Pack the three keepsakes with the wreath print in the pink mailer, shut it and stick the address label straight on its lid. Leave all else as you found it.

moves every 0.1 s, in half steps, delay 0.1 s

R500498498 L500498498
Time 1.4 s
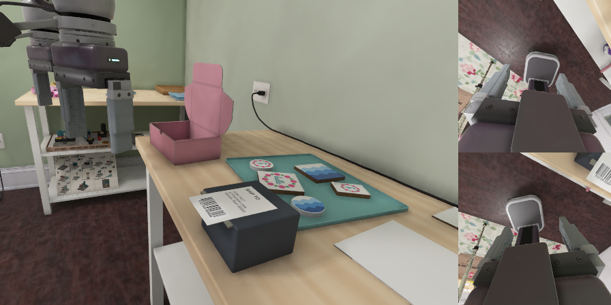C519 R450531340500600499586500450094e443407321 L398531401500600500587500450094e377414371

R501496508 L503496492500498500500
R504494522504502498500 L511494483500496500500
R510490545508504495500 L523492470498494500500
R514486569509506493481 L538488452498488500486
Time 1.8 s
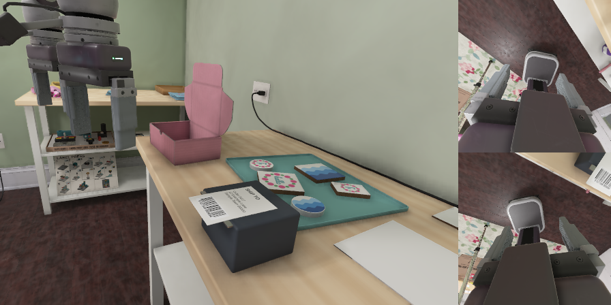C519 R452530346501600502586500448094e442407322 L401530397500600500588500453094e378414369

R518484585513508491500 L545484442498484500500
R520480593515510491500 L549482437496482502500
R520480593515508491500 L551482437494482501500
R520480589515508491500 L549484439496484500500
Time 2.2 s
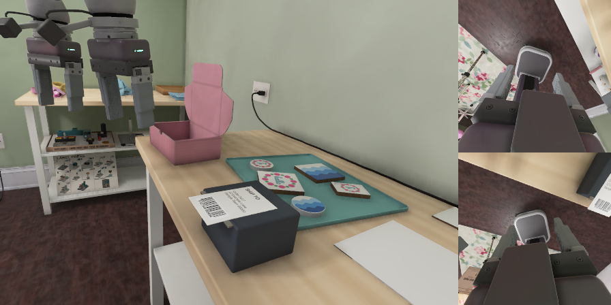C519 R456526365509599511582499443075e441408326 L412527384499600498594500465080e383411361

R517484573513506493500 L538486450496488500500
R510488549510504495500 L525490466496492500500
R505492528 L514494481498496498500
R501496510502500498500 L505498491500498498500
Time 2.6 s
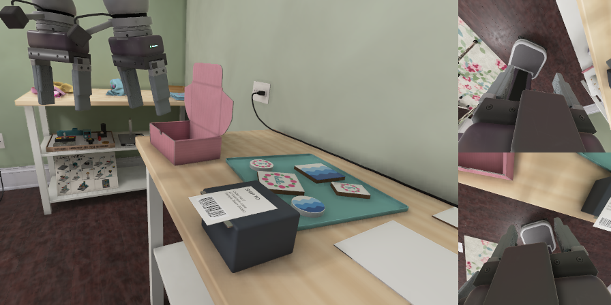C519 R459524378513598517580500440075e440410329 L418525376499600496596500471080e386411356

hold
hold
hold
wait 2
R498498496 L498496498
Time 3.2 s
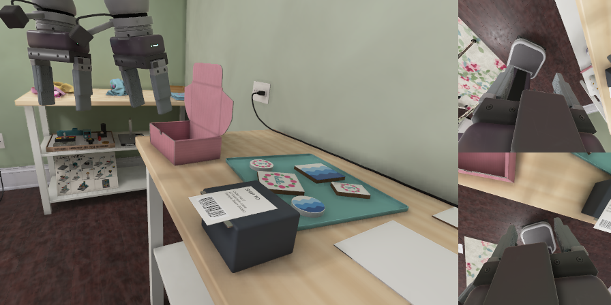C519 R459524378513598517580499440075e440410329 L418525376499600496596500471080e386411356

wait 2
R498498498
hold
B501500499
B508497495
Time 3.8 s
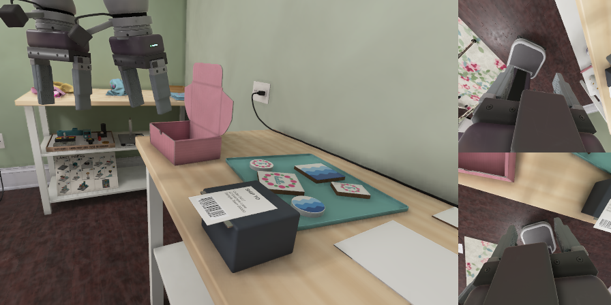C519 R459524378513598517580499440075e440410329 L418525376499600496596500471080e386410356

B520493488
B532488480
B543484474
B551480469
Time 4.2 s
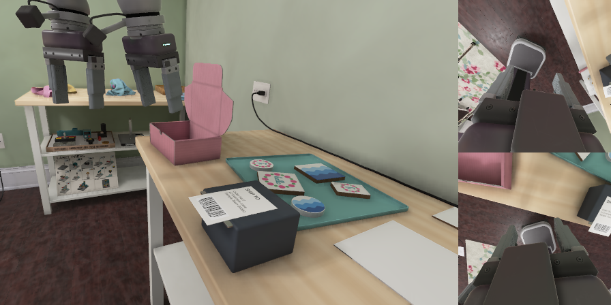C519 R470523380515598517577499436075e453410334 L430524380500600496594499467080e400410365

B555478466
B555478465
B553480466
B549481469
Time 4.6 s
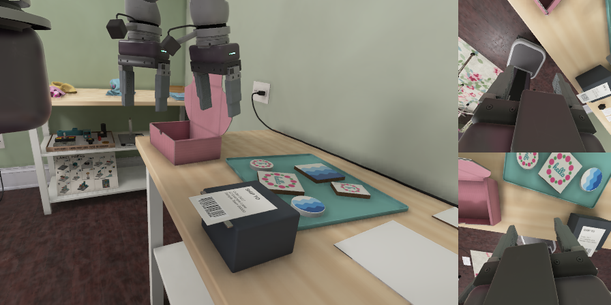C519 R501524387516598515570499429075e477410342 L461525391498600496590500457080e428410377

B541484475
B530489482
B517494489
hold
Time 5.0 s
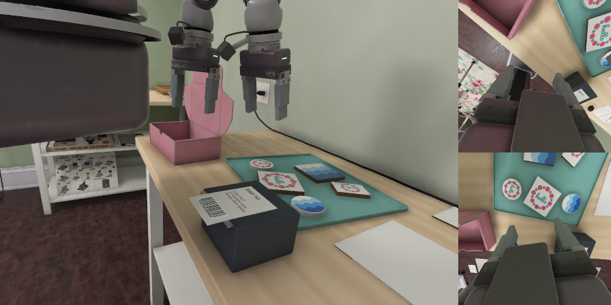C519 R521525389516598513565500424075e492410345 L481525396498600496587500451080e445410383

hold
hold
hold
hold
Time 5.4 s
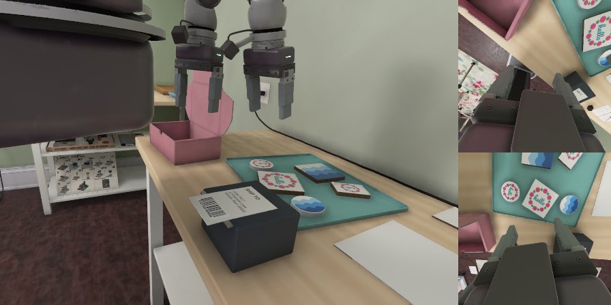C519 R520523388517598514565499424075e492410345 L480524395499600496587499451080e445410383

hold
hold
hold
hold
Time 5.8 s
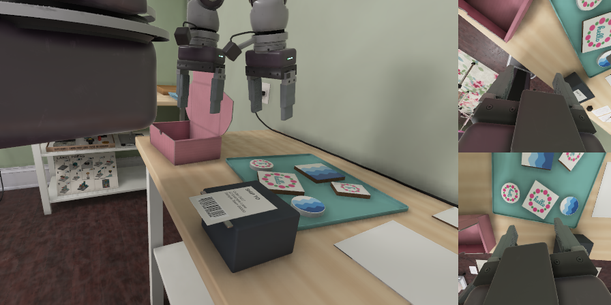C519 R521524388517598513565499424075e492410345 L481525396498600496587500451080e445410384

hold
R512506499500504500500 L510504503
R528512499500508500500 L525512508502504498500
R546522498500516500500 L541520512506508495500
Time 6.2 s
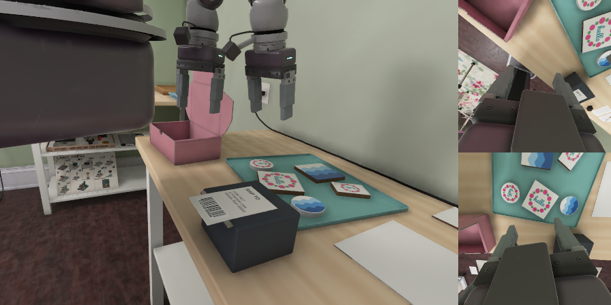C519 R523525388517598513563499423075e494412346 L483526396499600496587499450080e447412384

R560528499500526500495 L554526517508510495503
R568532498500532500500 L562530519507512493500
R572532496500534500500 L566532520509512491500
R574534495502534500500 L566532520509512491500
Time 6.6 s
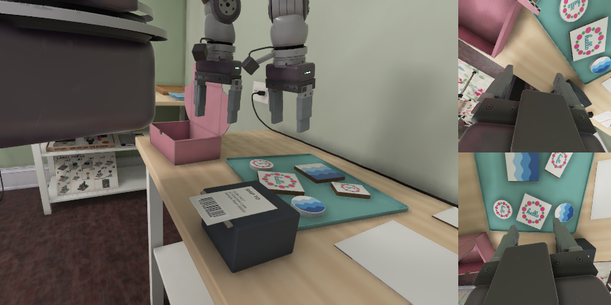C519 R536532388518598509547499412070e503420349 L495532400502600501582499443083e455420385

R574534497502534498500 L564532520509514493500
R572532498500534498500 L564532522509514491500
R572532498500536500500 L562532524509514491500
R572534498500536500500 L559530531509514491500
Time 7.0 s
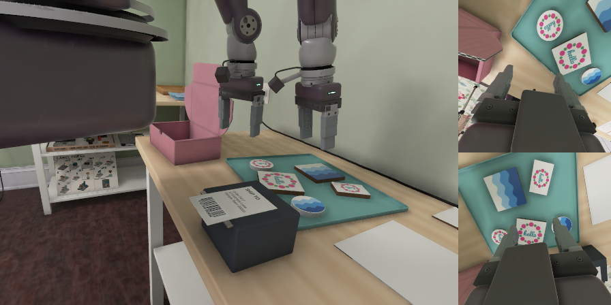C519 R553540387520598504522500402070e513431352 L510540405508599507576499435083e463431387

R572534498500534498500 L556530539509514491500
R568532498502532498500 L548530544509512491500
R564530498502530498500 L542528542509510493500
R550522499500520498500 L531520535506508495500
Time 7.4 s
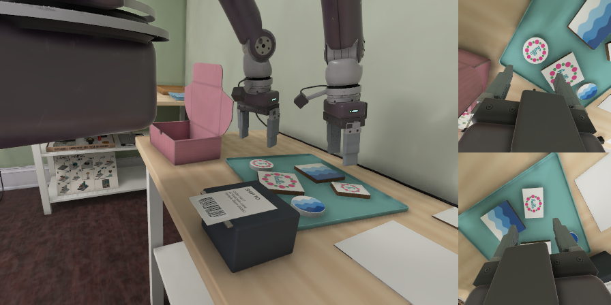C519 R569548387520598499497500400070e522444353 L522547414514598513569500428083e468443390

R532514499500512498500 L518514524504506496500
R514504499 L507504513
hold
hold
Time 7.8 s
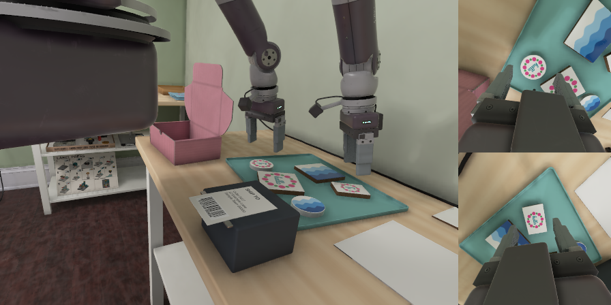C519 R575551387520598497489499401070e524449353 L526550418516598514567500426083e469446392

hold
hold
hold
hold
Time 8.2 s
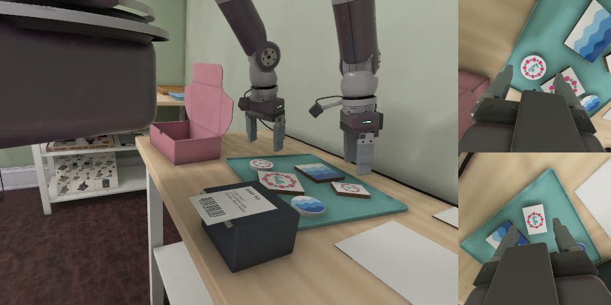C519 R575551387520598497489500401070e524449353 L526550418516598514567500426083e469446392

R498496502
hold
hold
hold
R496510498 L498512500
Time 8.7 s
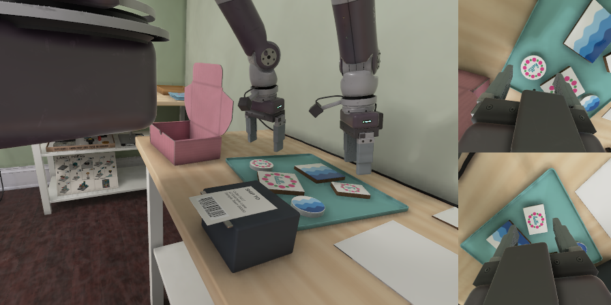C519 R575551387520598497489500401070e524449353 L526549418516598514567500426083e469446392

R496526498500498500500 L498526500
R498542498 L498542500500498500500
R500552498500498500500 L498552500
R498548498 L498550500
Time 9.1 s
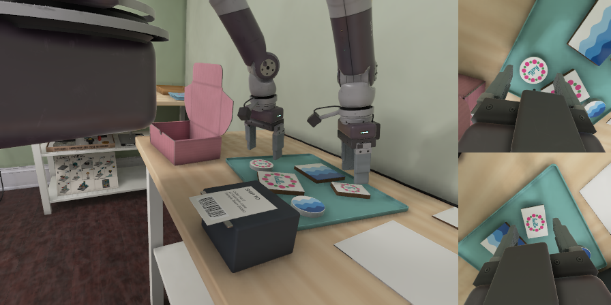C519 R575560387520598497490499400070e525456354 L526559418516598514567500426083e471454392

R498536500 L498536500
R496522500 L496522498
R496510500 L496510498
L496504498
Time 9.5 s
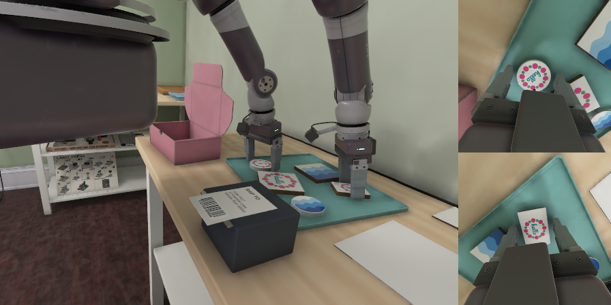C519 R575566387520598497491499400070e526462354 L527565418516598515567500426083e471459392

R498498498
R498498498 L498498500
R498498500502500500460 L498498500500500500460
R498498500502500498460 L498498500500500500460
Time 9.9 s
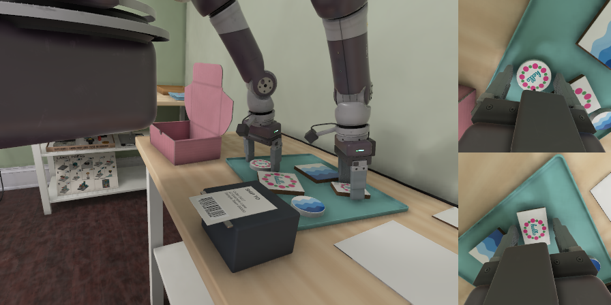C519 R575566387520598498491500400065e526462354 L526565418516598515567500426072e471459393

R498496500500500498460 L498498500500500500460
R496498500500500500490 L498496498500500500490
R498498500500500500490 L498496498500500500490
R498496498500500500490 L498498500500500500490
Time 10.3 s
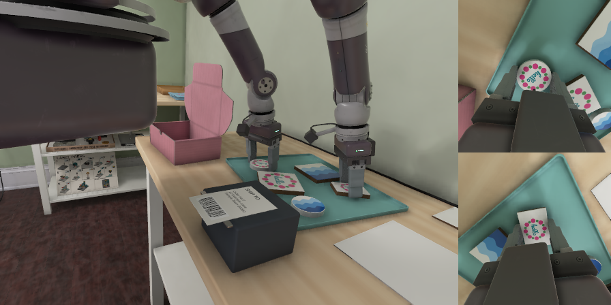C519 R575566387520598498491500400051e526462354 L527565418516598515567500426065e471459392

hold
hold
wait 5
L496496498
hold
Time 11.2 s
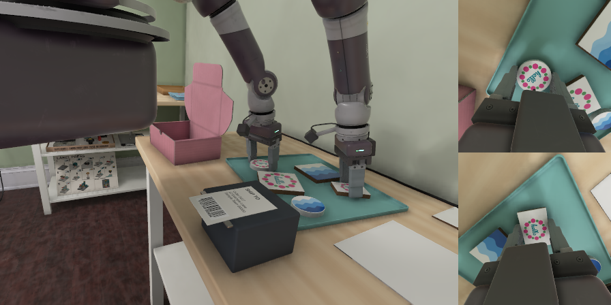C519 R575566387520598498491500400051e526461354 L527565418516598515568500426065e471459392

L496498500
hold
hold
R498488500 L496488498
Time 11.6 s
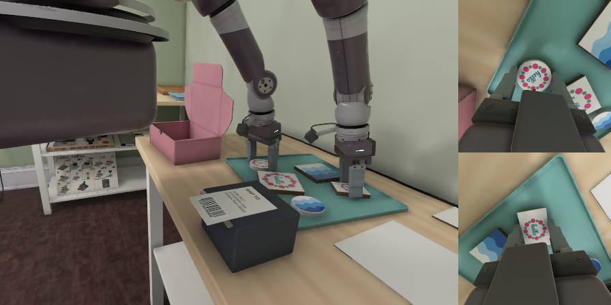C519 R575566387520598498491500400051e526461354 L526565418516598515567500426065e471459393

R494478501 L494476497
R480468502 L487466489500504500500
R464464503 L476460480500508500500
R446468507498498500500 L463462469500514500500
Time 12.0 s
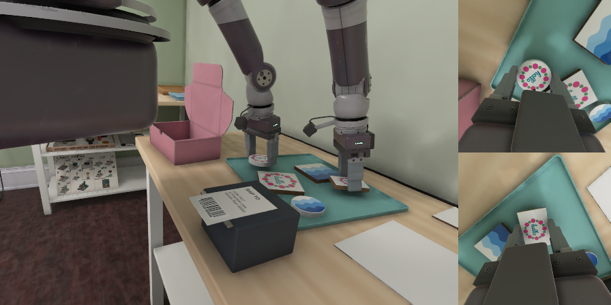C519 R572560388521598498490500400051e523454354 L524558416516598514565500424067e470451391

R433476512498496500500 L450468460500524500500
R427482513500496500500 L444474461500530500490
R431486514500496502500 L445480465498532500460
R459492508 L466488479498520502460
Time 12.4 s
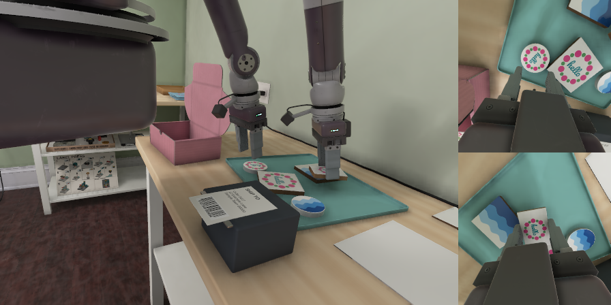C519 R557556390521598499494500400051e516446357 L513553408520597511548500412019e465439389

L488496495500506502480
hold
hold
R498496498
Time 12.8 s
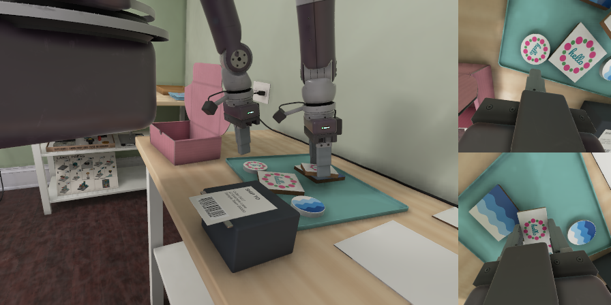C519 R556556391520598498494500400051e515446358 L512552407519598510546500411000e465438389

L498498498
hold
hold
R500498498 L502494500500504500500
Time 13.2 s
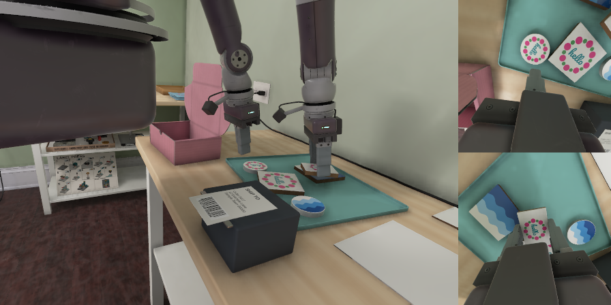C519 R556556391520598498494500400051e515446358 L512552407519598510546500411000e465438389

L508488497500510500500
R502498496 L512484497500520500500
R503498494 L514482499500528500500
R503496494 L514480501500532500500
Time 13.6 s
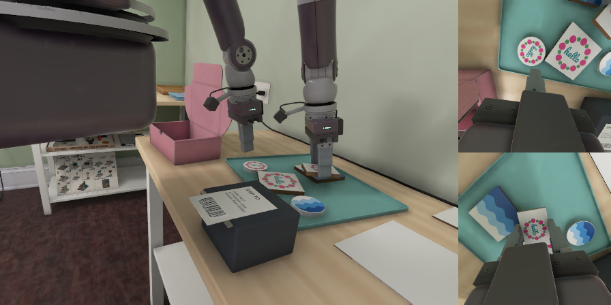C519 R557556390520598498494500400051e516446357 L515550407520598507533501405000e465437389

R502496496 L514482503500536500500
R502498496 L514480505500536498500
R504498496 L510480505500536500540
R504498496 L510480505500536500540
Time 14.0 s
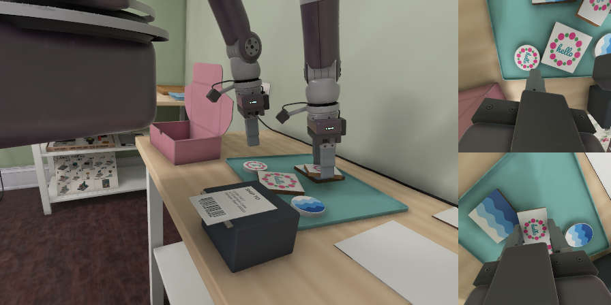C519 R558556389520598498494500400051e516446357 L518546408521598502506501400012e464436391

R501498494 L510482505500536500540
R501498494 L510482505500536500540
R503496494 L510482505500536500531
R504496496 L511482507500536500500
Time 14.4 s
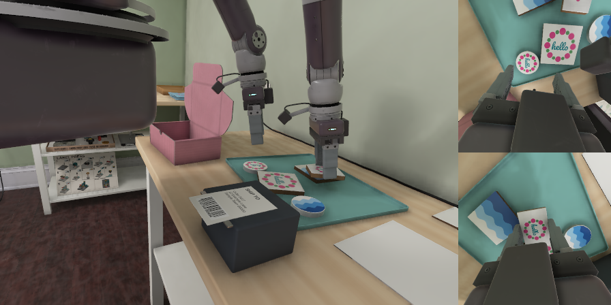C519 R559556388520598498494500400051e517445356 L521542409521598496478501402083e464436393

R504498496 L511482507500536500500
R501498494 L510484505500536498500
R501498494 L510484505500536498500
R502498496 L509488507500536500500
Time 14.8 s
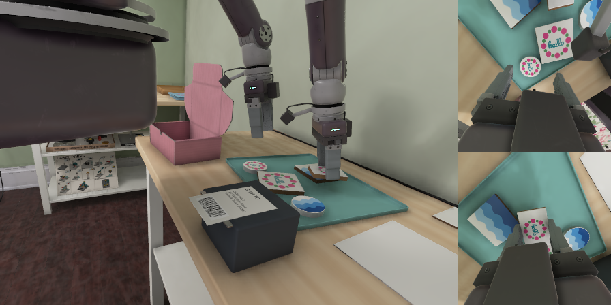C519 R560556387520598498494500400051e518445355 L524539411519598490452501412083e464437395

R504498496 L507494507500536500500
R504498496 L505502506500536500500
R502498496 L500510504500536500500
R501496494 L494520503500536500500
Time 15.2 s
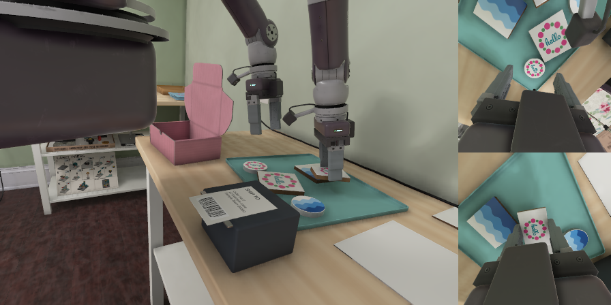C519 R561556386520598498494500400051e518446355 L525539412515598486429500430083e465442397

R503496494 L490526503500536500500
R503498494 L486532503502532498500
R502498496 L484536501502528498500
R502498496 L484532499500520500500
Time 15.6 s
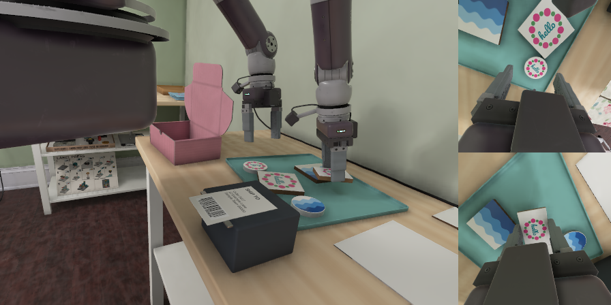C519 R562556385520598498494500400051e519446354 L523547413511598483414501450083e466448399

L486522499500512500500
L492510501
R498496498 L496502500
hold
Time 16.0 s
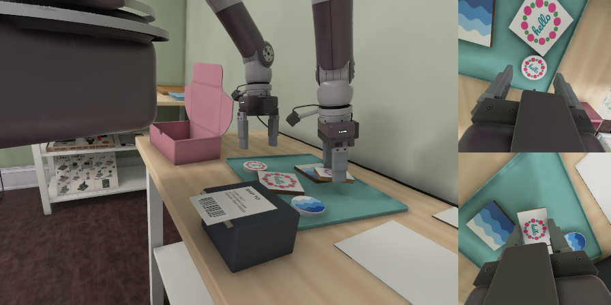C519 R562556385520598498494500400051e519446354 L521550413510598482411501454083e467450399

hold
L498510498
L498526498
L498542498
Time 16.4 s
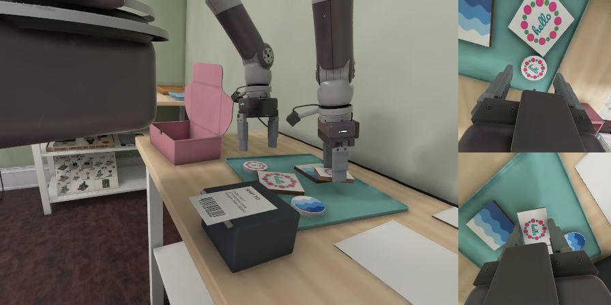C519 R562556385520598498494500400051e519445354 L521553413510598482411501454083e467453399

L496550498498500500500
L496546498
L498536498
L498522498
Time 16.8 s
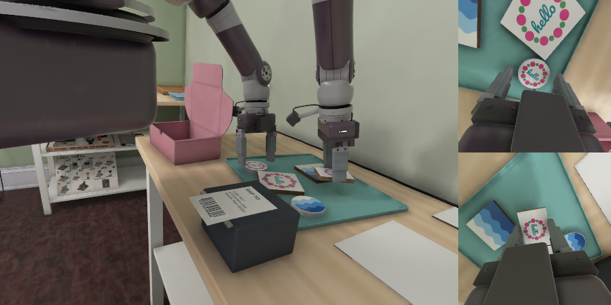C519 R562556385520598498494500400051e519445354 L521563413510598481411500454083e468461400

L498510500
hold
hold
L498498498502500500460
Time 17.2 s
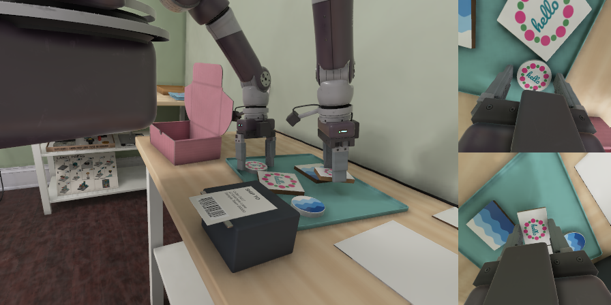C519 R562556385520598498494500400051e519445354 L521565413510598481411500454083e468463400

L498498498502500500460
L498498500500500500460
L496498500500500500490
L496498500500500500490
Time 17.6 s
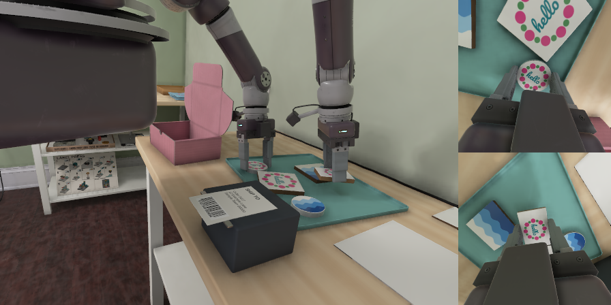C519 R562556385520598498494500400051e519445354 L521565413510598482411501454065e468463400

L498498498500500500490
hold
hold
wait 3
L498488500
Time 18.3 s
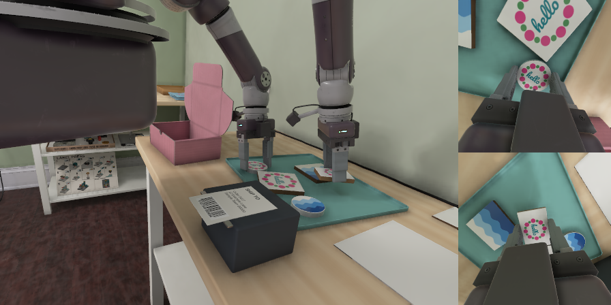C519 R562556385520598498494500400051e519445354 L521565413510598482411500454065e468463400

R496498500 L498476498
R488496501 L497454494
R476496504 L499436490
R461496508500498500500 L498420482
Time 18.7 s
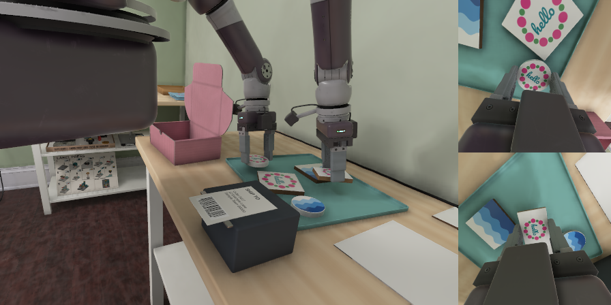C519 R560556385520598498494500400051e518445354 L522556412510598482411501454065e468454399

R447494511500496500500 L493414472500498500500
R435492514500496500500 L475420464
R425492517500494500500 L452432458498498502500
R417492518500494500500 L431452466498498502500
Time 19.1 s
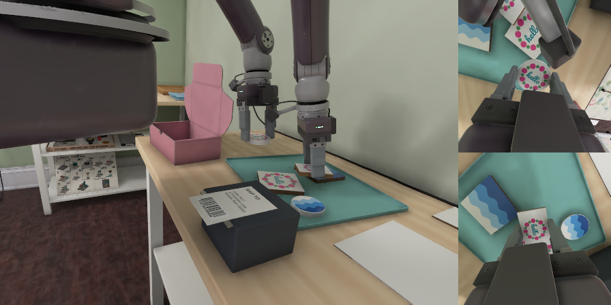C519 R547555388521598499497500400051e511441357 L516539404511598483412501453065e463436394

R413492520500494502500 L414468478498498500500
R412490522500494502500 L405482498498498500500
R410490524500496500500 L405490519500496502500
R406488527500496500500 L411496538
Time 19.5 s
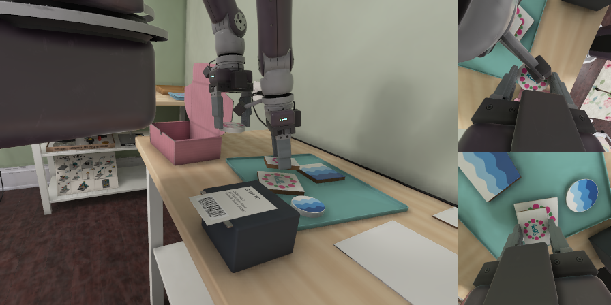C519 R528553394521598500501500400051e499437361 L497535404511598482413501451065e452424394

R404484529500494502500 L418498552500498502500
R404480531500494502500 L431502562
R404480531500494502500 L442506568500498502500
R407480535 L448510571500496500500
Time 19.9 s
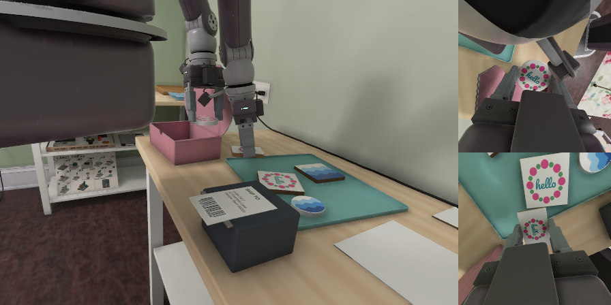C519 R507550400521598501506499400051e485434364 L482535417511598482414500450065e444422402

R409478540500496502500 L450512573
R414478550500494502500 L453512575502498502500
R421480559500494500500 L455512576502496502500
R428482567500494500500 L453512577
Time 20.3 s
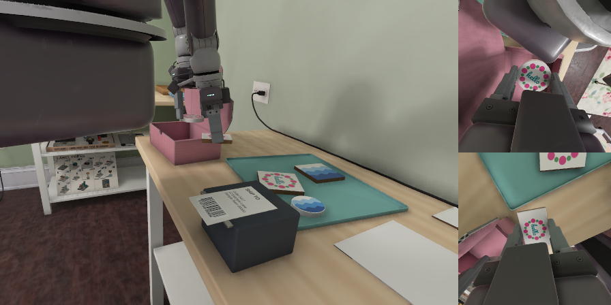C519 R489545411521598501510499400051e473434368 L472538433511598482415500448065e439426412

R434484574500494502500 L451512577502498500500
R443488575 L452510573502498500500
R450492571502496500500 L456510566
R463494554 L466508549502498502500
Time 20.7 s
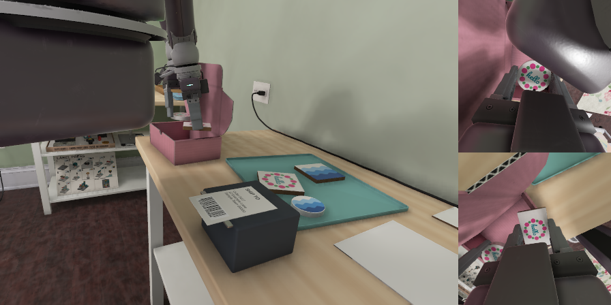C519 R476543428521598501513498401051e465442374 L462541450512598482415500447065e432431422

R477494532 L479504530
R491496513 L491500515
R498498502
hold
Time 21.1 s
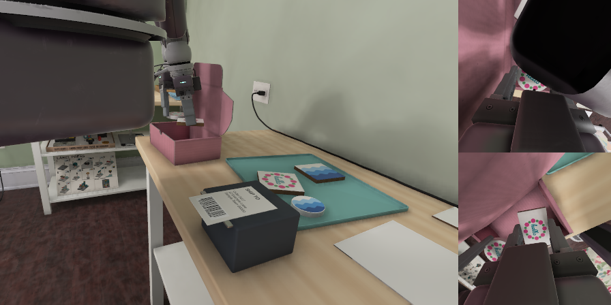C519 R472543433521598502514499401051e464445375 L459541454511598483416500446065e431433424

hold
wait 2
R502498496 L502498496
hold
R502496496
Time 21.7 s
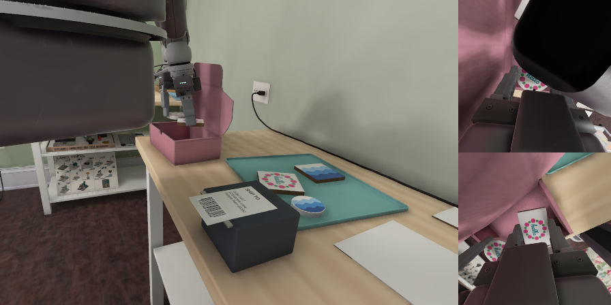C519 R473543433521598502514499401051e464445375 L459541454511598483416500446065e431433424

hold
hold
R500510496 L500510496
R502524496 L500524496
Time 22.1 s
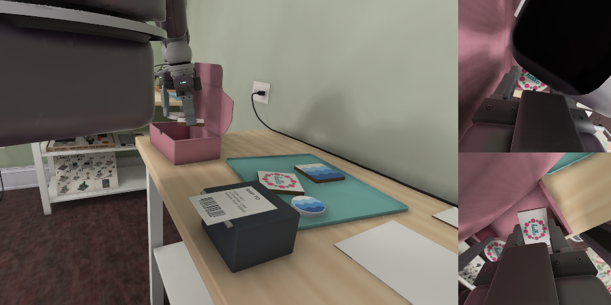C519 R473543433521598502513499401051e464446375 L459542454511598483416500446065e431433424

R502544496500500502500 L500542496
R500560496 L500558496500498498500
R500566496 L502566498
R500566496 L500564498502500500500
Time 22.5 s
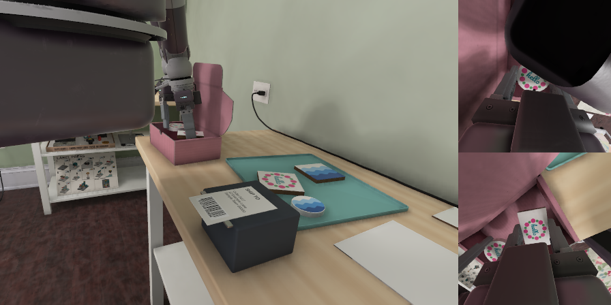C519 R473556432520598502513499401051e464455378 L459555454512598482416500446065e432443428

R500554496 L500552496
R500538498 L500538496
R500522498 L500522498
R500510496 L500512498
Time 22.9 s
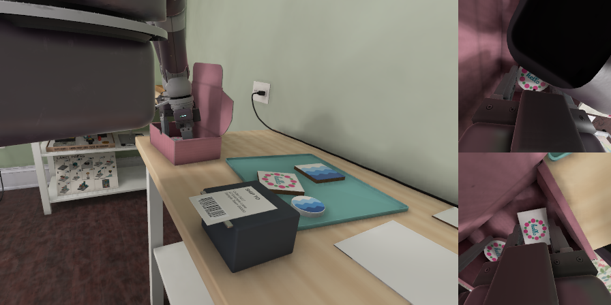C519 R473566432520598502513499401051e464463379 L459564454512598483416500446065e434450429

R500502496
R500500496500500500510 L500498496500500500511
L500498496
hold
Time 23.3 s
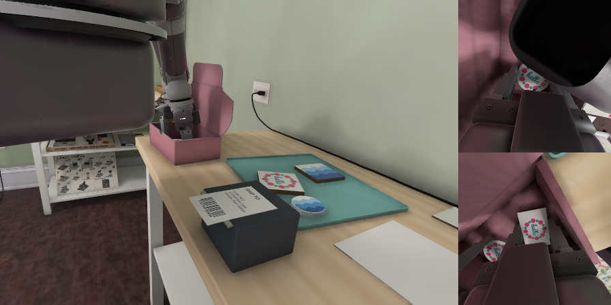C519 R473566432520598502514499401061e464464379 L459565454512598483416500446076e434451429

hold
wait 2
R500490498 L498488500
R500478498 L496478502
R497458494 L496470504
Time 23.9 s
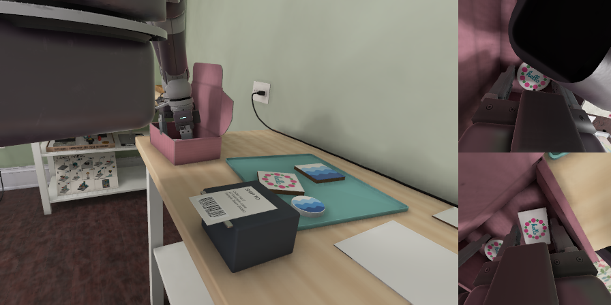C519 R473564432520598502513499401061e464462378 L459563454512598483416500446076e433449429

R497440490 L496466504
R500428478498502500500 L499460494500498500500
R509424461 L507454483500494500500
R525438442496504502500 L515440470500488502500
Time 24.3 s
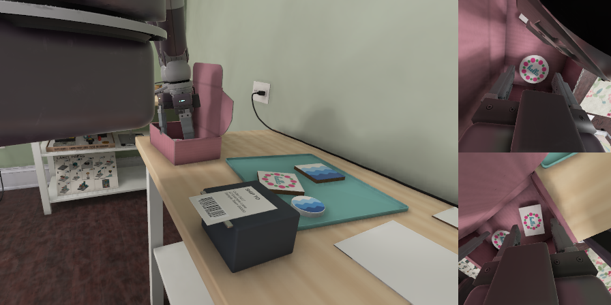C519 R473550428520598502513499401061e464447375 L459555454512598483417501444076e432442427

R542458426494506503500 L524426458500482502500
R553476419494506503500 L533422445500478502500
R559490418494504501532 L539426438498478502460
R559498418494504501500 L542430434498478502460
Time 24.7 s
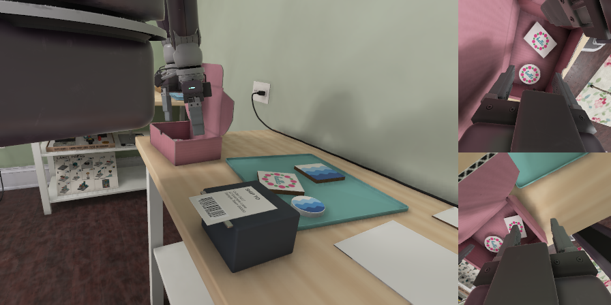C519 R483544412518598498509496401063e471434368 L466539443513598486427500432055e434427416

R559502420496506502500 L544432432498478504460
R557502423496506502500 L548434431498478502464
R557500425496504500500 L552434433498478502500
R556500431496504500500 L557436439498478502500
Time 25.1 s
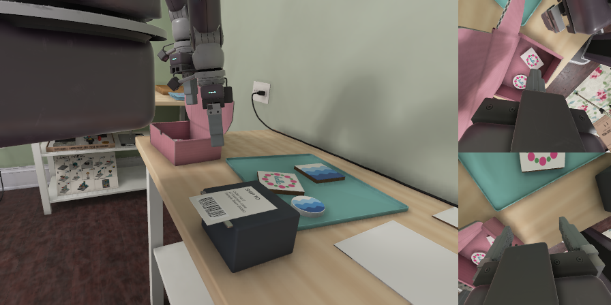C519 R496545395516599495506494400093e479428362 L476524428514598488440499420000e436415403

R553502437494504501500 L563440444498478502500
R553502443494504501500 L574448451498478502500
R552502449496506500500 L583460458498478502500
R552504451496506500500 L589480464498476502500
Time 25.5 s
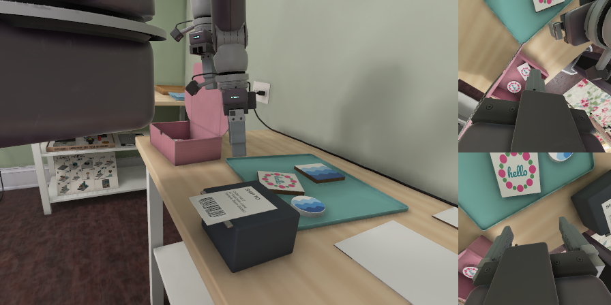C519 R508545382515599491502491400093e488426357 L492513418513599490454497411000e441411394

R552504457496504500500 L591502468498476502500
R552506457496504500500 L588526472498476502500
R552506457494504501500 L582548477500476500500
R550504457494504501500 L573566483500476500500
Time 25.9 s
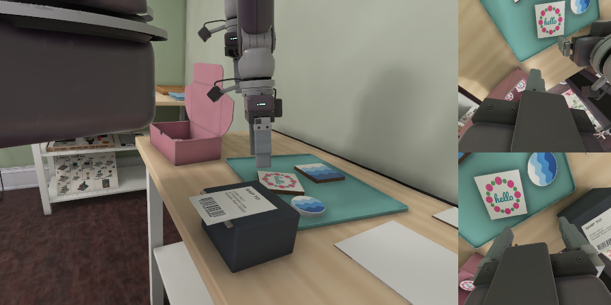C519 R519547373513598488499488401093e497427353 L511518412513599492472496404000e453420392

R547504460496504500500 L565578486500476500500
R543506462496504500500 L561584488500478500500
R539506466498504500500 L555584489500478500500
R532504473 L553582489500480500500
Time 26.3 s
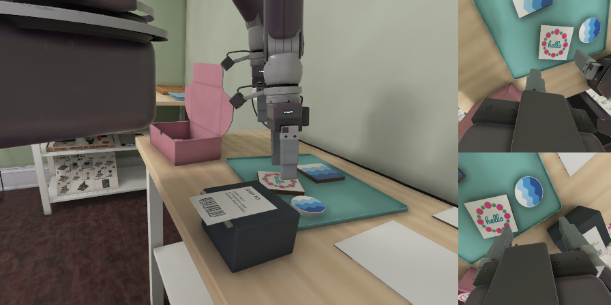C519 R529548365511598485496486401093e505428350 L525536409512599494489495401000e465438392

R520500482 L549576490502486500500
R509498491498500498500 L537558493502492498500
L522538496
L508518499500498498500
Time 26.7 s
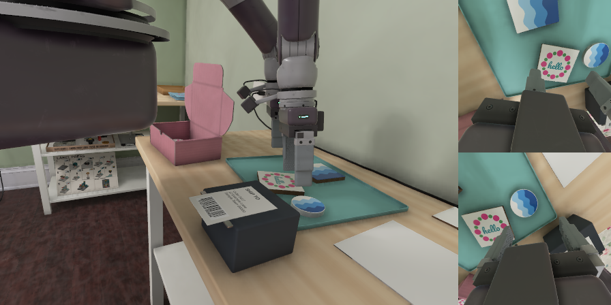C519 R533549362512598485496485401093e507429348 L534549407512599495496495400000e471454391

L502504500
hold
hold
hold
hold
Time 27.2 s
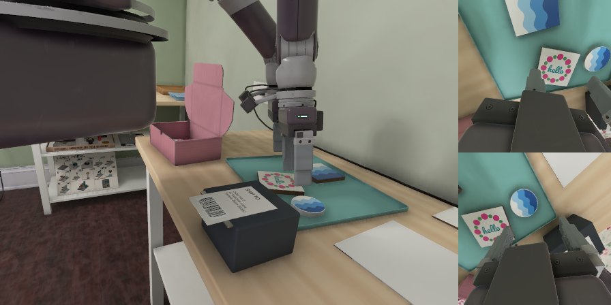C519 R533549362512598484496485401093e506429348 L534549407512599495496495400000e472455391

R496498500 L496498500
R494498503 L496498502
hold
hold
Re509498505 Le500506502
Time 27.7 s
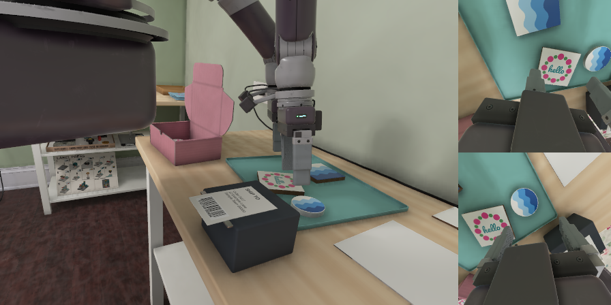C519 R532549363512598484496485401093e506429349 L534549408513599495496495400000e472455391

L496498498
R498506498 L496506498
R498520498500502500500 L498520498
R498536498 L498534500
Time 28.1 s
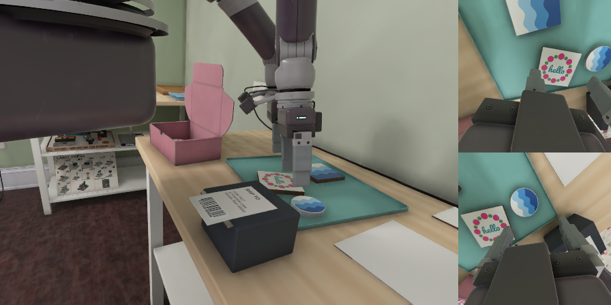C519 R532551362511598484495485401093e507430350 L534552407512599495496495400000e472457391

R498550498 L498550500
R498552498 L498554500e508546503
R498542498 L498544500
R498526500 L498526496
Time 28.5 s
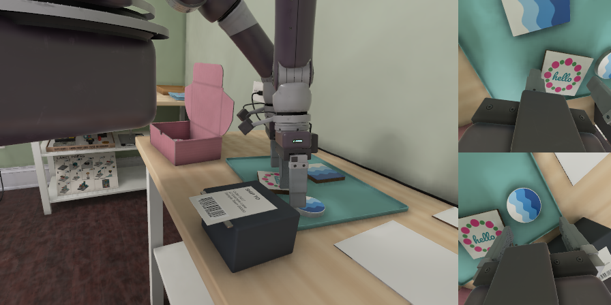C519 R532562362511598484495484401093e510440352 L534563408512599495496495400000e473466392

R498514504502500500500 L497512494500498498500
R497506506 L497506490
R497500512 L497502488500500500500
R497498512500500500500 L497498488
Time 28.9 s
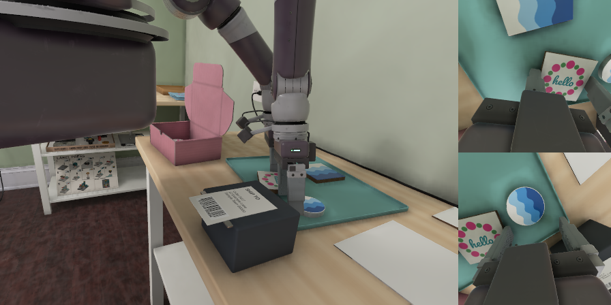C519 R532564364511598484495485401092e510442354 L534565406513599495497495400000e473467391

R499498510 L497498488
R501498510 L497498488
hold
hold
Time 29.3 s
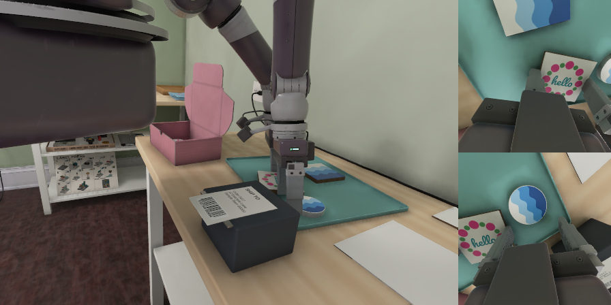C519 R532564364511598483495484401091e510442354 L534565405513599496497496400000e473467390

R501488508 L495490490
R497476508 L493478491
R489456509 L483458491
R479440510504496500500 L471442491498498500500
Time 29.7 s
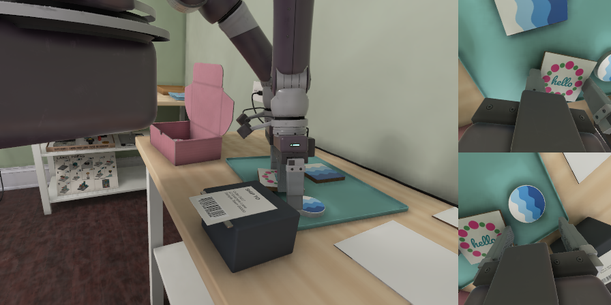C519 R531560364510598483495483402091e508438353 L533560405513599496497497400000e473461390

R467430509504492500500 L451432490496492500500
R457426508504488498500 L437426492496488500500
R451424510504486498500 L427426491496486502500
R447428513504484500500 L423428493496484502500
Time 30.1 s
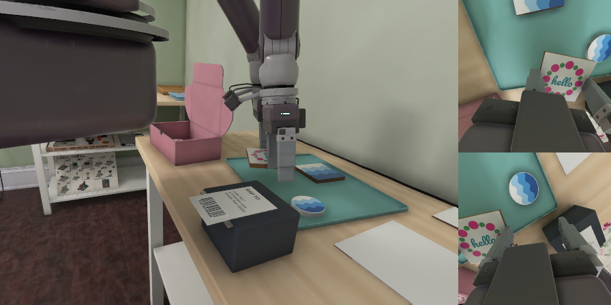C519 R522545364512598484503483401091e499424350 L521545405514599497505496400000e466440390

R442438519504482502500 L416440500496482502500
R438450528504482502500 L412452508496482502500
R433466538504480500500 L407468518496482502500
R430482548504480500500 L404484527496482504500
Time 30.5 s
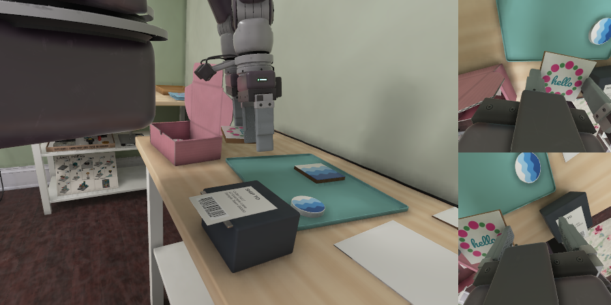C519 R509534368514598486517483403091e488415348 L502535408515599499519496402000e454424391

R431496560504482502500 L409498536496482504500
R436504570504482502500 L414506544498482502500
R443508579504480502500 L421508555498482502500
R448508589506480501500 L426510565496482502500
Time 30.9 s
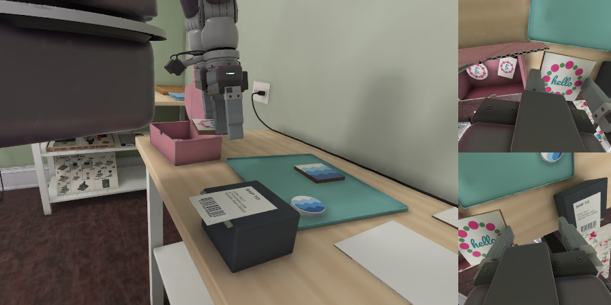C519 R496535381516598486530482406091e479418355 L484536420514599501532496405000e445420398

R455508598506480501500 L434512572496482500500
R459510602506480501500 L439512576498480500500
R459510604506482501500 L443510577498480502500
R461508604506482501500 L445510575498482502500
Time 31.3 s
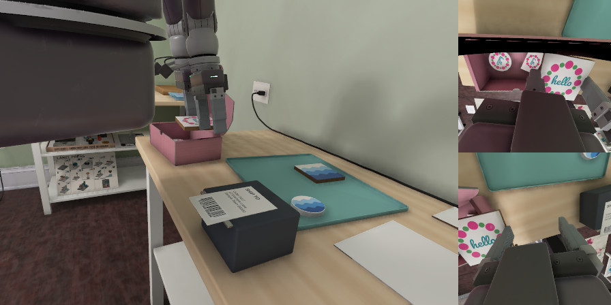C519 R488538401518598488542482411091e473427364 L470538438514599502545496411000e438423409

R463506600506482503500 L448510573498486500500
R464504592506486503500 L452508567498488500500
R468502569506490501500 L464506547500490500500
R476500548 L476504528
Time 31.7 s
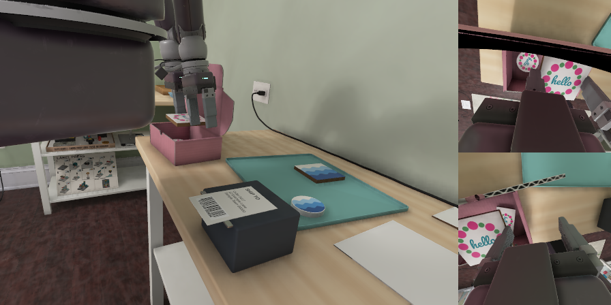C519 R481541419518598490551482416091e469438372 L460541454513599503553496415000e431426418

R486498527 L491500511
L500498496
hold
hold
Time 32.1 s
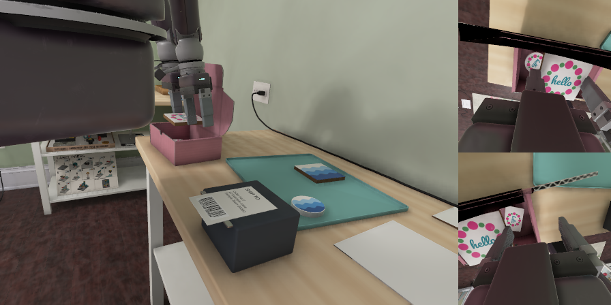C519 R480541421518598491551482416091e469439373 L459541457513599504554497416000e431427419

hold
R497506506 L501512490
R498522504 L503528488
R498542504 L505546488
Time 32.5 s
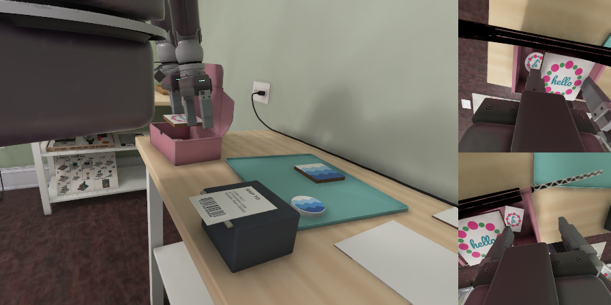C519 R480544421518598491552482416091e469441374 L459544456513599505554497416000e431429420

R498560504 L505562488
R497564506 L503568488
R497558508506498501500 L501562490
R497542506 L501546490
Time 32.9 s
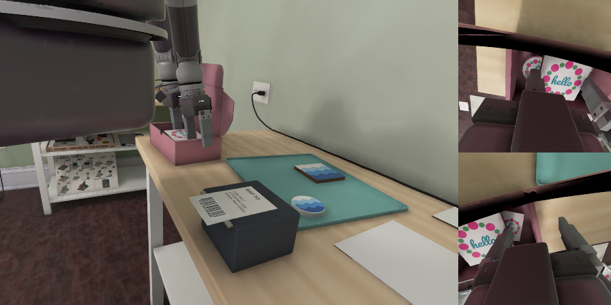C519 R480558421518598491552482416091e469452377 L459558456513599504554497416000e434440424

R496524504 L501528488
R496510504 L499514492
R500502502 L497506494
R504502496 L496500500
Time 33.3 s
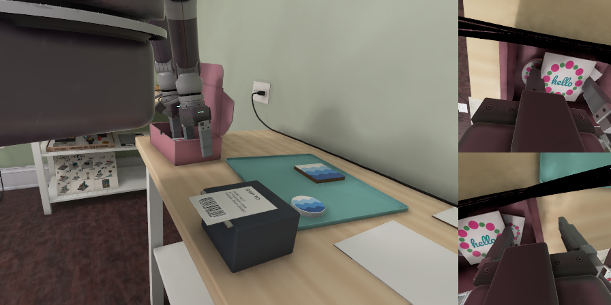C519 R480562421518598492552484416092e469454377 L459562456513599504554497416000e434444426

R505502491 L494500505
R507500491 L495498507498498500500
R505498491 L496496504
hold
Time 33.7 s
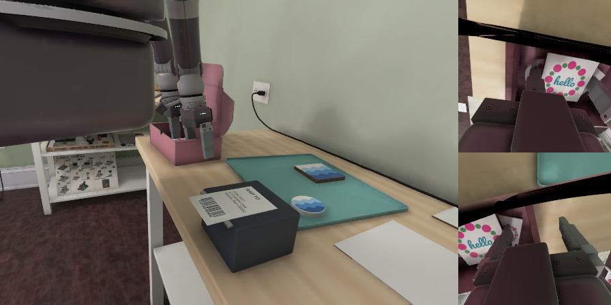C519 R482562419518598493552485416093e470453377 L458562458513599503554495416000e433444427

hold
hold
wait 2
R502498496 L502498496
hold
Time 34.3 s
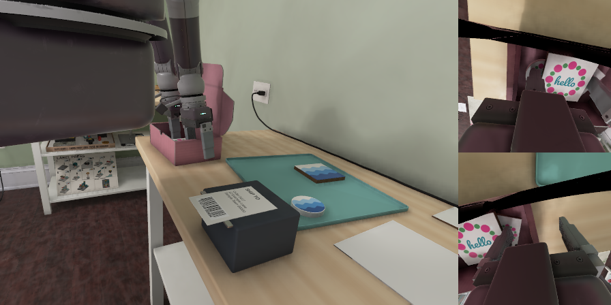C519 R482562419518598493552485416093e470453377 L458562458513599503554495416000e433444426

R502498496 L502498496
hold
hold
hold
R502488496 L500488498
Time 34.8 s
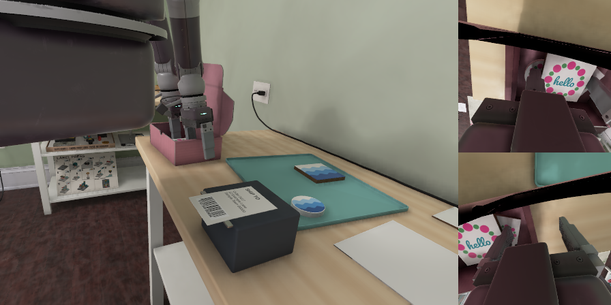C519 R482562419518598493552485416093e470453376 L458562457513599503554495416000e433444426

R503474494 L500476496500502500500
R507458491500494502500 L503464490500506498500
R511446489500486502500 L507458483500510498500
R515444485500478502500 L510460479500518500500
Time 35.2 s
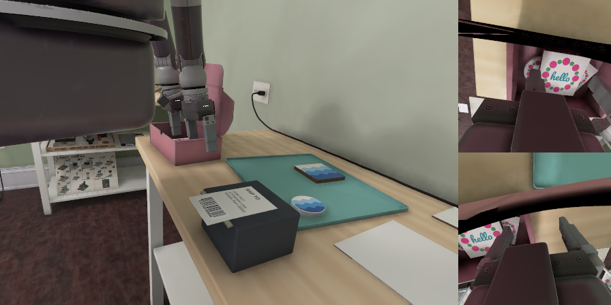C519 R483554418517598495557486419093e471445374 L458556456514599502551495414000e433438424

R516448482502470502500 L514464475502524500500
R520454480502466502500 L516468472502528498500
R522462474502464504500 L513468471500528498500
R525468470502464504500 L513470471500528498500
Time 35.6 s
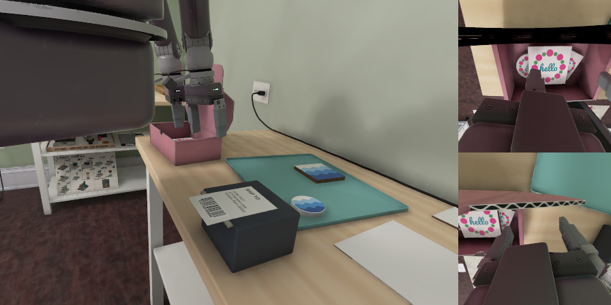C519 R488544414515599501576489436093e474433368 L461548450515599500532495405000e433432419

R527470467502464502460 L514470473500530498538
R529472465502464502460 L514468473500530498500
R529474463502464504460 L514468473502530498500
R529474463502464504480 L514470473502528498500
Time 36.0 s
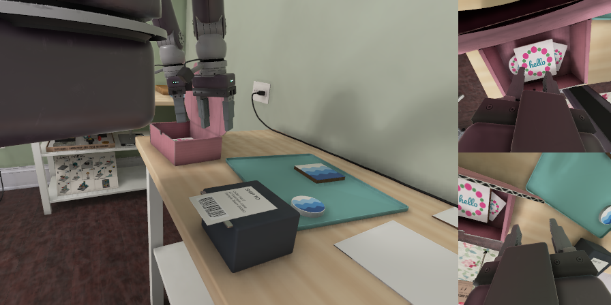C519 R494538407512599507591492459049e479424361 L464542445517599498510496401038e433427415

R529474463500464502500 L513470471500528498500
R529476461500464502500 L513470471500530498500
R529476463502464502500 L514470475500530498500
R531474463502464502500 L514468473500530498500
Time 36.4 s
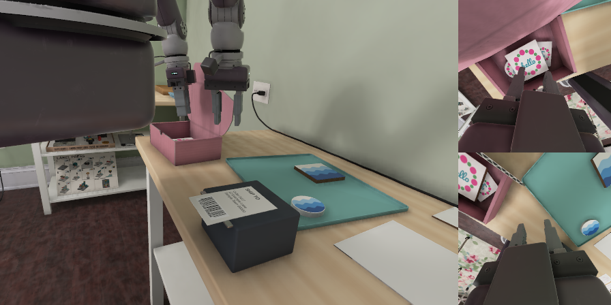C519 R500533399507599512599495486038e484417354 L468536439517598494487497401038e433422410

R531476461502464504500 L514470473500528498500
R529476461502462504500 L514470473502528498500
R529476461502462502500 L514468473502530498500
R529476461502462502500 L512468473500530498500
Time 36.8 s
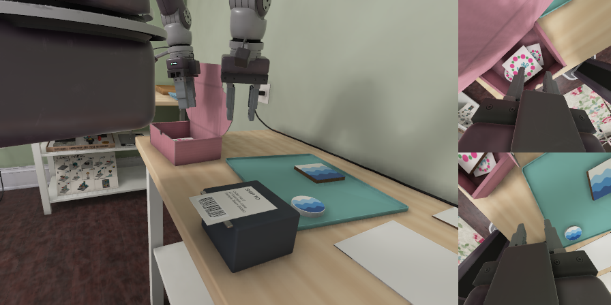C519 R507527391500599515599498513038e490412346 L471529433517598492465498406038e433418406

R527476461500462502500 L512470473500528498500
R527476461500464502500 L512470473500528498500
R529476461502464504500 L512470473500530498500
R529476461502462504500 L514470475500530496500
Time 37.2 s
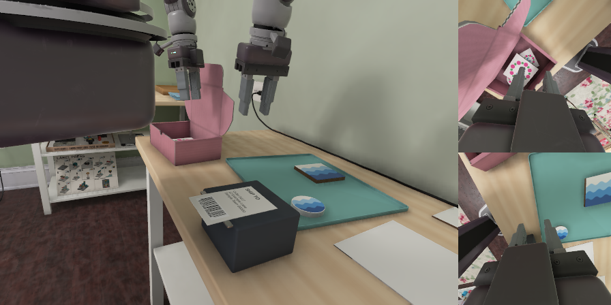C519 R513522383493598516592500540038e494409339 L473523428516598488445499417038e433414401

R529476461502462502500 L514470475500528496500
R529474461502466502500 L512470473500526498500
R527476461500472502500 L510470475502522498500
R521480468500480500500 L508476477500516500500
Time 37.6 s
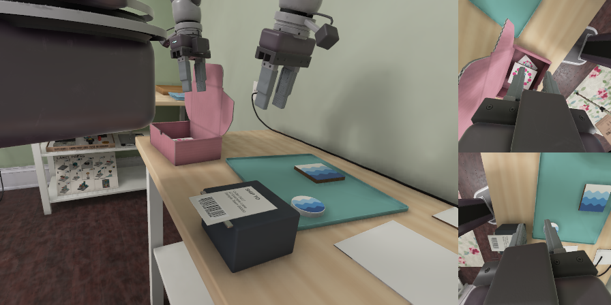C519 R519517374486598516578501562038e497407332 L476516422515598486429501429038e432411397

R516486478500488500500 L507482483500510500500
R507492489 L503490492
R500498496
hold
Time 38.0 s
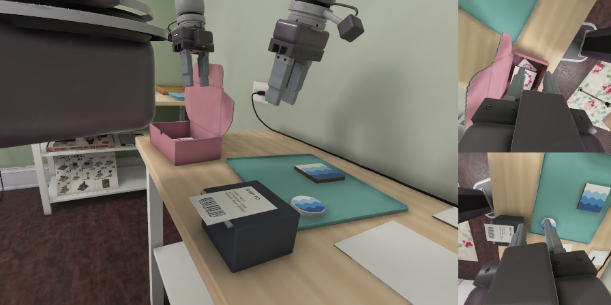C519 R522515372485598515575501566038e497406330 L478514420514598485426501432038e432410395

hold
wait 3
R498498500
L496500500
hold
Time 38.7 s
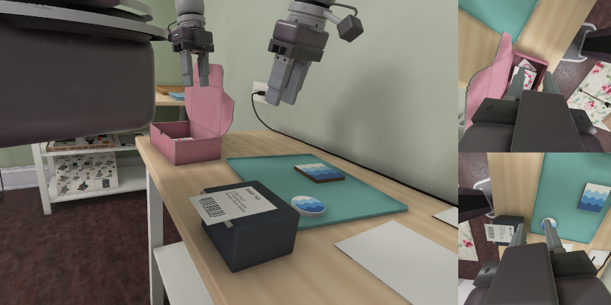C519 R521515372485598515575501566038e497406330 L477514420514598485426501432038e432410395

L498498498
hold
B500503499
B502511497
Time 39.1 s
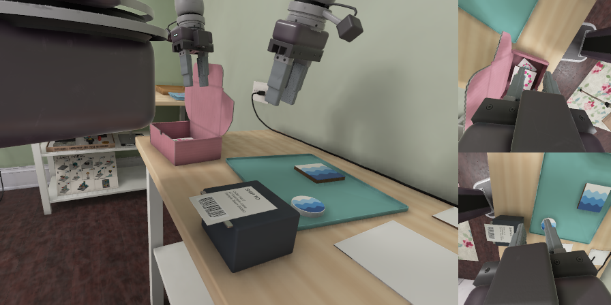C519 R521515372485598515575501566038e497406331 L477514420514598485426501432038e432410396

B503522493
B505533489
B507543486
B508551483
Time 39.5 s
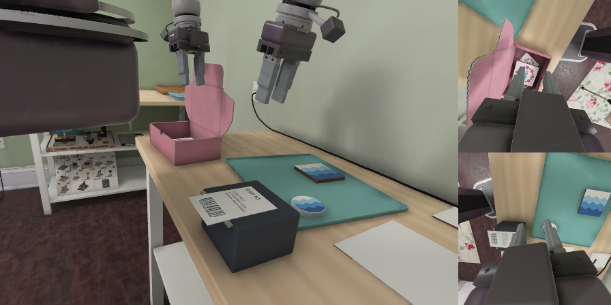C519 R514515379486598516577501564038e489406339 L472514429514598485424501435038e425410407

B509558481
B509561480
B510563479
B510563479
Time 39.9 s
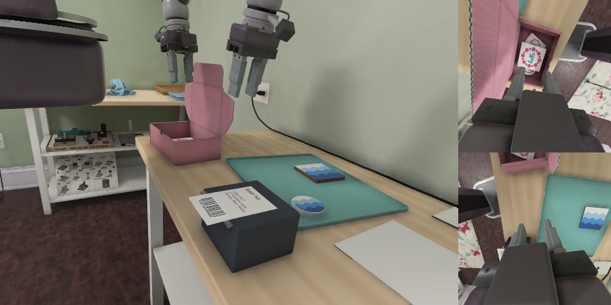C519 R501515395487598516581501559038e473406356 L461514447513598484420501439038e414410427

B510560481
B509556482
B507549484
B506539487
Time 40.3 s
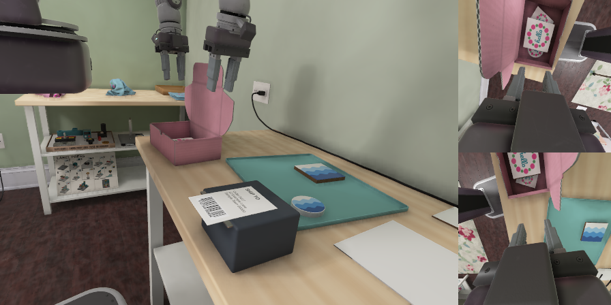C519 R489515411488598517584501554038e460406373 L453514466512598483417500444038e405410447

B505529490
B503519494
hold
hold
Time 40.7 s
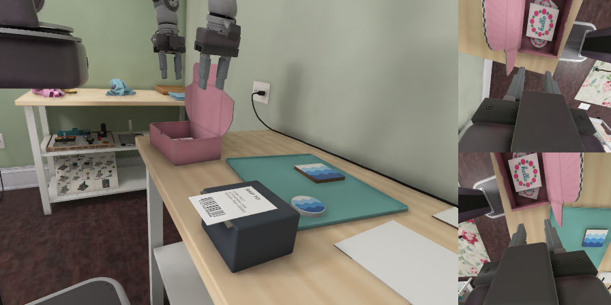C519 R486515417488598517585501553038e455406380 L450514472512598483416501446038e401410455

hold
hold
hold
hold
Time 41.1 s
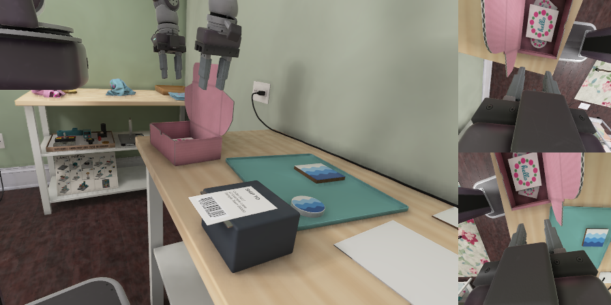C519 R486515416488598517585501553038e455406380 L451514471512598483416501446038e402410455

R509494509 L511494509
R524492518 L526492518
R539498529 L541500528
R548508538 L552510538
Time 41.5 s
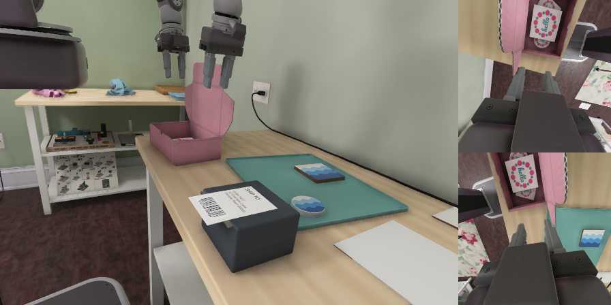C519 R491514420488598517585501553038e458408382 L456513475512598483416500446038e405412457

R539528533 L543528532
R524544520502502498469 L526544520500502498469
R509542507 L511542507500500498500
R500532498500504498500 L500532500
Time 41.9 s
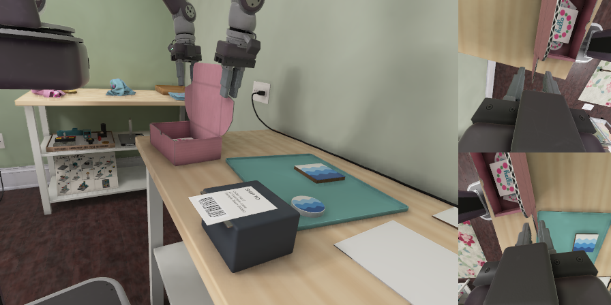C519 R498523425488598517585501552004e465415387 L463522480511598482416500446008e412420462

R496520496500508500500 L496520496502492500500
R494512499500514500500 L496510496502484500500
R494504497500524500500 L495504494500476498500
R490500495500530500500 L493502493500470498500
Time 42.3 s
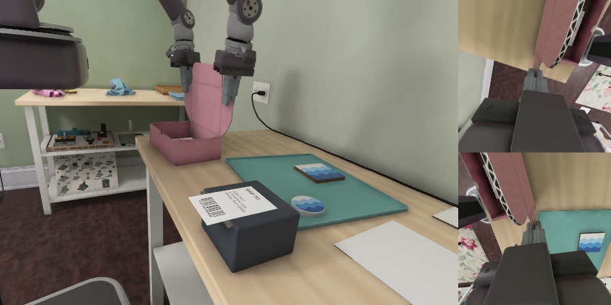C519 R497526425490598518591501542004e465417387 L463525480514598484422500437004e412421462

R490500495500534498500 L491500493500466500500
R490500497502536500500 L491500493500462500500
R488498497502536500500 L493500491500462500500
R488498497500536500500 L493500491500464500500
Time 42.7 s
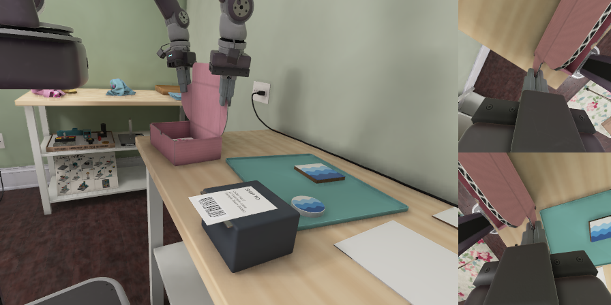C519 R495526424496598520599500517005e463414387 L461525478518598488443501418005e410419460

R488498499500536500500 L493500489500464500500
R488498499500536500500 L493500489500462500500
R488498501500538500500 L495500488498462500500
R488498501500536502500 L497500488498464500500
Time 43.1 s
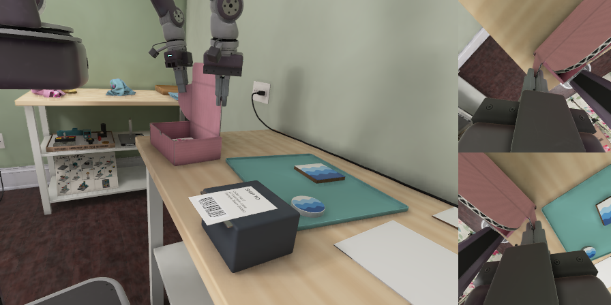C519 R493526424502598520599500488005e460413387 L460525476521598494468501405005e409416457

R488498501500536502500 L497500488500464500500
R488498503500536500500 L497500488500462500500
R488498503502536500500 L499500488500462500500
R488498505502536500500 L499500488500464500500
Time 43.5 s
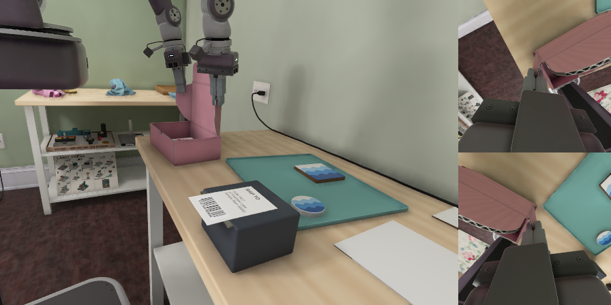C519 R491526424508598519592500461005e458411388 L459525474522598500496501400005e409414454

R488498505500536500500 L499500488498464500500
R488498505500536500500 L501500490498464500500
R489498507500536500500 L501500490500462500500
R491498507500536500500 L503500490500462500500
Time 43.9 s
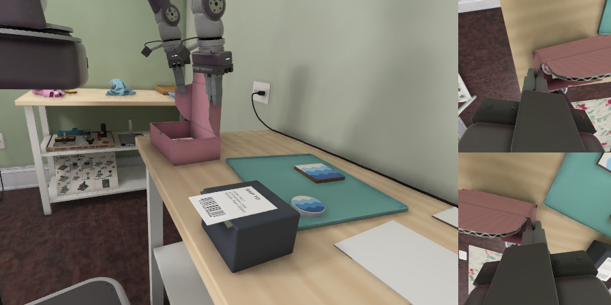C519 R488526425513598515578500437004e455410390 L459525472521598505524500403005e410413452

R491500507500534500500 L503500490500464500500
R492500505500522500500 L501500494500478500500
hold
hold
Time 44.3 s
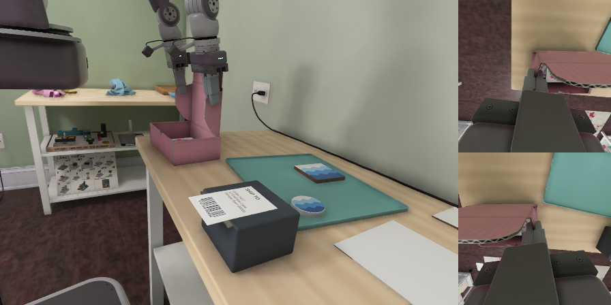C519 R488526426515598513567499425004e454410392 L460525470520598508540500408005e410413450

R498498500500504500500 L500498498500494500500
R496498500500512500500 L499498494500486500500
R494498503502522500500 L501498492502478500500
R492498505502528500500 L503498490502470500500
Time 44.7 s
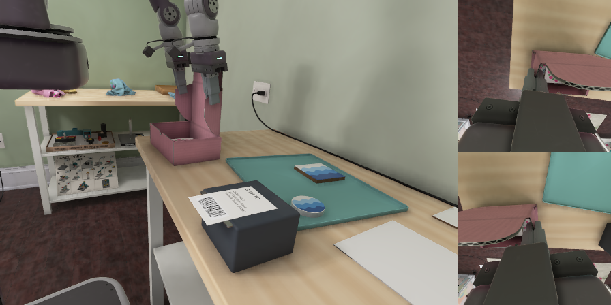C519 R487526426516598512559500420004e453410392 L460525469519598510548500412004e411413449

R493498507500534500500 L505498490500466500500
R493498507500536502500 L505498490500464500500
R493498507500536500500 L503498492500464500500
R495498507500534500540 L503498494500468500539
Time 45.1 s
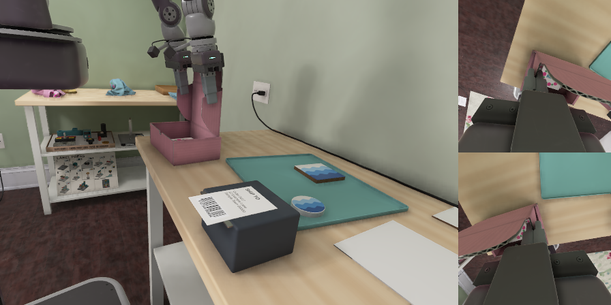C519 R486526428519598506536499407005e451411394 L462525467515598515570500428004e412414446

R496496502502526500540 L500496498500482500500
R500494496502518500540 L496494502
R503490490500510500513 L493490507500508498500
R507482485 L489482511500518498500
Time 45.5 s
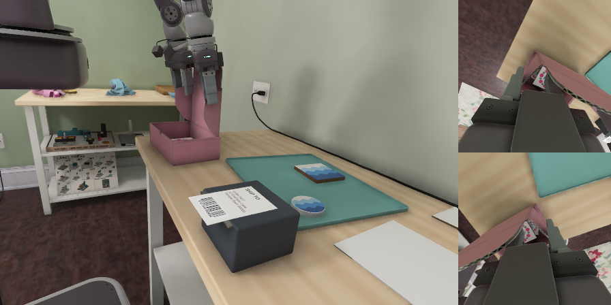C519 R487525427520598504522500402050e450411394 L461524468514598516574500432043e412414446

R509470485500502502500 L489468513498518500500
R511460485502504504500 L491460513496514500460
R514462483507506509500 L492462519492510497460
R518472482511506515500 L492470525485506493461
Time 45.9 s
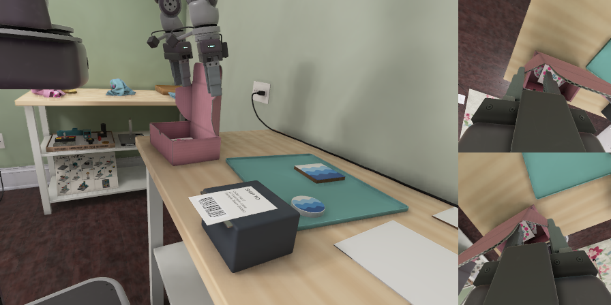C519 R489518424516599506519503402050e451406388 L459517472517598511565497424008e407409448

R525488484514506523500 L493484531477504492500
R527500484519506528500 L495494533473506488500
R527504490521506530500 L501504530473506486500
R528502497523506528500 L504512524473506486500
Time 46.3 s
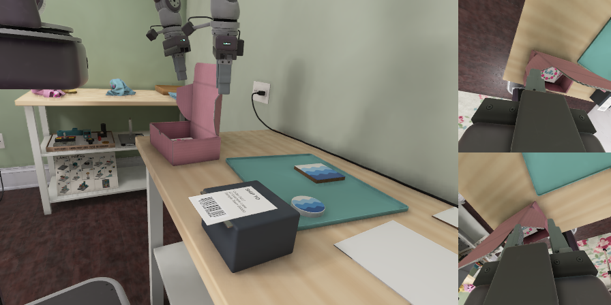C519 R495517421497598519512520403050e459408383 L459515479525596491562477425000e404410457

R527504510523506528500 L509522513473506488500
R528504518520506526500 L514532505475504488500
R524502518516504519500 L514528501481502492500
R513500515511502511500 L510520499489502493500
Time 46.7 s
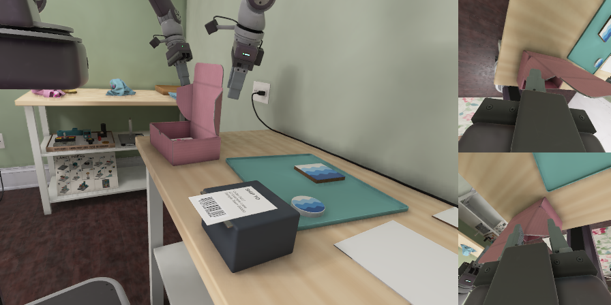C519 R501518425480592534503535407050e470415381 L462521481531591473557459429000e407418466

R505500508505502506500 L502508496496502496500
L498500496
hold
hold
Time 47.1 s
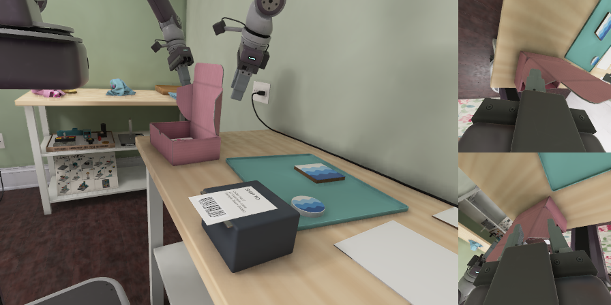C519 R502518426478590536501537407050e471416382 L462522480532590471555457429000e407420467

R491502507
R481506516 L500498496
R472510527 L501498490
R465512533 L505498484
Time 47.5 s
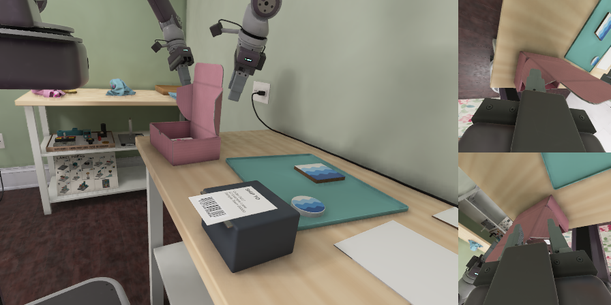C519 R499520429477591536501537407050e470417384 L463522480532590471556457429000e408420467

R463508533 L508498475
R464502527 L505500469
R467502513 L497502466498500500500
R466506499 L487506469
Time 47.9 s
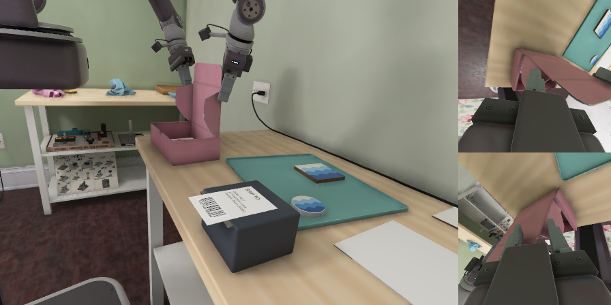C519 R492521435478591536501537407051e467416387 L464523474532590471556457429000e408419464

R461512487 L473512470498500502500
R454520478500502502500 L461518469496498504500
R449530472 L455530466494500505500
R451538470498500504500 L453536468494500505500
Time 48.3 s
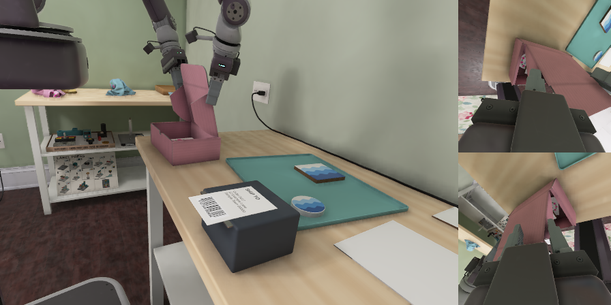C519 R483525430478591536501537407051e464415387 L456527468530590469557457430000e407418462

R461538469 L458532478496500504500
R471534468 L465520491498502504500
R482522474 L474502502502508502500
R490514481 L483484510508516501500
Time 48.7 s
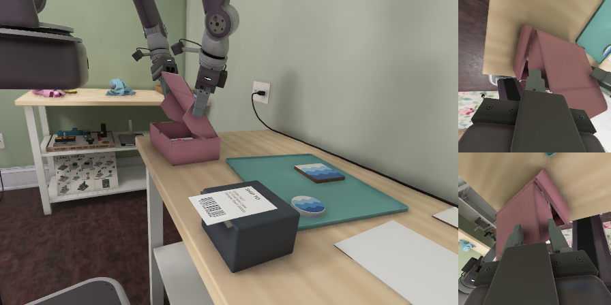C519 R477532425477591535500536407051e464418386 L449531466527591468556458429000e405419463

R497506488 L491474507512524501500
L496472502514530501500
L498474498516532501500
R498500496 L500472498518534500500
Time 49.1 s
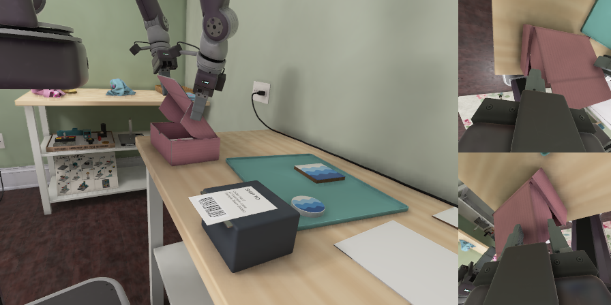C519 R477533423476591535500536407050e465418385 L448526467521594473540466415000e404415460

L503474494518534500500
L505474491516532501500
L507476487516532501500
L509478483516534501500
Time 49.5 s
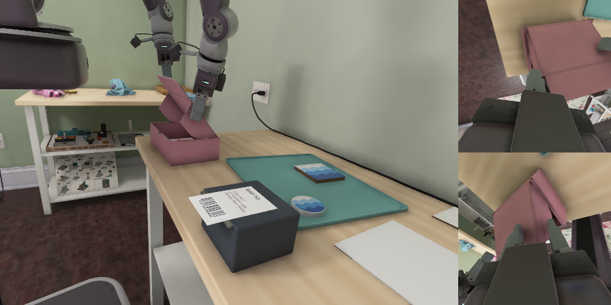C519 R477533423477591535500536407050e465418385 L449520465515597481516479404000e403411454

L508480481516534501500
L508480479516532499500
L508482477518532498500
L506484475518534500500
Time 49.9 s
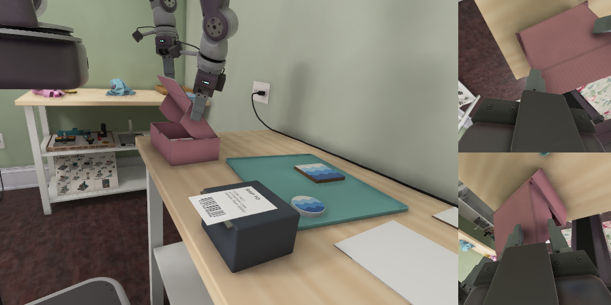C519 R477533423476591535500536407050e465418385 L452516461511599491491492401000e403408448

L506486473516534501500
L505488471516532501500
L505488471516532501500
L503488472516534501500
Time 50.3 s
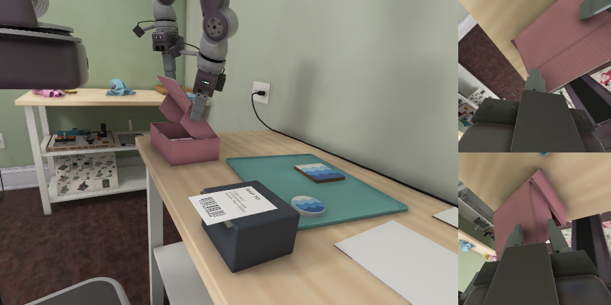C519 R477533423476591535500536407050e465418385 L453514455510600501466504406000e402406442

L503488472516534501500
L505486471516532499500
L505486471516532499500
L505488471516534501500
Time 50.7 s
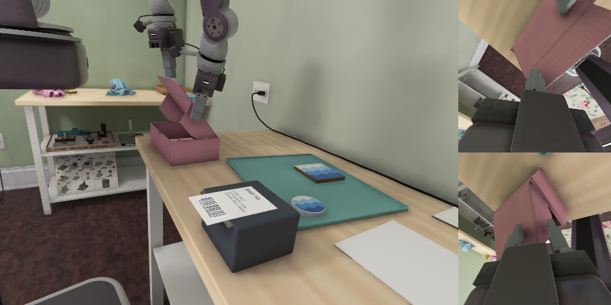C519 R477533423476591535500536407050e465418385 L455511449512599511443516419000e401404436

L505488471516534501500
L505488471516532501500
L505488471516530501500
L505488471514528499500
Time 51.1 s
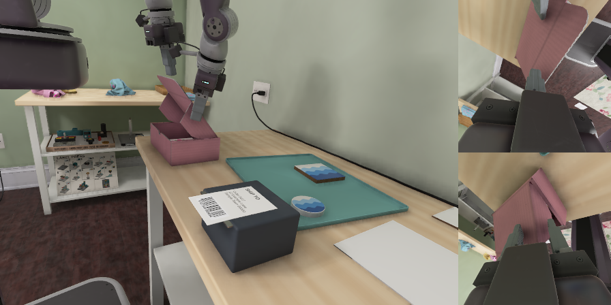C519 R477533423476591535500536407050e465418385 L456509442515597521425525438000e400403431

L506488473510520499500
L502490480506510499500
L501496490502504500500
hold
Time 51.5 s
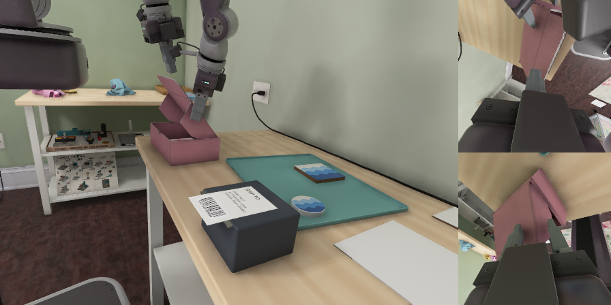C519 R477533423476591535500536407050e465418385 L458507438518595524420528448000e399403428

hold
hold
L492500497500504500500
R498498500 L485504493500506500500
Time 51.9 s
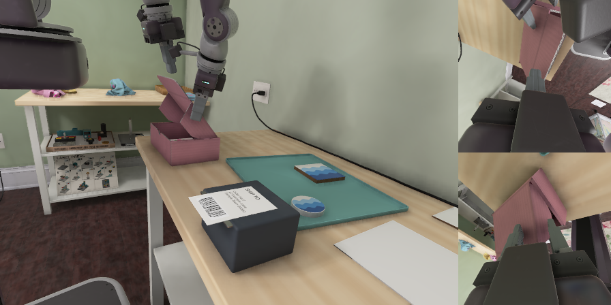C519 R477533423476591535500536407050e465418385 L457507438518596524419528448000e399403428

R504492504 L481510490500506500500
R513484509500502498526 L479514488500508500500
R520486520502496496500 L479514488
R525494532503486494500 L481512490
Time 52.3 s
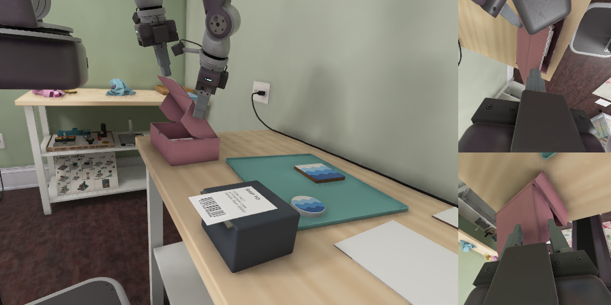C519 R480531425477591535501537407076e465418386 L453510436519595523417528452000e397403427

R528508542505478490500 L485512493
R526520546507470487500 L491508495
R522526548509466487500 L494504497
R520528548509466487500 L494504499
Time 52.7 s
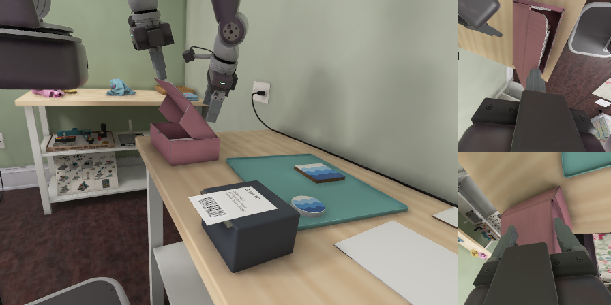C519 R486535435477591535524540411076e469424392 L451512434519595523417528452000e397403427

R519532551507468487500 L494504499
R517540551505472491500
R508554547500480500500 L496504498
R498566542497486506500 L496504498
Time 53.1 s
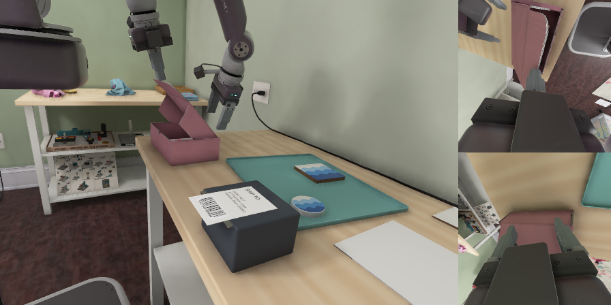C519 R489545446474591532544540420076e473436400 L451513434519596523417528452000e397404426

R488568525495490509500 L494504499
R481558508495494509500 L494506499
R482538498499498506500 L491512495
R483520493 L489520493
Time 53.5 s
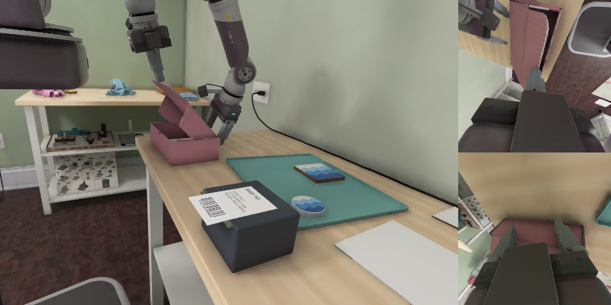C519 R486557449466590527546541421076e475449405 L450514434519596523417528452000e397404426

R490508495500500500500 L487528493
R494502499 L490536495
L496544498
L500550502
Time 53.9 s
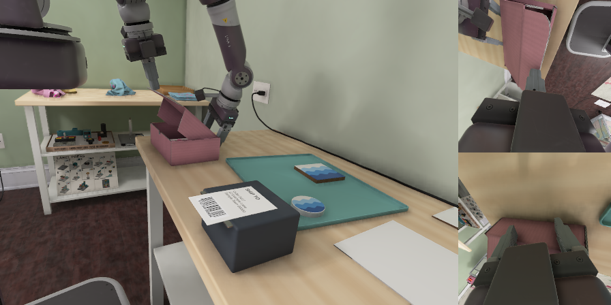C519 R485558449467590527545541421076e475450405 L447521432518596522416527452000e400408425

L509552505498500500500
L513550509498500504500
L511548507497500508500
L507546505495498510500
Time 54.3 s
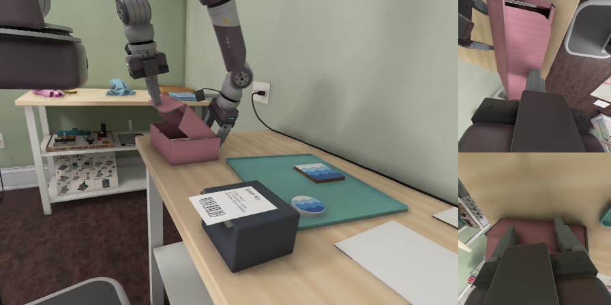C519 R485559449466590527545541421076e475450406 L449532433514597520415523452000e408415425

L504548504493498509500
L502548502495500509500
L500544500
L500540500498500502500
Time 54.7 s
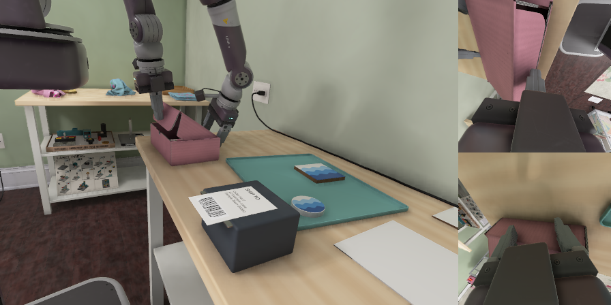C519 R485559449466590527545541421076e475450405 L449543433508598516414515451000e417422426

L500534500498500502500
L500528500
L496518496498500500500
R498498498 L489506493496500502500
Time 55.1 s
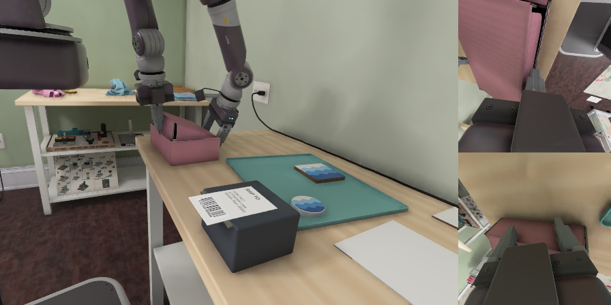C519 R485559449466590527545541421076e475450405 L449549433506599515414513451000e420427426

R504494498 L483494491496500502500
R512486495 L481478490494500503500
R521470488504498496500 L485452491
R530458477507494489500 L494434497
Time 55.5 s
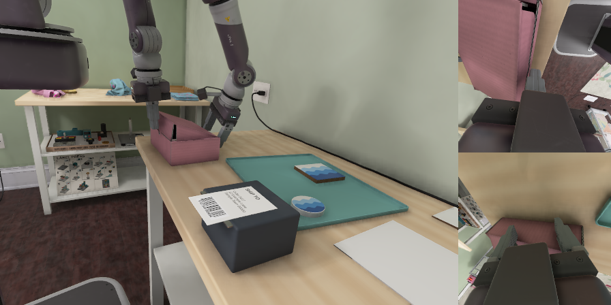C519 R488556447467590527547541421076e476447404 L446544431505599511414510450000e419422426

R537446461511492483500 L511428507498500502500
R539440446512488481500 L532436521
R540442436512480481500 L551464532496500500500
R540452430511474483500 L559496535494500501500
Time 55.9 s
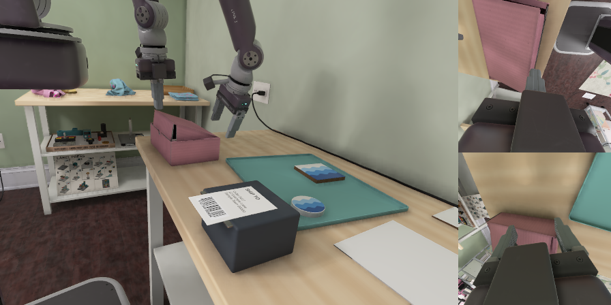C519 R497543436476591533560541431076e476435393 L452531435504599509414508450000e416414430

R539462424509470485500 L545530526494500501500
R535468421507468487500 L523552514494500501500
R523472422505466488500 L504560504494500499500
R513476425507464485500 L492560499494500499500
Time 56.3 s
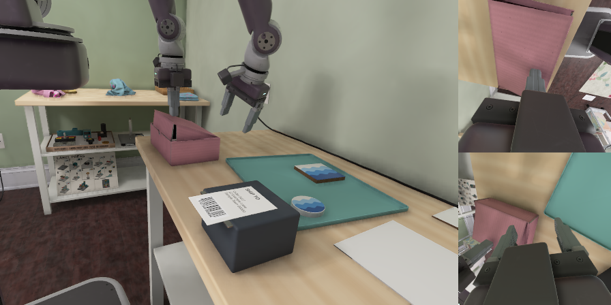C519 R505536420478591534578537450076e478429382 L459541439503600504413505450000e424423434

R500482430507464485500 L490550497496500498500
R488486437505464488500 L492538499498500498500
R483490441505466488500 L494526499
R483490445505470490500 L494516501
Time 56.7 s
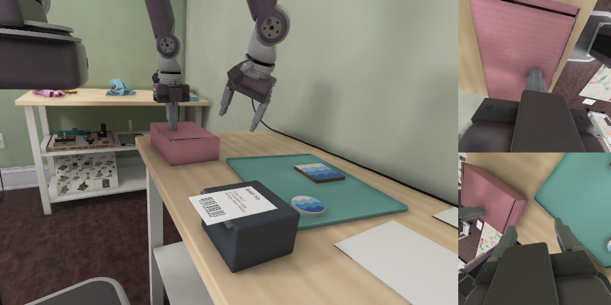C519 R503533405479592534592531475076e476424373 L458550438504600502413504450000e428429435

R484492459503476492500
R488496475501484494500
R495498488502492498500
hold
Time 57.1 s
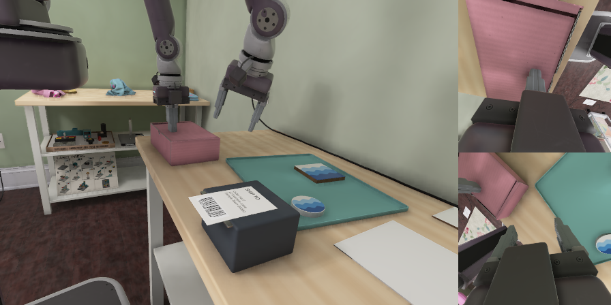C519 R501532399479592534595527488076e474422369 L458550438504600502414505450000e428429435

R498498500
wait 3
R496498502
hold
R498496502
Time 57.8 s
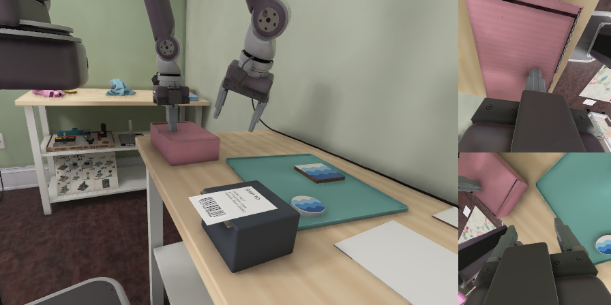C519 R501532399478591534595527488076e474423369 L458550438504600502413505450000e428429435

hold
hold
hold
L496498500
L496490500
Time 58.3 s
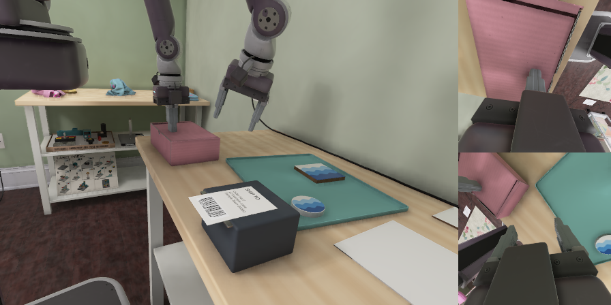C519 R501532399478591534595527488076e474422369 L458550438504600502413504450000e428429435

R496498500 L496474500
L496462498
L498462498
R498498500500500498460 L498466500
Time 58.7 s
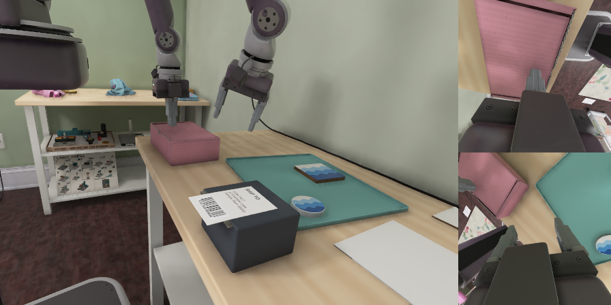C519 R501532399478591534595527488076e474422369 L458544438504600502413504450000e425424435

R498498500500500500460 L498474500
R498498500500500500462 L498484500
hold
hold
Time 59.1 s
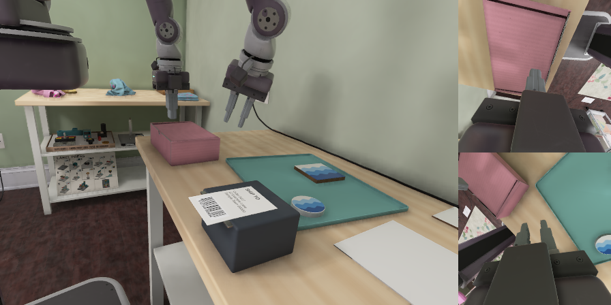C519 R501532399479592534595527488024e474422369 L458540438504600502413504450000e423421435

hold
hold
hold
L498498502
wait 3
B498500497
B491502486
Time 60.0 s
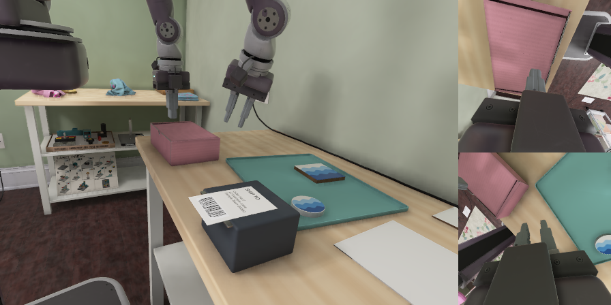C519 R501532399479592534595527487024e474422369 L458540438504600502413504450000e423421435

B481504472
B471506458
R490494497 L490496497500502500500 B463507447
B457509438
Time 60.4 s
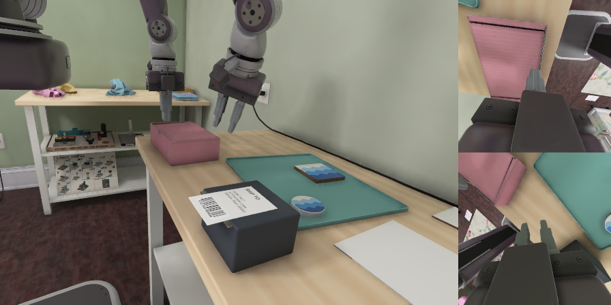C519 R491532379483592536593527476024e460422353 L453540423504600501408504462000e418421424

B453510432
B451511429
B452511430
B454511432
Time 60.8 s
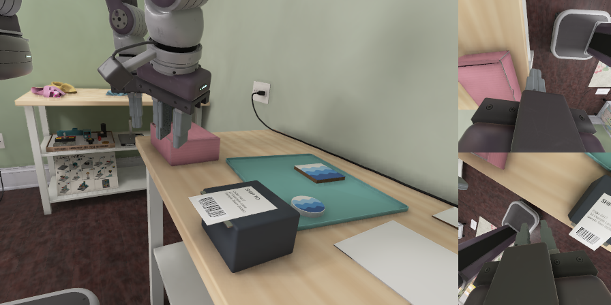C519 R467532347491591539586527457024e432422328 L440540399504600501402504482000e406421407

B459509440
B465507449
L502500502 B473505461
B483504474
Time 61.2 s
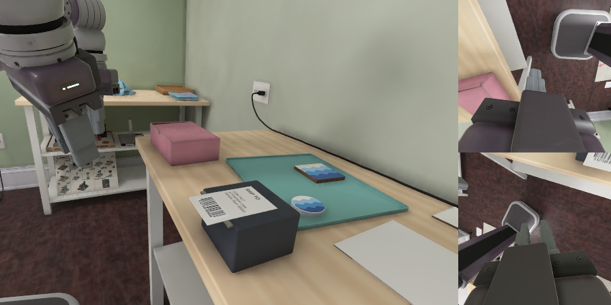C519 R445532327498591540578527444024e408422314 L426540383504600500400504498000e395421396

B493502489
hold
hold
hold
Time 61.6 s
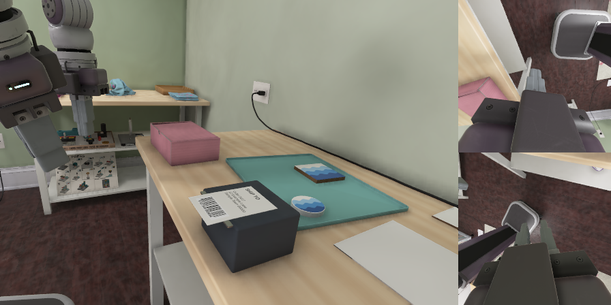C519 R443532326498592540577527442024e405422313 L425540381504600500400504500000e393421395

hold
hold
hold
hold
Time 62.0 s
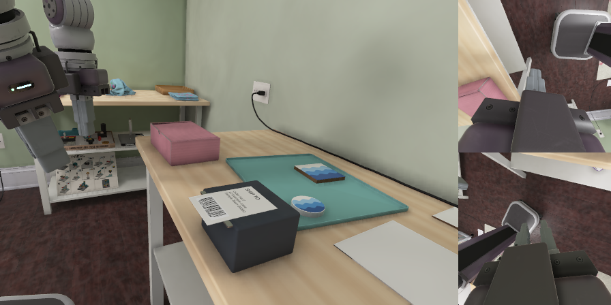C519 R443532325498592540577527442024e405422313 L425540381504600500400504500000e393421395

hold
R497502490494498499500 L501498506500498500500
R496508476488498499500 L505496512
R494514460480496498500 L510496519500494498500
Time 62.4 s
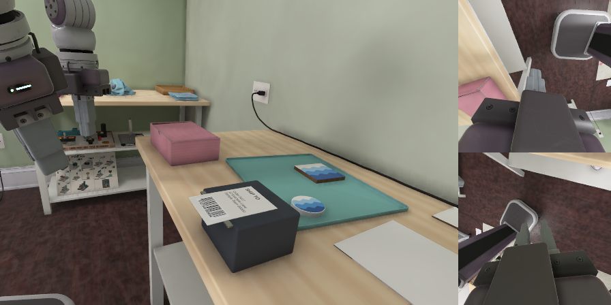C519 R443533323498593536578524442024e405422313 L426540382504600500400504499000e393421396

R495520444470494497500 L514496525500492498500
R494522434464494497500 L519494528500490500500
R498520430463496495500 L521494532500490500500
R512516437467496489500 L521494534500490498500
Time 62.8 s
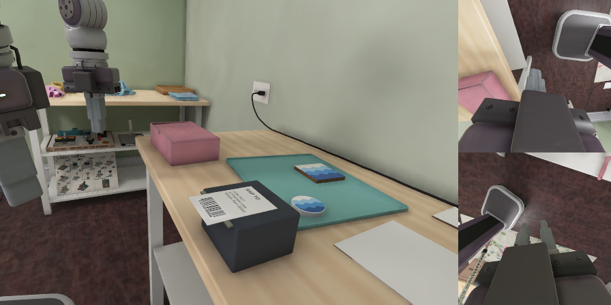C519 R442538309500599513580508441024e405423312 L430539388504600500400504492000e395421400

R525514446470494483500 L523492536500488498500
R540512456476494474500 L528492542500486498500
R551510467481496470500 L530492545500484498500
R556506475485494467500 L530492547502484500500
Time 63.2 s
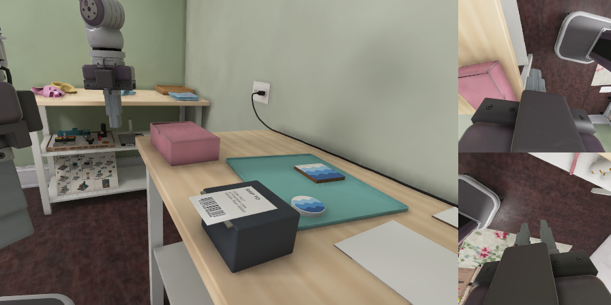C519 R451541299516599496582484445024e406425312 L436537397505600500402505482000e398421406

R556504477487494463500 L532492547502484500500
R554504477487494463500 L532492547500484498500
R554502477487494463500e513520493 L532492547500484498500
R550498477485494463500e513526493 L530492547502484498500
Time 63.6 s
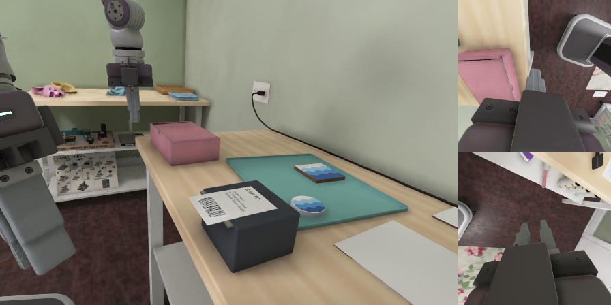C519 R464543294542590488577458452024e408429310 L444536407505600501405505470000e401422412

R548496478485496465500e512528495 L532492547502484498500
R544496480485496465500 L532492547500486498500
R545494486485494465500 L532490547500486498500
R542492496489490465500 L528492544502486498500
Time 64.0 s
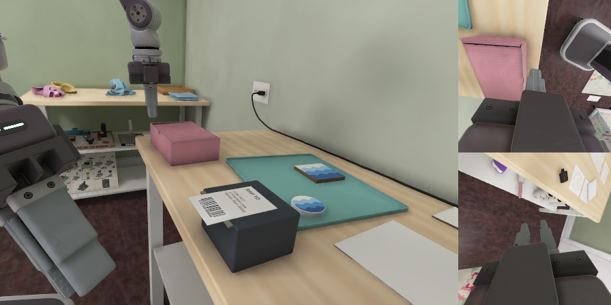C519 R474543289564575480564434461024e410436309 L452534417506600501409506459000e403425418

R537492511493486466500 L528494542502486498500
R534490525497482468500 L526494538500486498500
R531490537501478468500 L521494534500488498500
R526490544503476470500 L521492534500490498500
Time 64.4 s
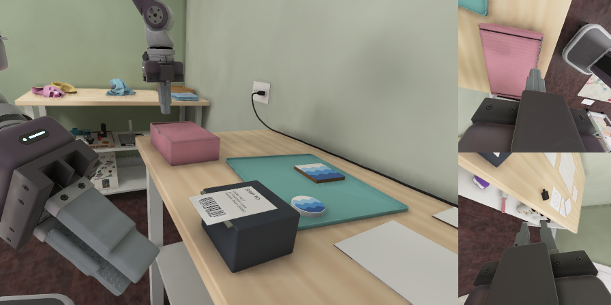C519 R483541294582557488551420470024e412443308 L458533426507600502414507450000e405427423

R522488544501474472500 L521494532500490500500
R518488547499474472500 L521494532500490500500
R512490547499474472500 L519494530502490498500
R506490548499472472500 L519494530502488498500
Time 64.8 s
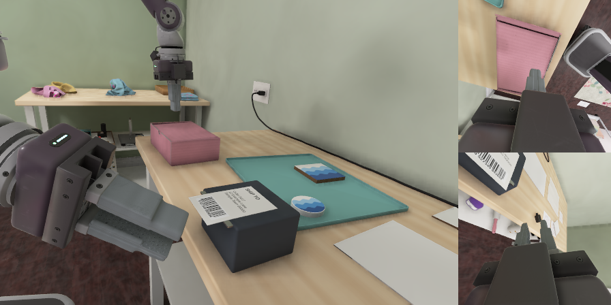C519 R487539303592539505539410479024e413451307 L463532433507600503418508443000e407429427

R502490546497472472500 L519494530500490498500
R496492547495472472500 L521494532500490498500
R490496549493472472500 L521494532500490500500
R486498549493474472500 L521494530500490498500
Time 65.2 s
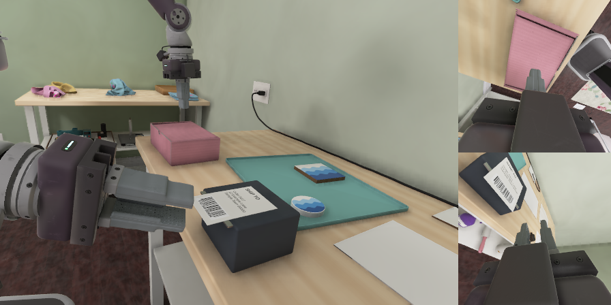C519 R488538314595520523523403488024e414460306 L468531439507600503423508437000e409433430

R484500548493474472500 L521494530500490498500
R480504544492474475500 L519494528500490500500
R478506540490476477500 L516494527502490498500
R481504530492482483500 L512496521502494498500
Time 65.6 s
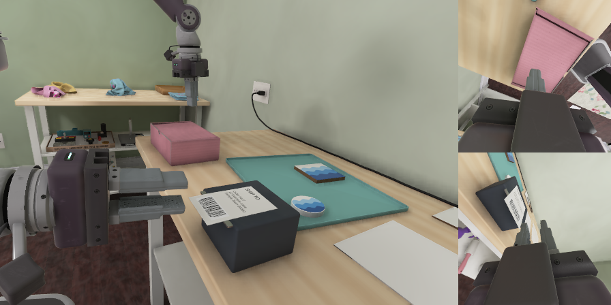C519 R484539323591504540506400498024e414470305 L473530446508600504428508431000e410436433

R486504519497488488500 L507496513500496500500
R493502511
R496498502 L500498502
hold
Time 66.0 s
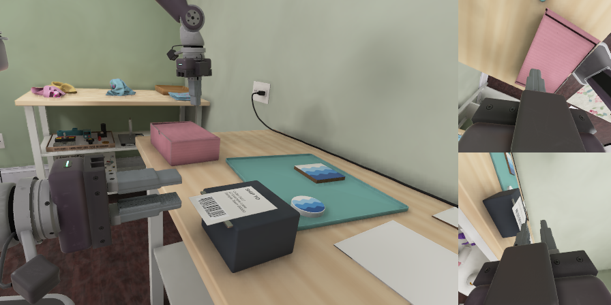C519 R483540326589500545501400499024e414473305 L474530447507600504429508430000e411438434

R498498500
hold
R498498500498500500500
hold
L496498498
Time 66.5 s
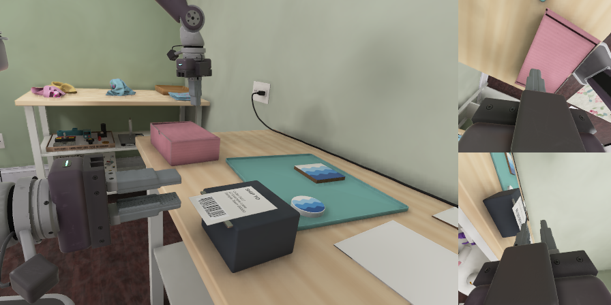C519 R482540326589501545501400500024e414472305 L474530447507600504429508430000e411438434

hold
hold
hold
R502506502
R506516503
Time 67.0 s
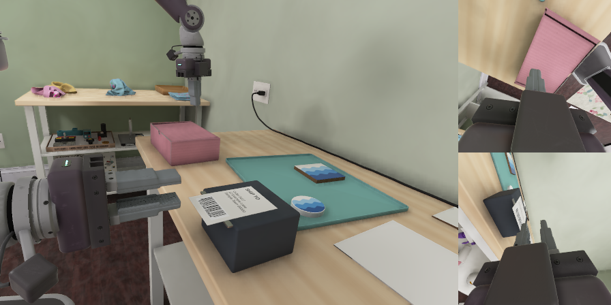C519 R483540326589501545501400500024e414473305 L474530447507600504429508430000e411437434

R509530507
R515536509
R519532512502500500500
R521522512
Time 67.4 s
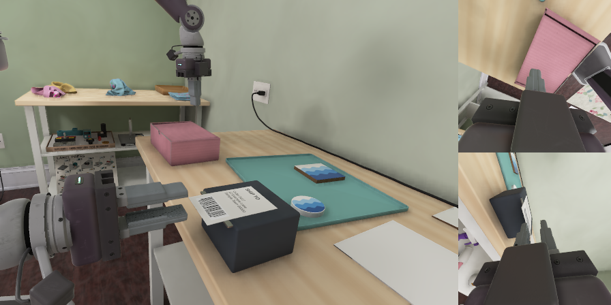C519 R486547328589501545501400500024e415481307 L474530447508600504429508430000e411437434

R519510512500500500500
R517502513
R515498509
R509498505
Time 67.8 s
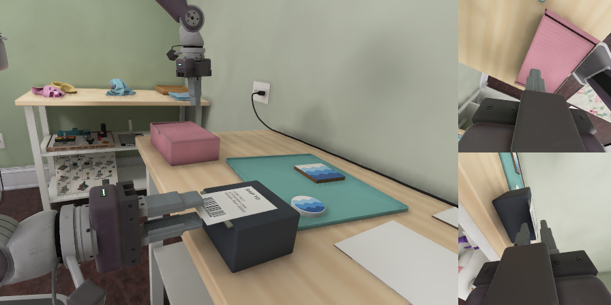C519 R491549330589500545501400499024e417484309 L474530447508600504429508430000e411437434

hold
hold
R498498502500500500476
hold
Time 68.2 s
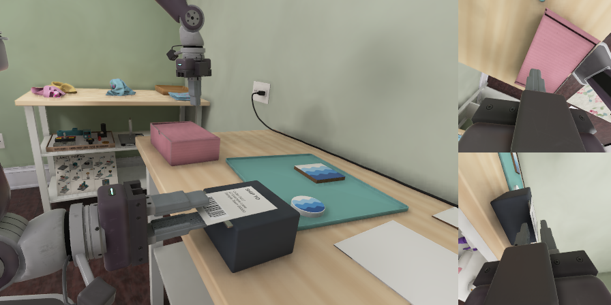C519 R491549330589500545501400499024e417484310 L474530447507600504429508430000e411437434

hold
hold
hold
hold
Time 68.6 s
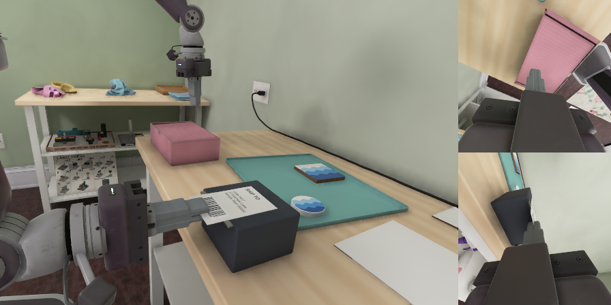C519 R491550331589500545501400499000e417484310 L474530447507600504429508430000e411437434

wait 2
R498496498
hold
R498498498
hold
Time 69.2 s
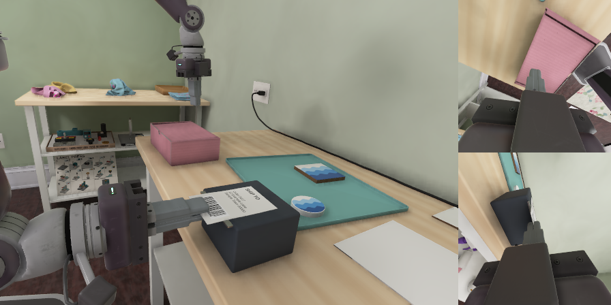C519 R491549331589500546501400499000e417484310 L474530447507600504429508430000e411437434

hold
R498488498
R496478498
R492464499
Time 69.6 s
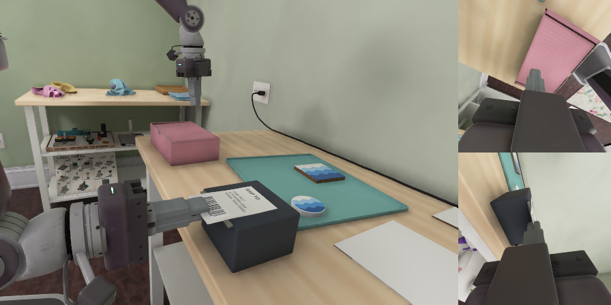C519 R492548331589500546501400499000e417482310 L474530447507600504429508430000e411437434

R486454505
R480456528
R475464552
R471476575498498500500
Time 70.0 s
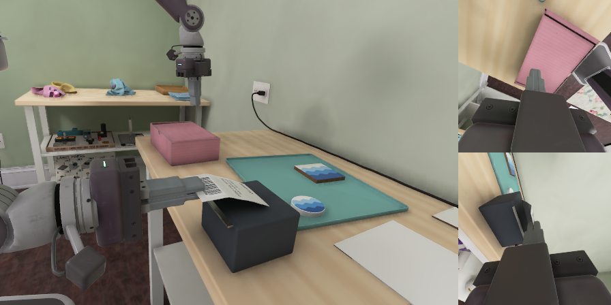C519 R488540334589501545501400499000e417472314 L474530447507600504429508430000e411437434

R470486591
R469492597500498500500
R466494595500498502500
R465496598
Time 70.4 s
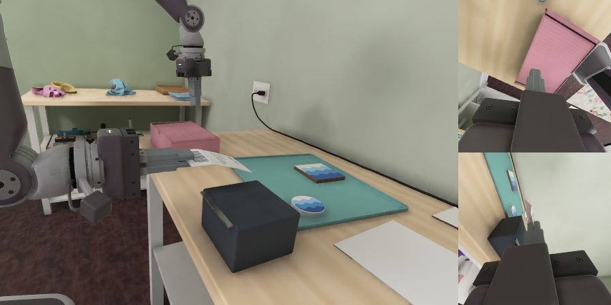C519 R482537354589502546502400500000e416468329 L474530447507600504429508430000e411437434

R467496597498498500500
R465498598 L498496498500500498500
R466496595500498502500
R466498595500498502500
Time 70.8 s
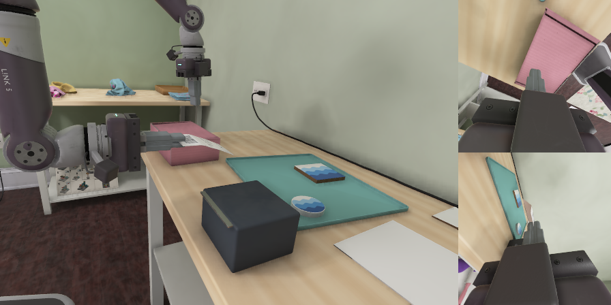C519 R475537375588504547503400502000e412466347 L474530447508600504429509430000e410437434

R466498595498496502500
R466498595
R466496595 L498498498
R466498595500498502500
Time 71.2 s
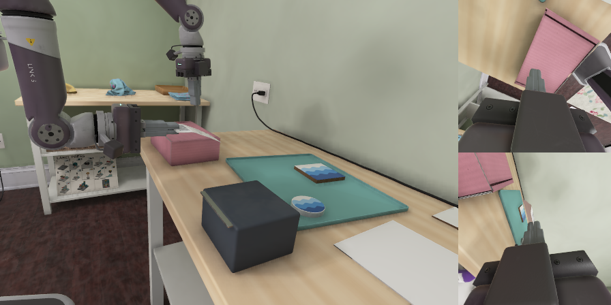C519 R468537397588505548504400502000e405466364 L474530447508600504429509430000e411437434

R466498595498498502500
R466496595
R466498593498498502500
R468498591
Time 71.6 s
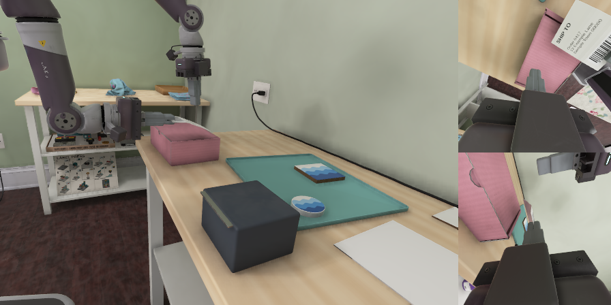C519 R461537418587506549505400503000e396467377 L474530447508600504429509430000e411437434

R469498583 L498498496
R476498562500498502500
R485496537
R493496515
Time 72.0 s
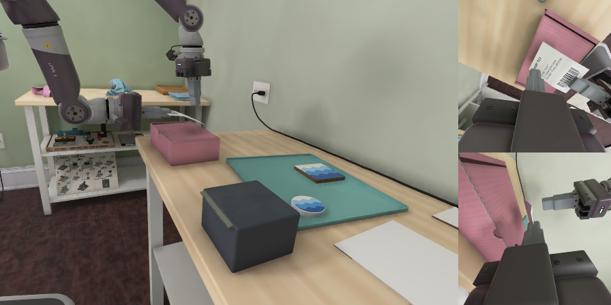C519 R456537435587507549507400504000e390469384 L474530447508600504429509430000e410437434

R496498502
hold
hold
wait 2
R500498496 L498496496
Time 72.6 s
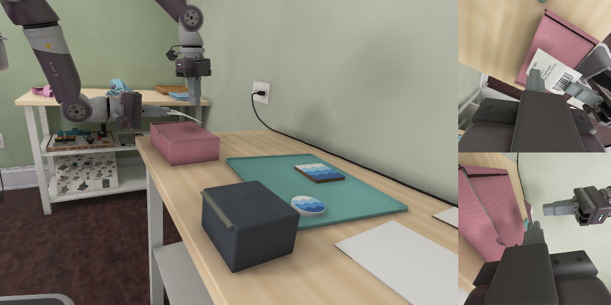C519 R455537436586508550507400504000e390469384 L474530447508600504429509430000e410437434

hold
hold
hold
R498504498 L498504498
R500512498 L498514498
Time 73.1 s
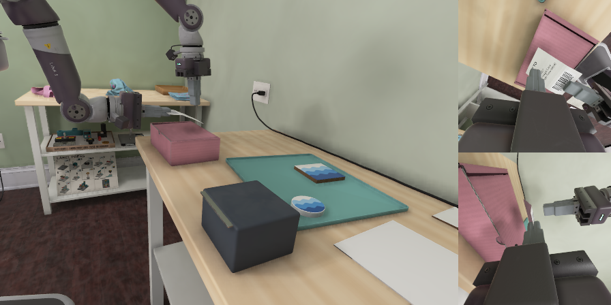C519 R456537436586508550507400504000e390469384 L474530447508600504429509430000e411437434

R500520500 L500526498
R500528500 L500536498502500500500
R498528498 L498542498
R496524496 L498544498
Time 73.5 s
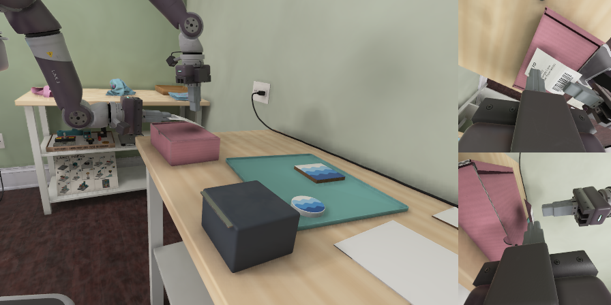C519 R456542436587508550507400504000e390475385 L474537447508600505429509430000e412442434

R494516497 L498542498
R496512496 L498538498
R498508498 L498530498
R498502498 L498524498
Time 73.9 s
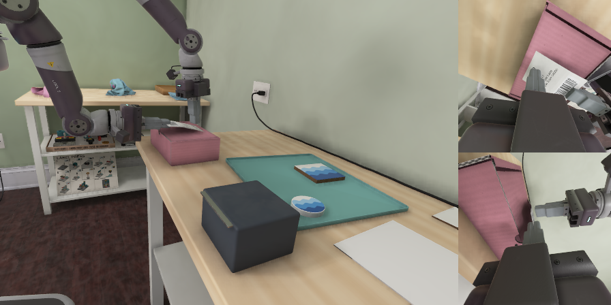C519 R455546436587508550507400504000e390478385 L474547447508600505429509430000e414449434

L498516498
R498498496500500500510 L498508498
R498498496500500500509
L498504498
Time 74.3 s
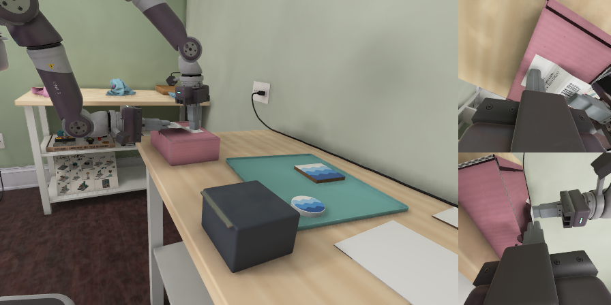C519 R455546436586508550507400504010e390478385 L474549447508600505429509430000e415450434

hold
hold
hold
R494498497
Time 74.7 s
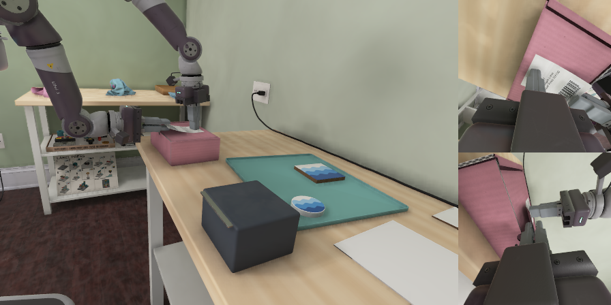C519 R455546436586508550507400504008e390478385 L474549447508600505429509430000e415450434

R485498491
R477498486
R474496484 L498502496
R472496480 L498498496
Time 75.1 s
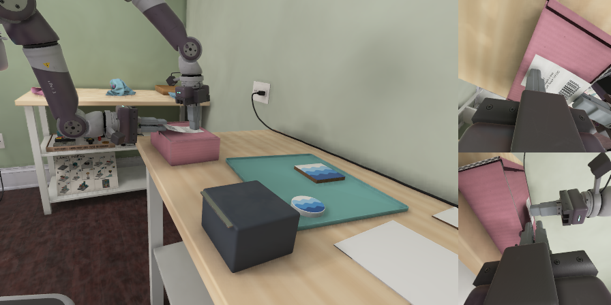C519 R451546434586508550507400504008e388477385 L474549447508600505429509430000e415450434

R472494476 L495490494
R475490466 L481484488498498500500
R480482456 L468484479
R481480449 L462494475
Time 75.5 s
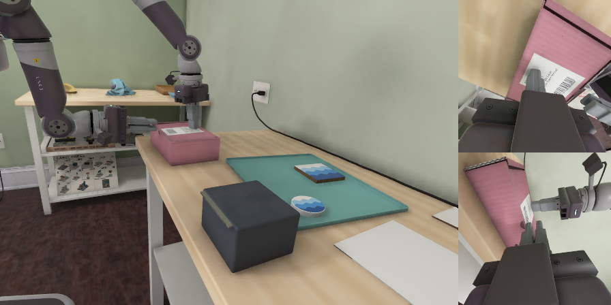C519 R446545428586508550507400504008e386473384 L472548445508600504430509429000e413445433

R483480449 L464506477
R488484459 L477514486
R492488473 L491514495
R495492484 L498500498500500502500
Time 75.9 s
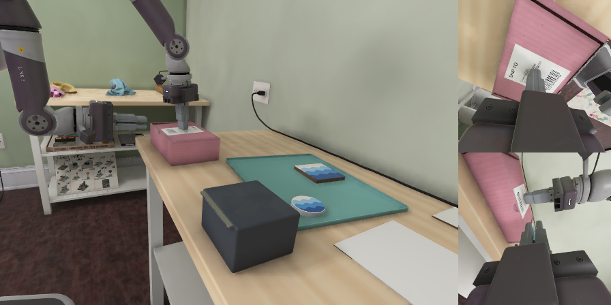C519 R443541418586508550507400504008e387468381 L465549442508600504430509429000e412443432

L496488496
L481484488
L464488477
R498498498 L462498475
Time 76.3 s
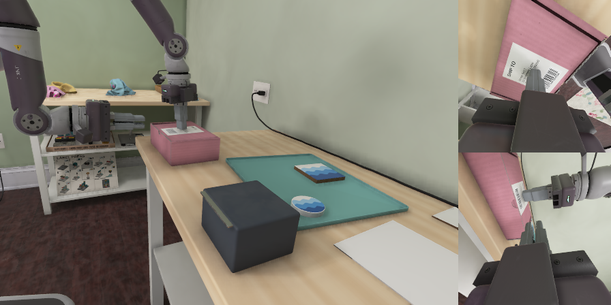C519 R442541417586508550507400504008e386468381 L463548440508600504430508429000e410439430

L468508481
L481514490
L494514497
hold
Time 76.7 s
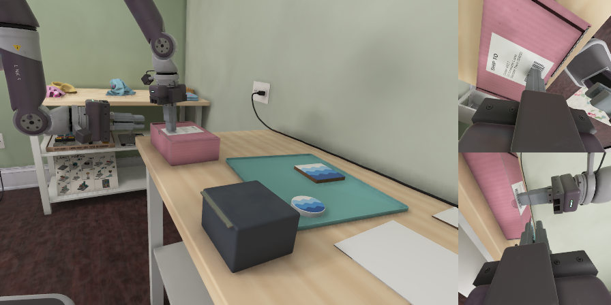C519 R442541417587508550507400504008e387468381 L457550437507600504430508429000e410439429

L500504498
hold
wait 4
R500500500
hold
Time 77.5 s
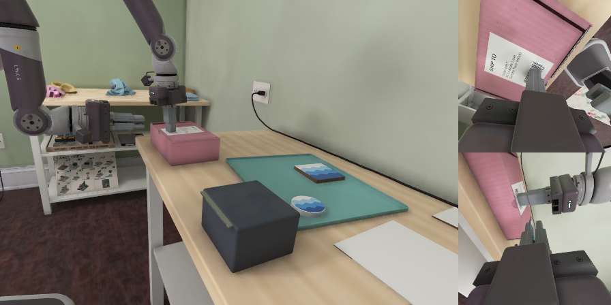C519 R442541417587508550507400504008e387468381 L457550437507600504430508429000e410439429

hold
hold
R500498498500500500531 L500492498500500498540
L500478498
L498454498
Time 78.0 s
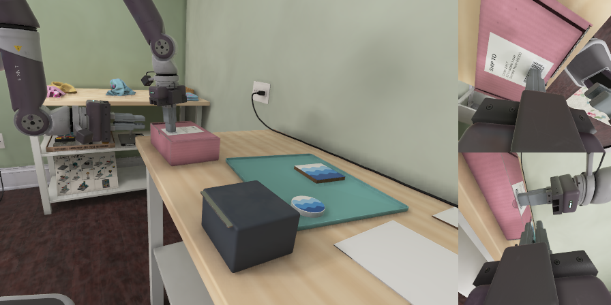C519 R443541418587508550507400504037e387468381 L457549437508600504430508429024e409437429

L496436498500502500500
L498428498
L498432500
L500448500500500500500
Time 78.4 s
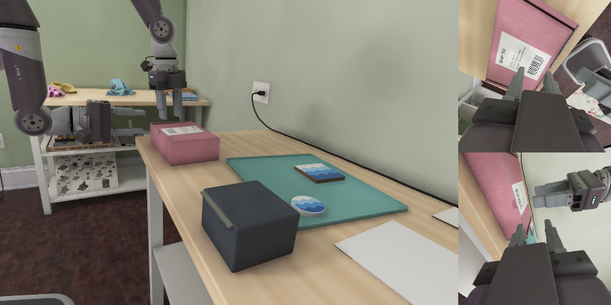C519 R443541418587508550507400504039e387468381 L457536437508600504429509430040e404427429

L500468498
L498484498
hold
hold
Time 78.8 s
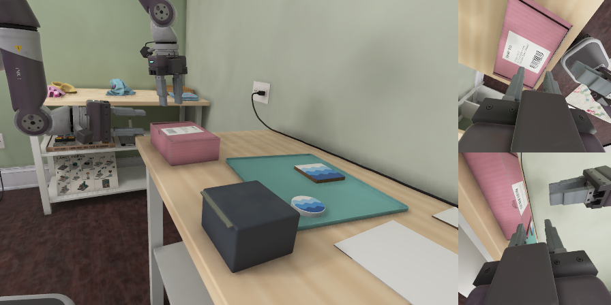C519 R443541418587508550507400504039e387468381 L457530437508600504429509430040e403424429

hold
hold
hold
hold
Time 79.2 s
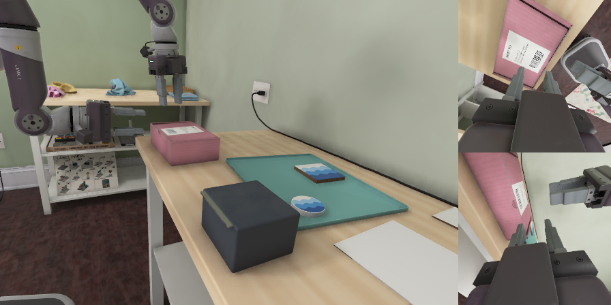C519 R443541418587508550507400504039e387468381 L457530437508600504429509430040e403425429

hold
hold
hold
hold
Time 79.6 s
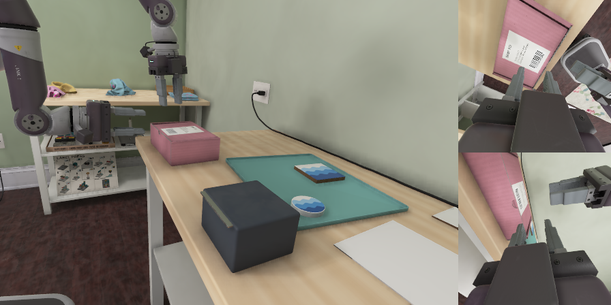C519 R443541418587508550507400504039e387468381 L457530437508600504429509430040e403425429

done
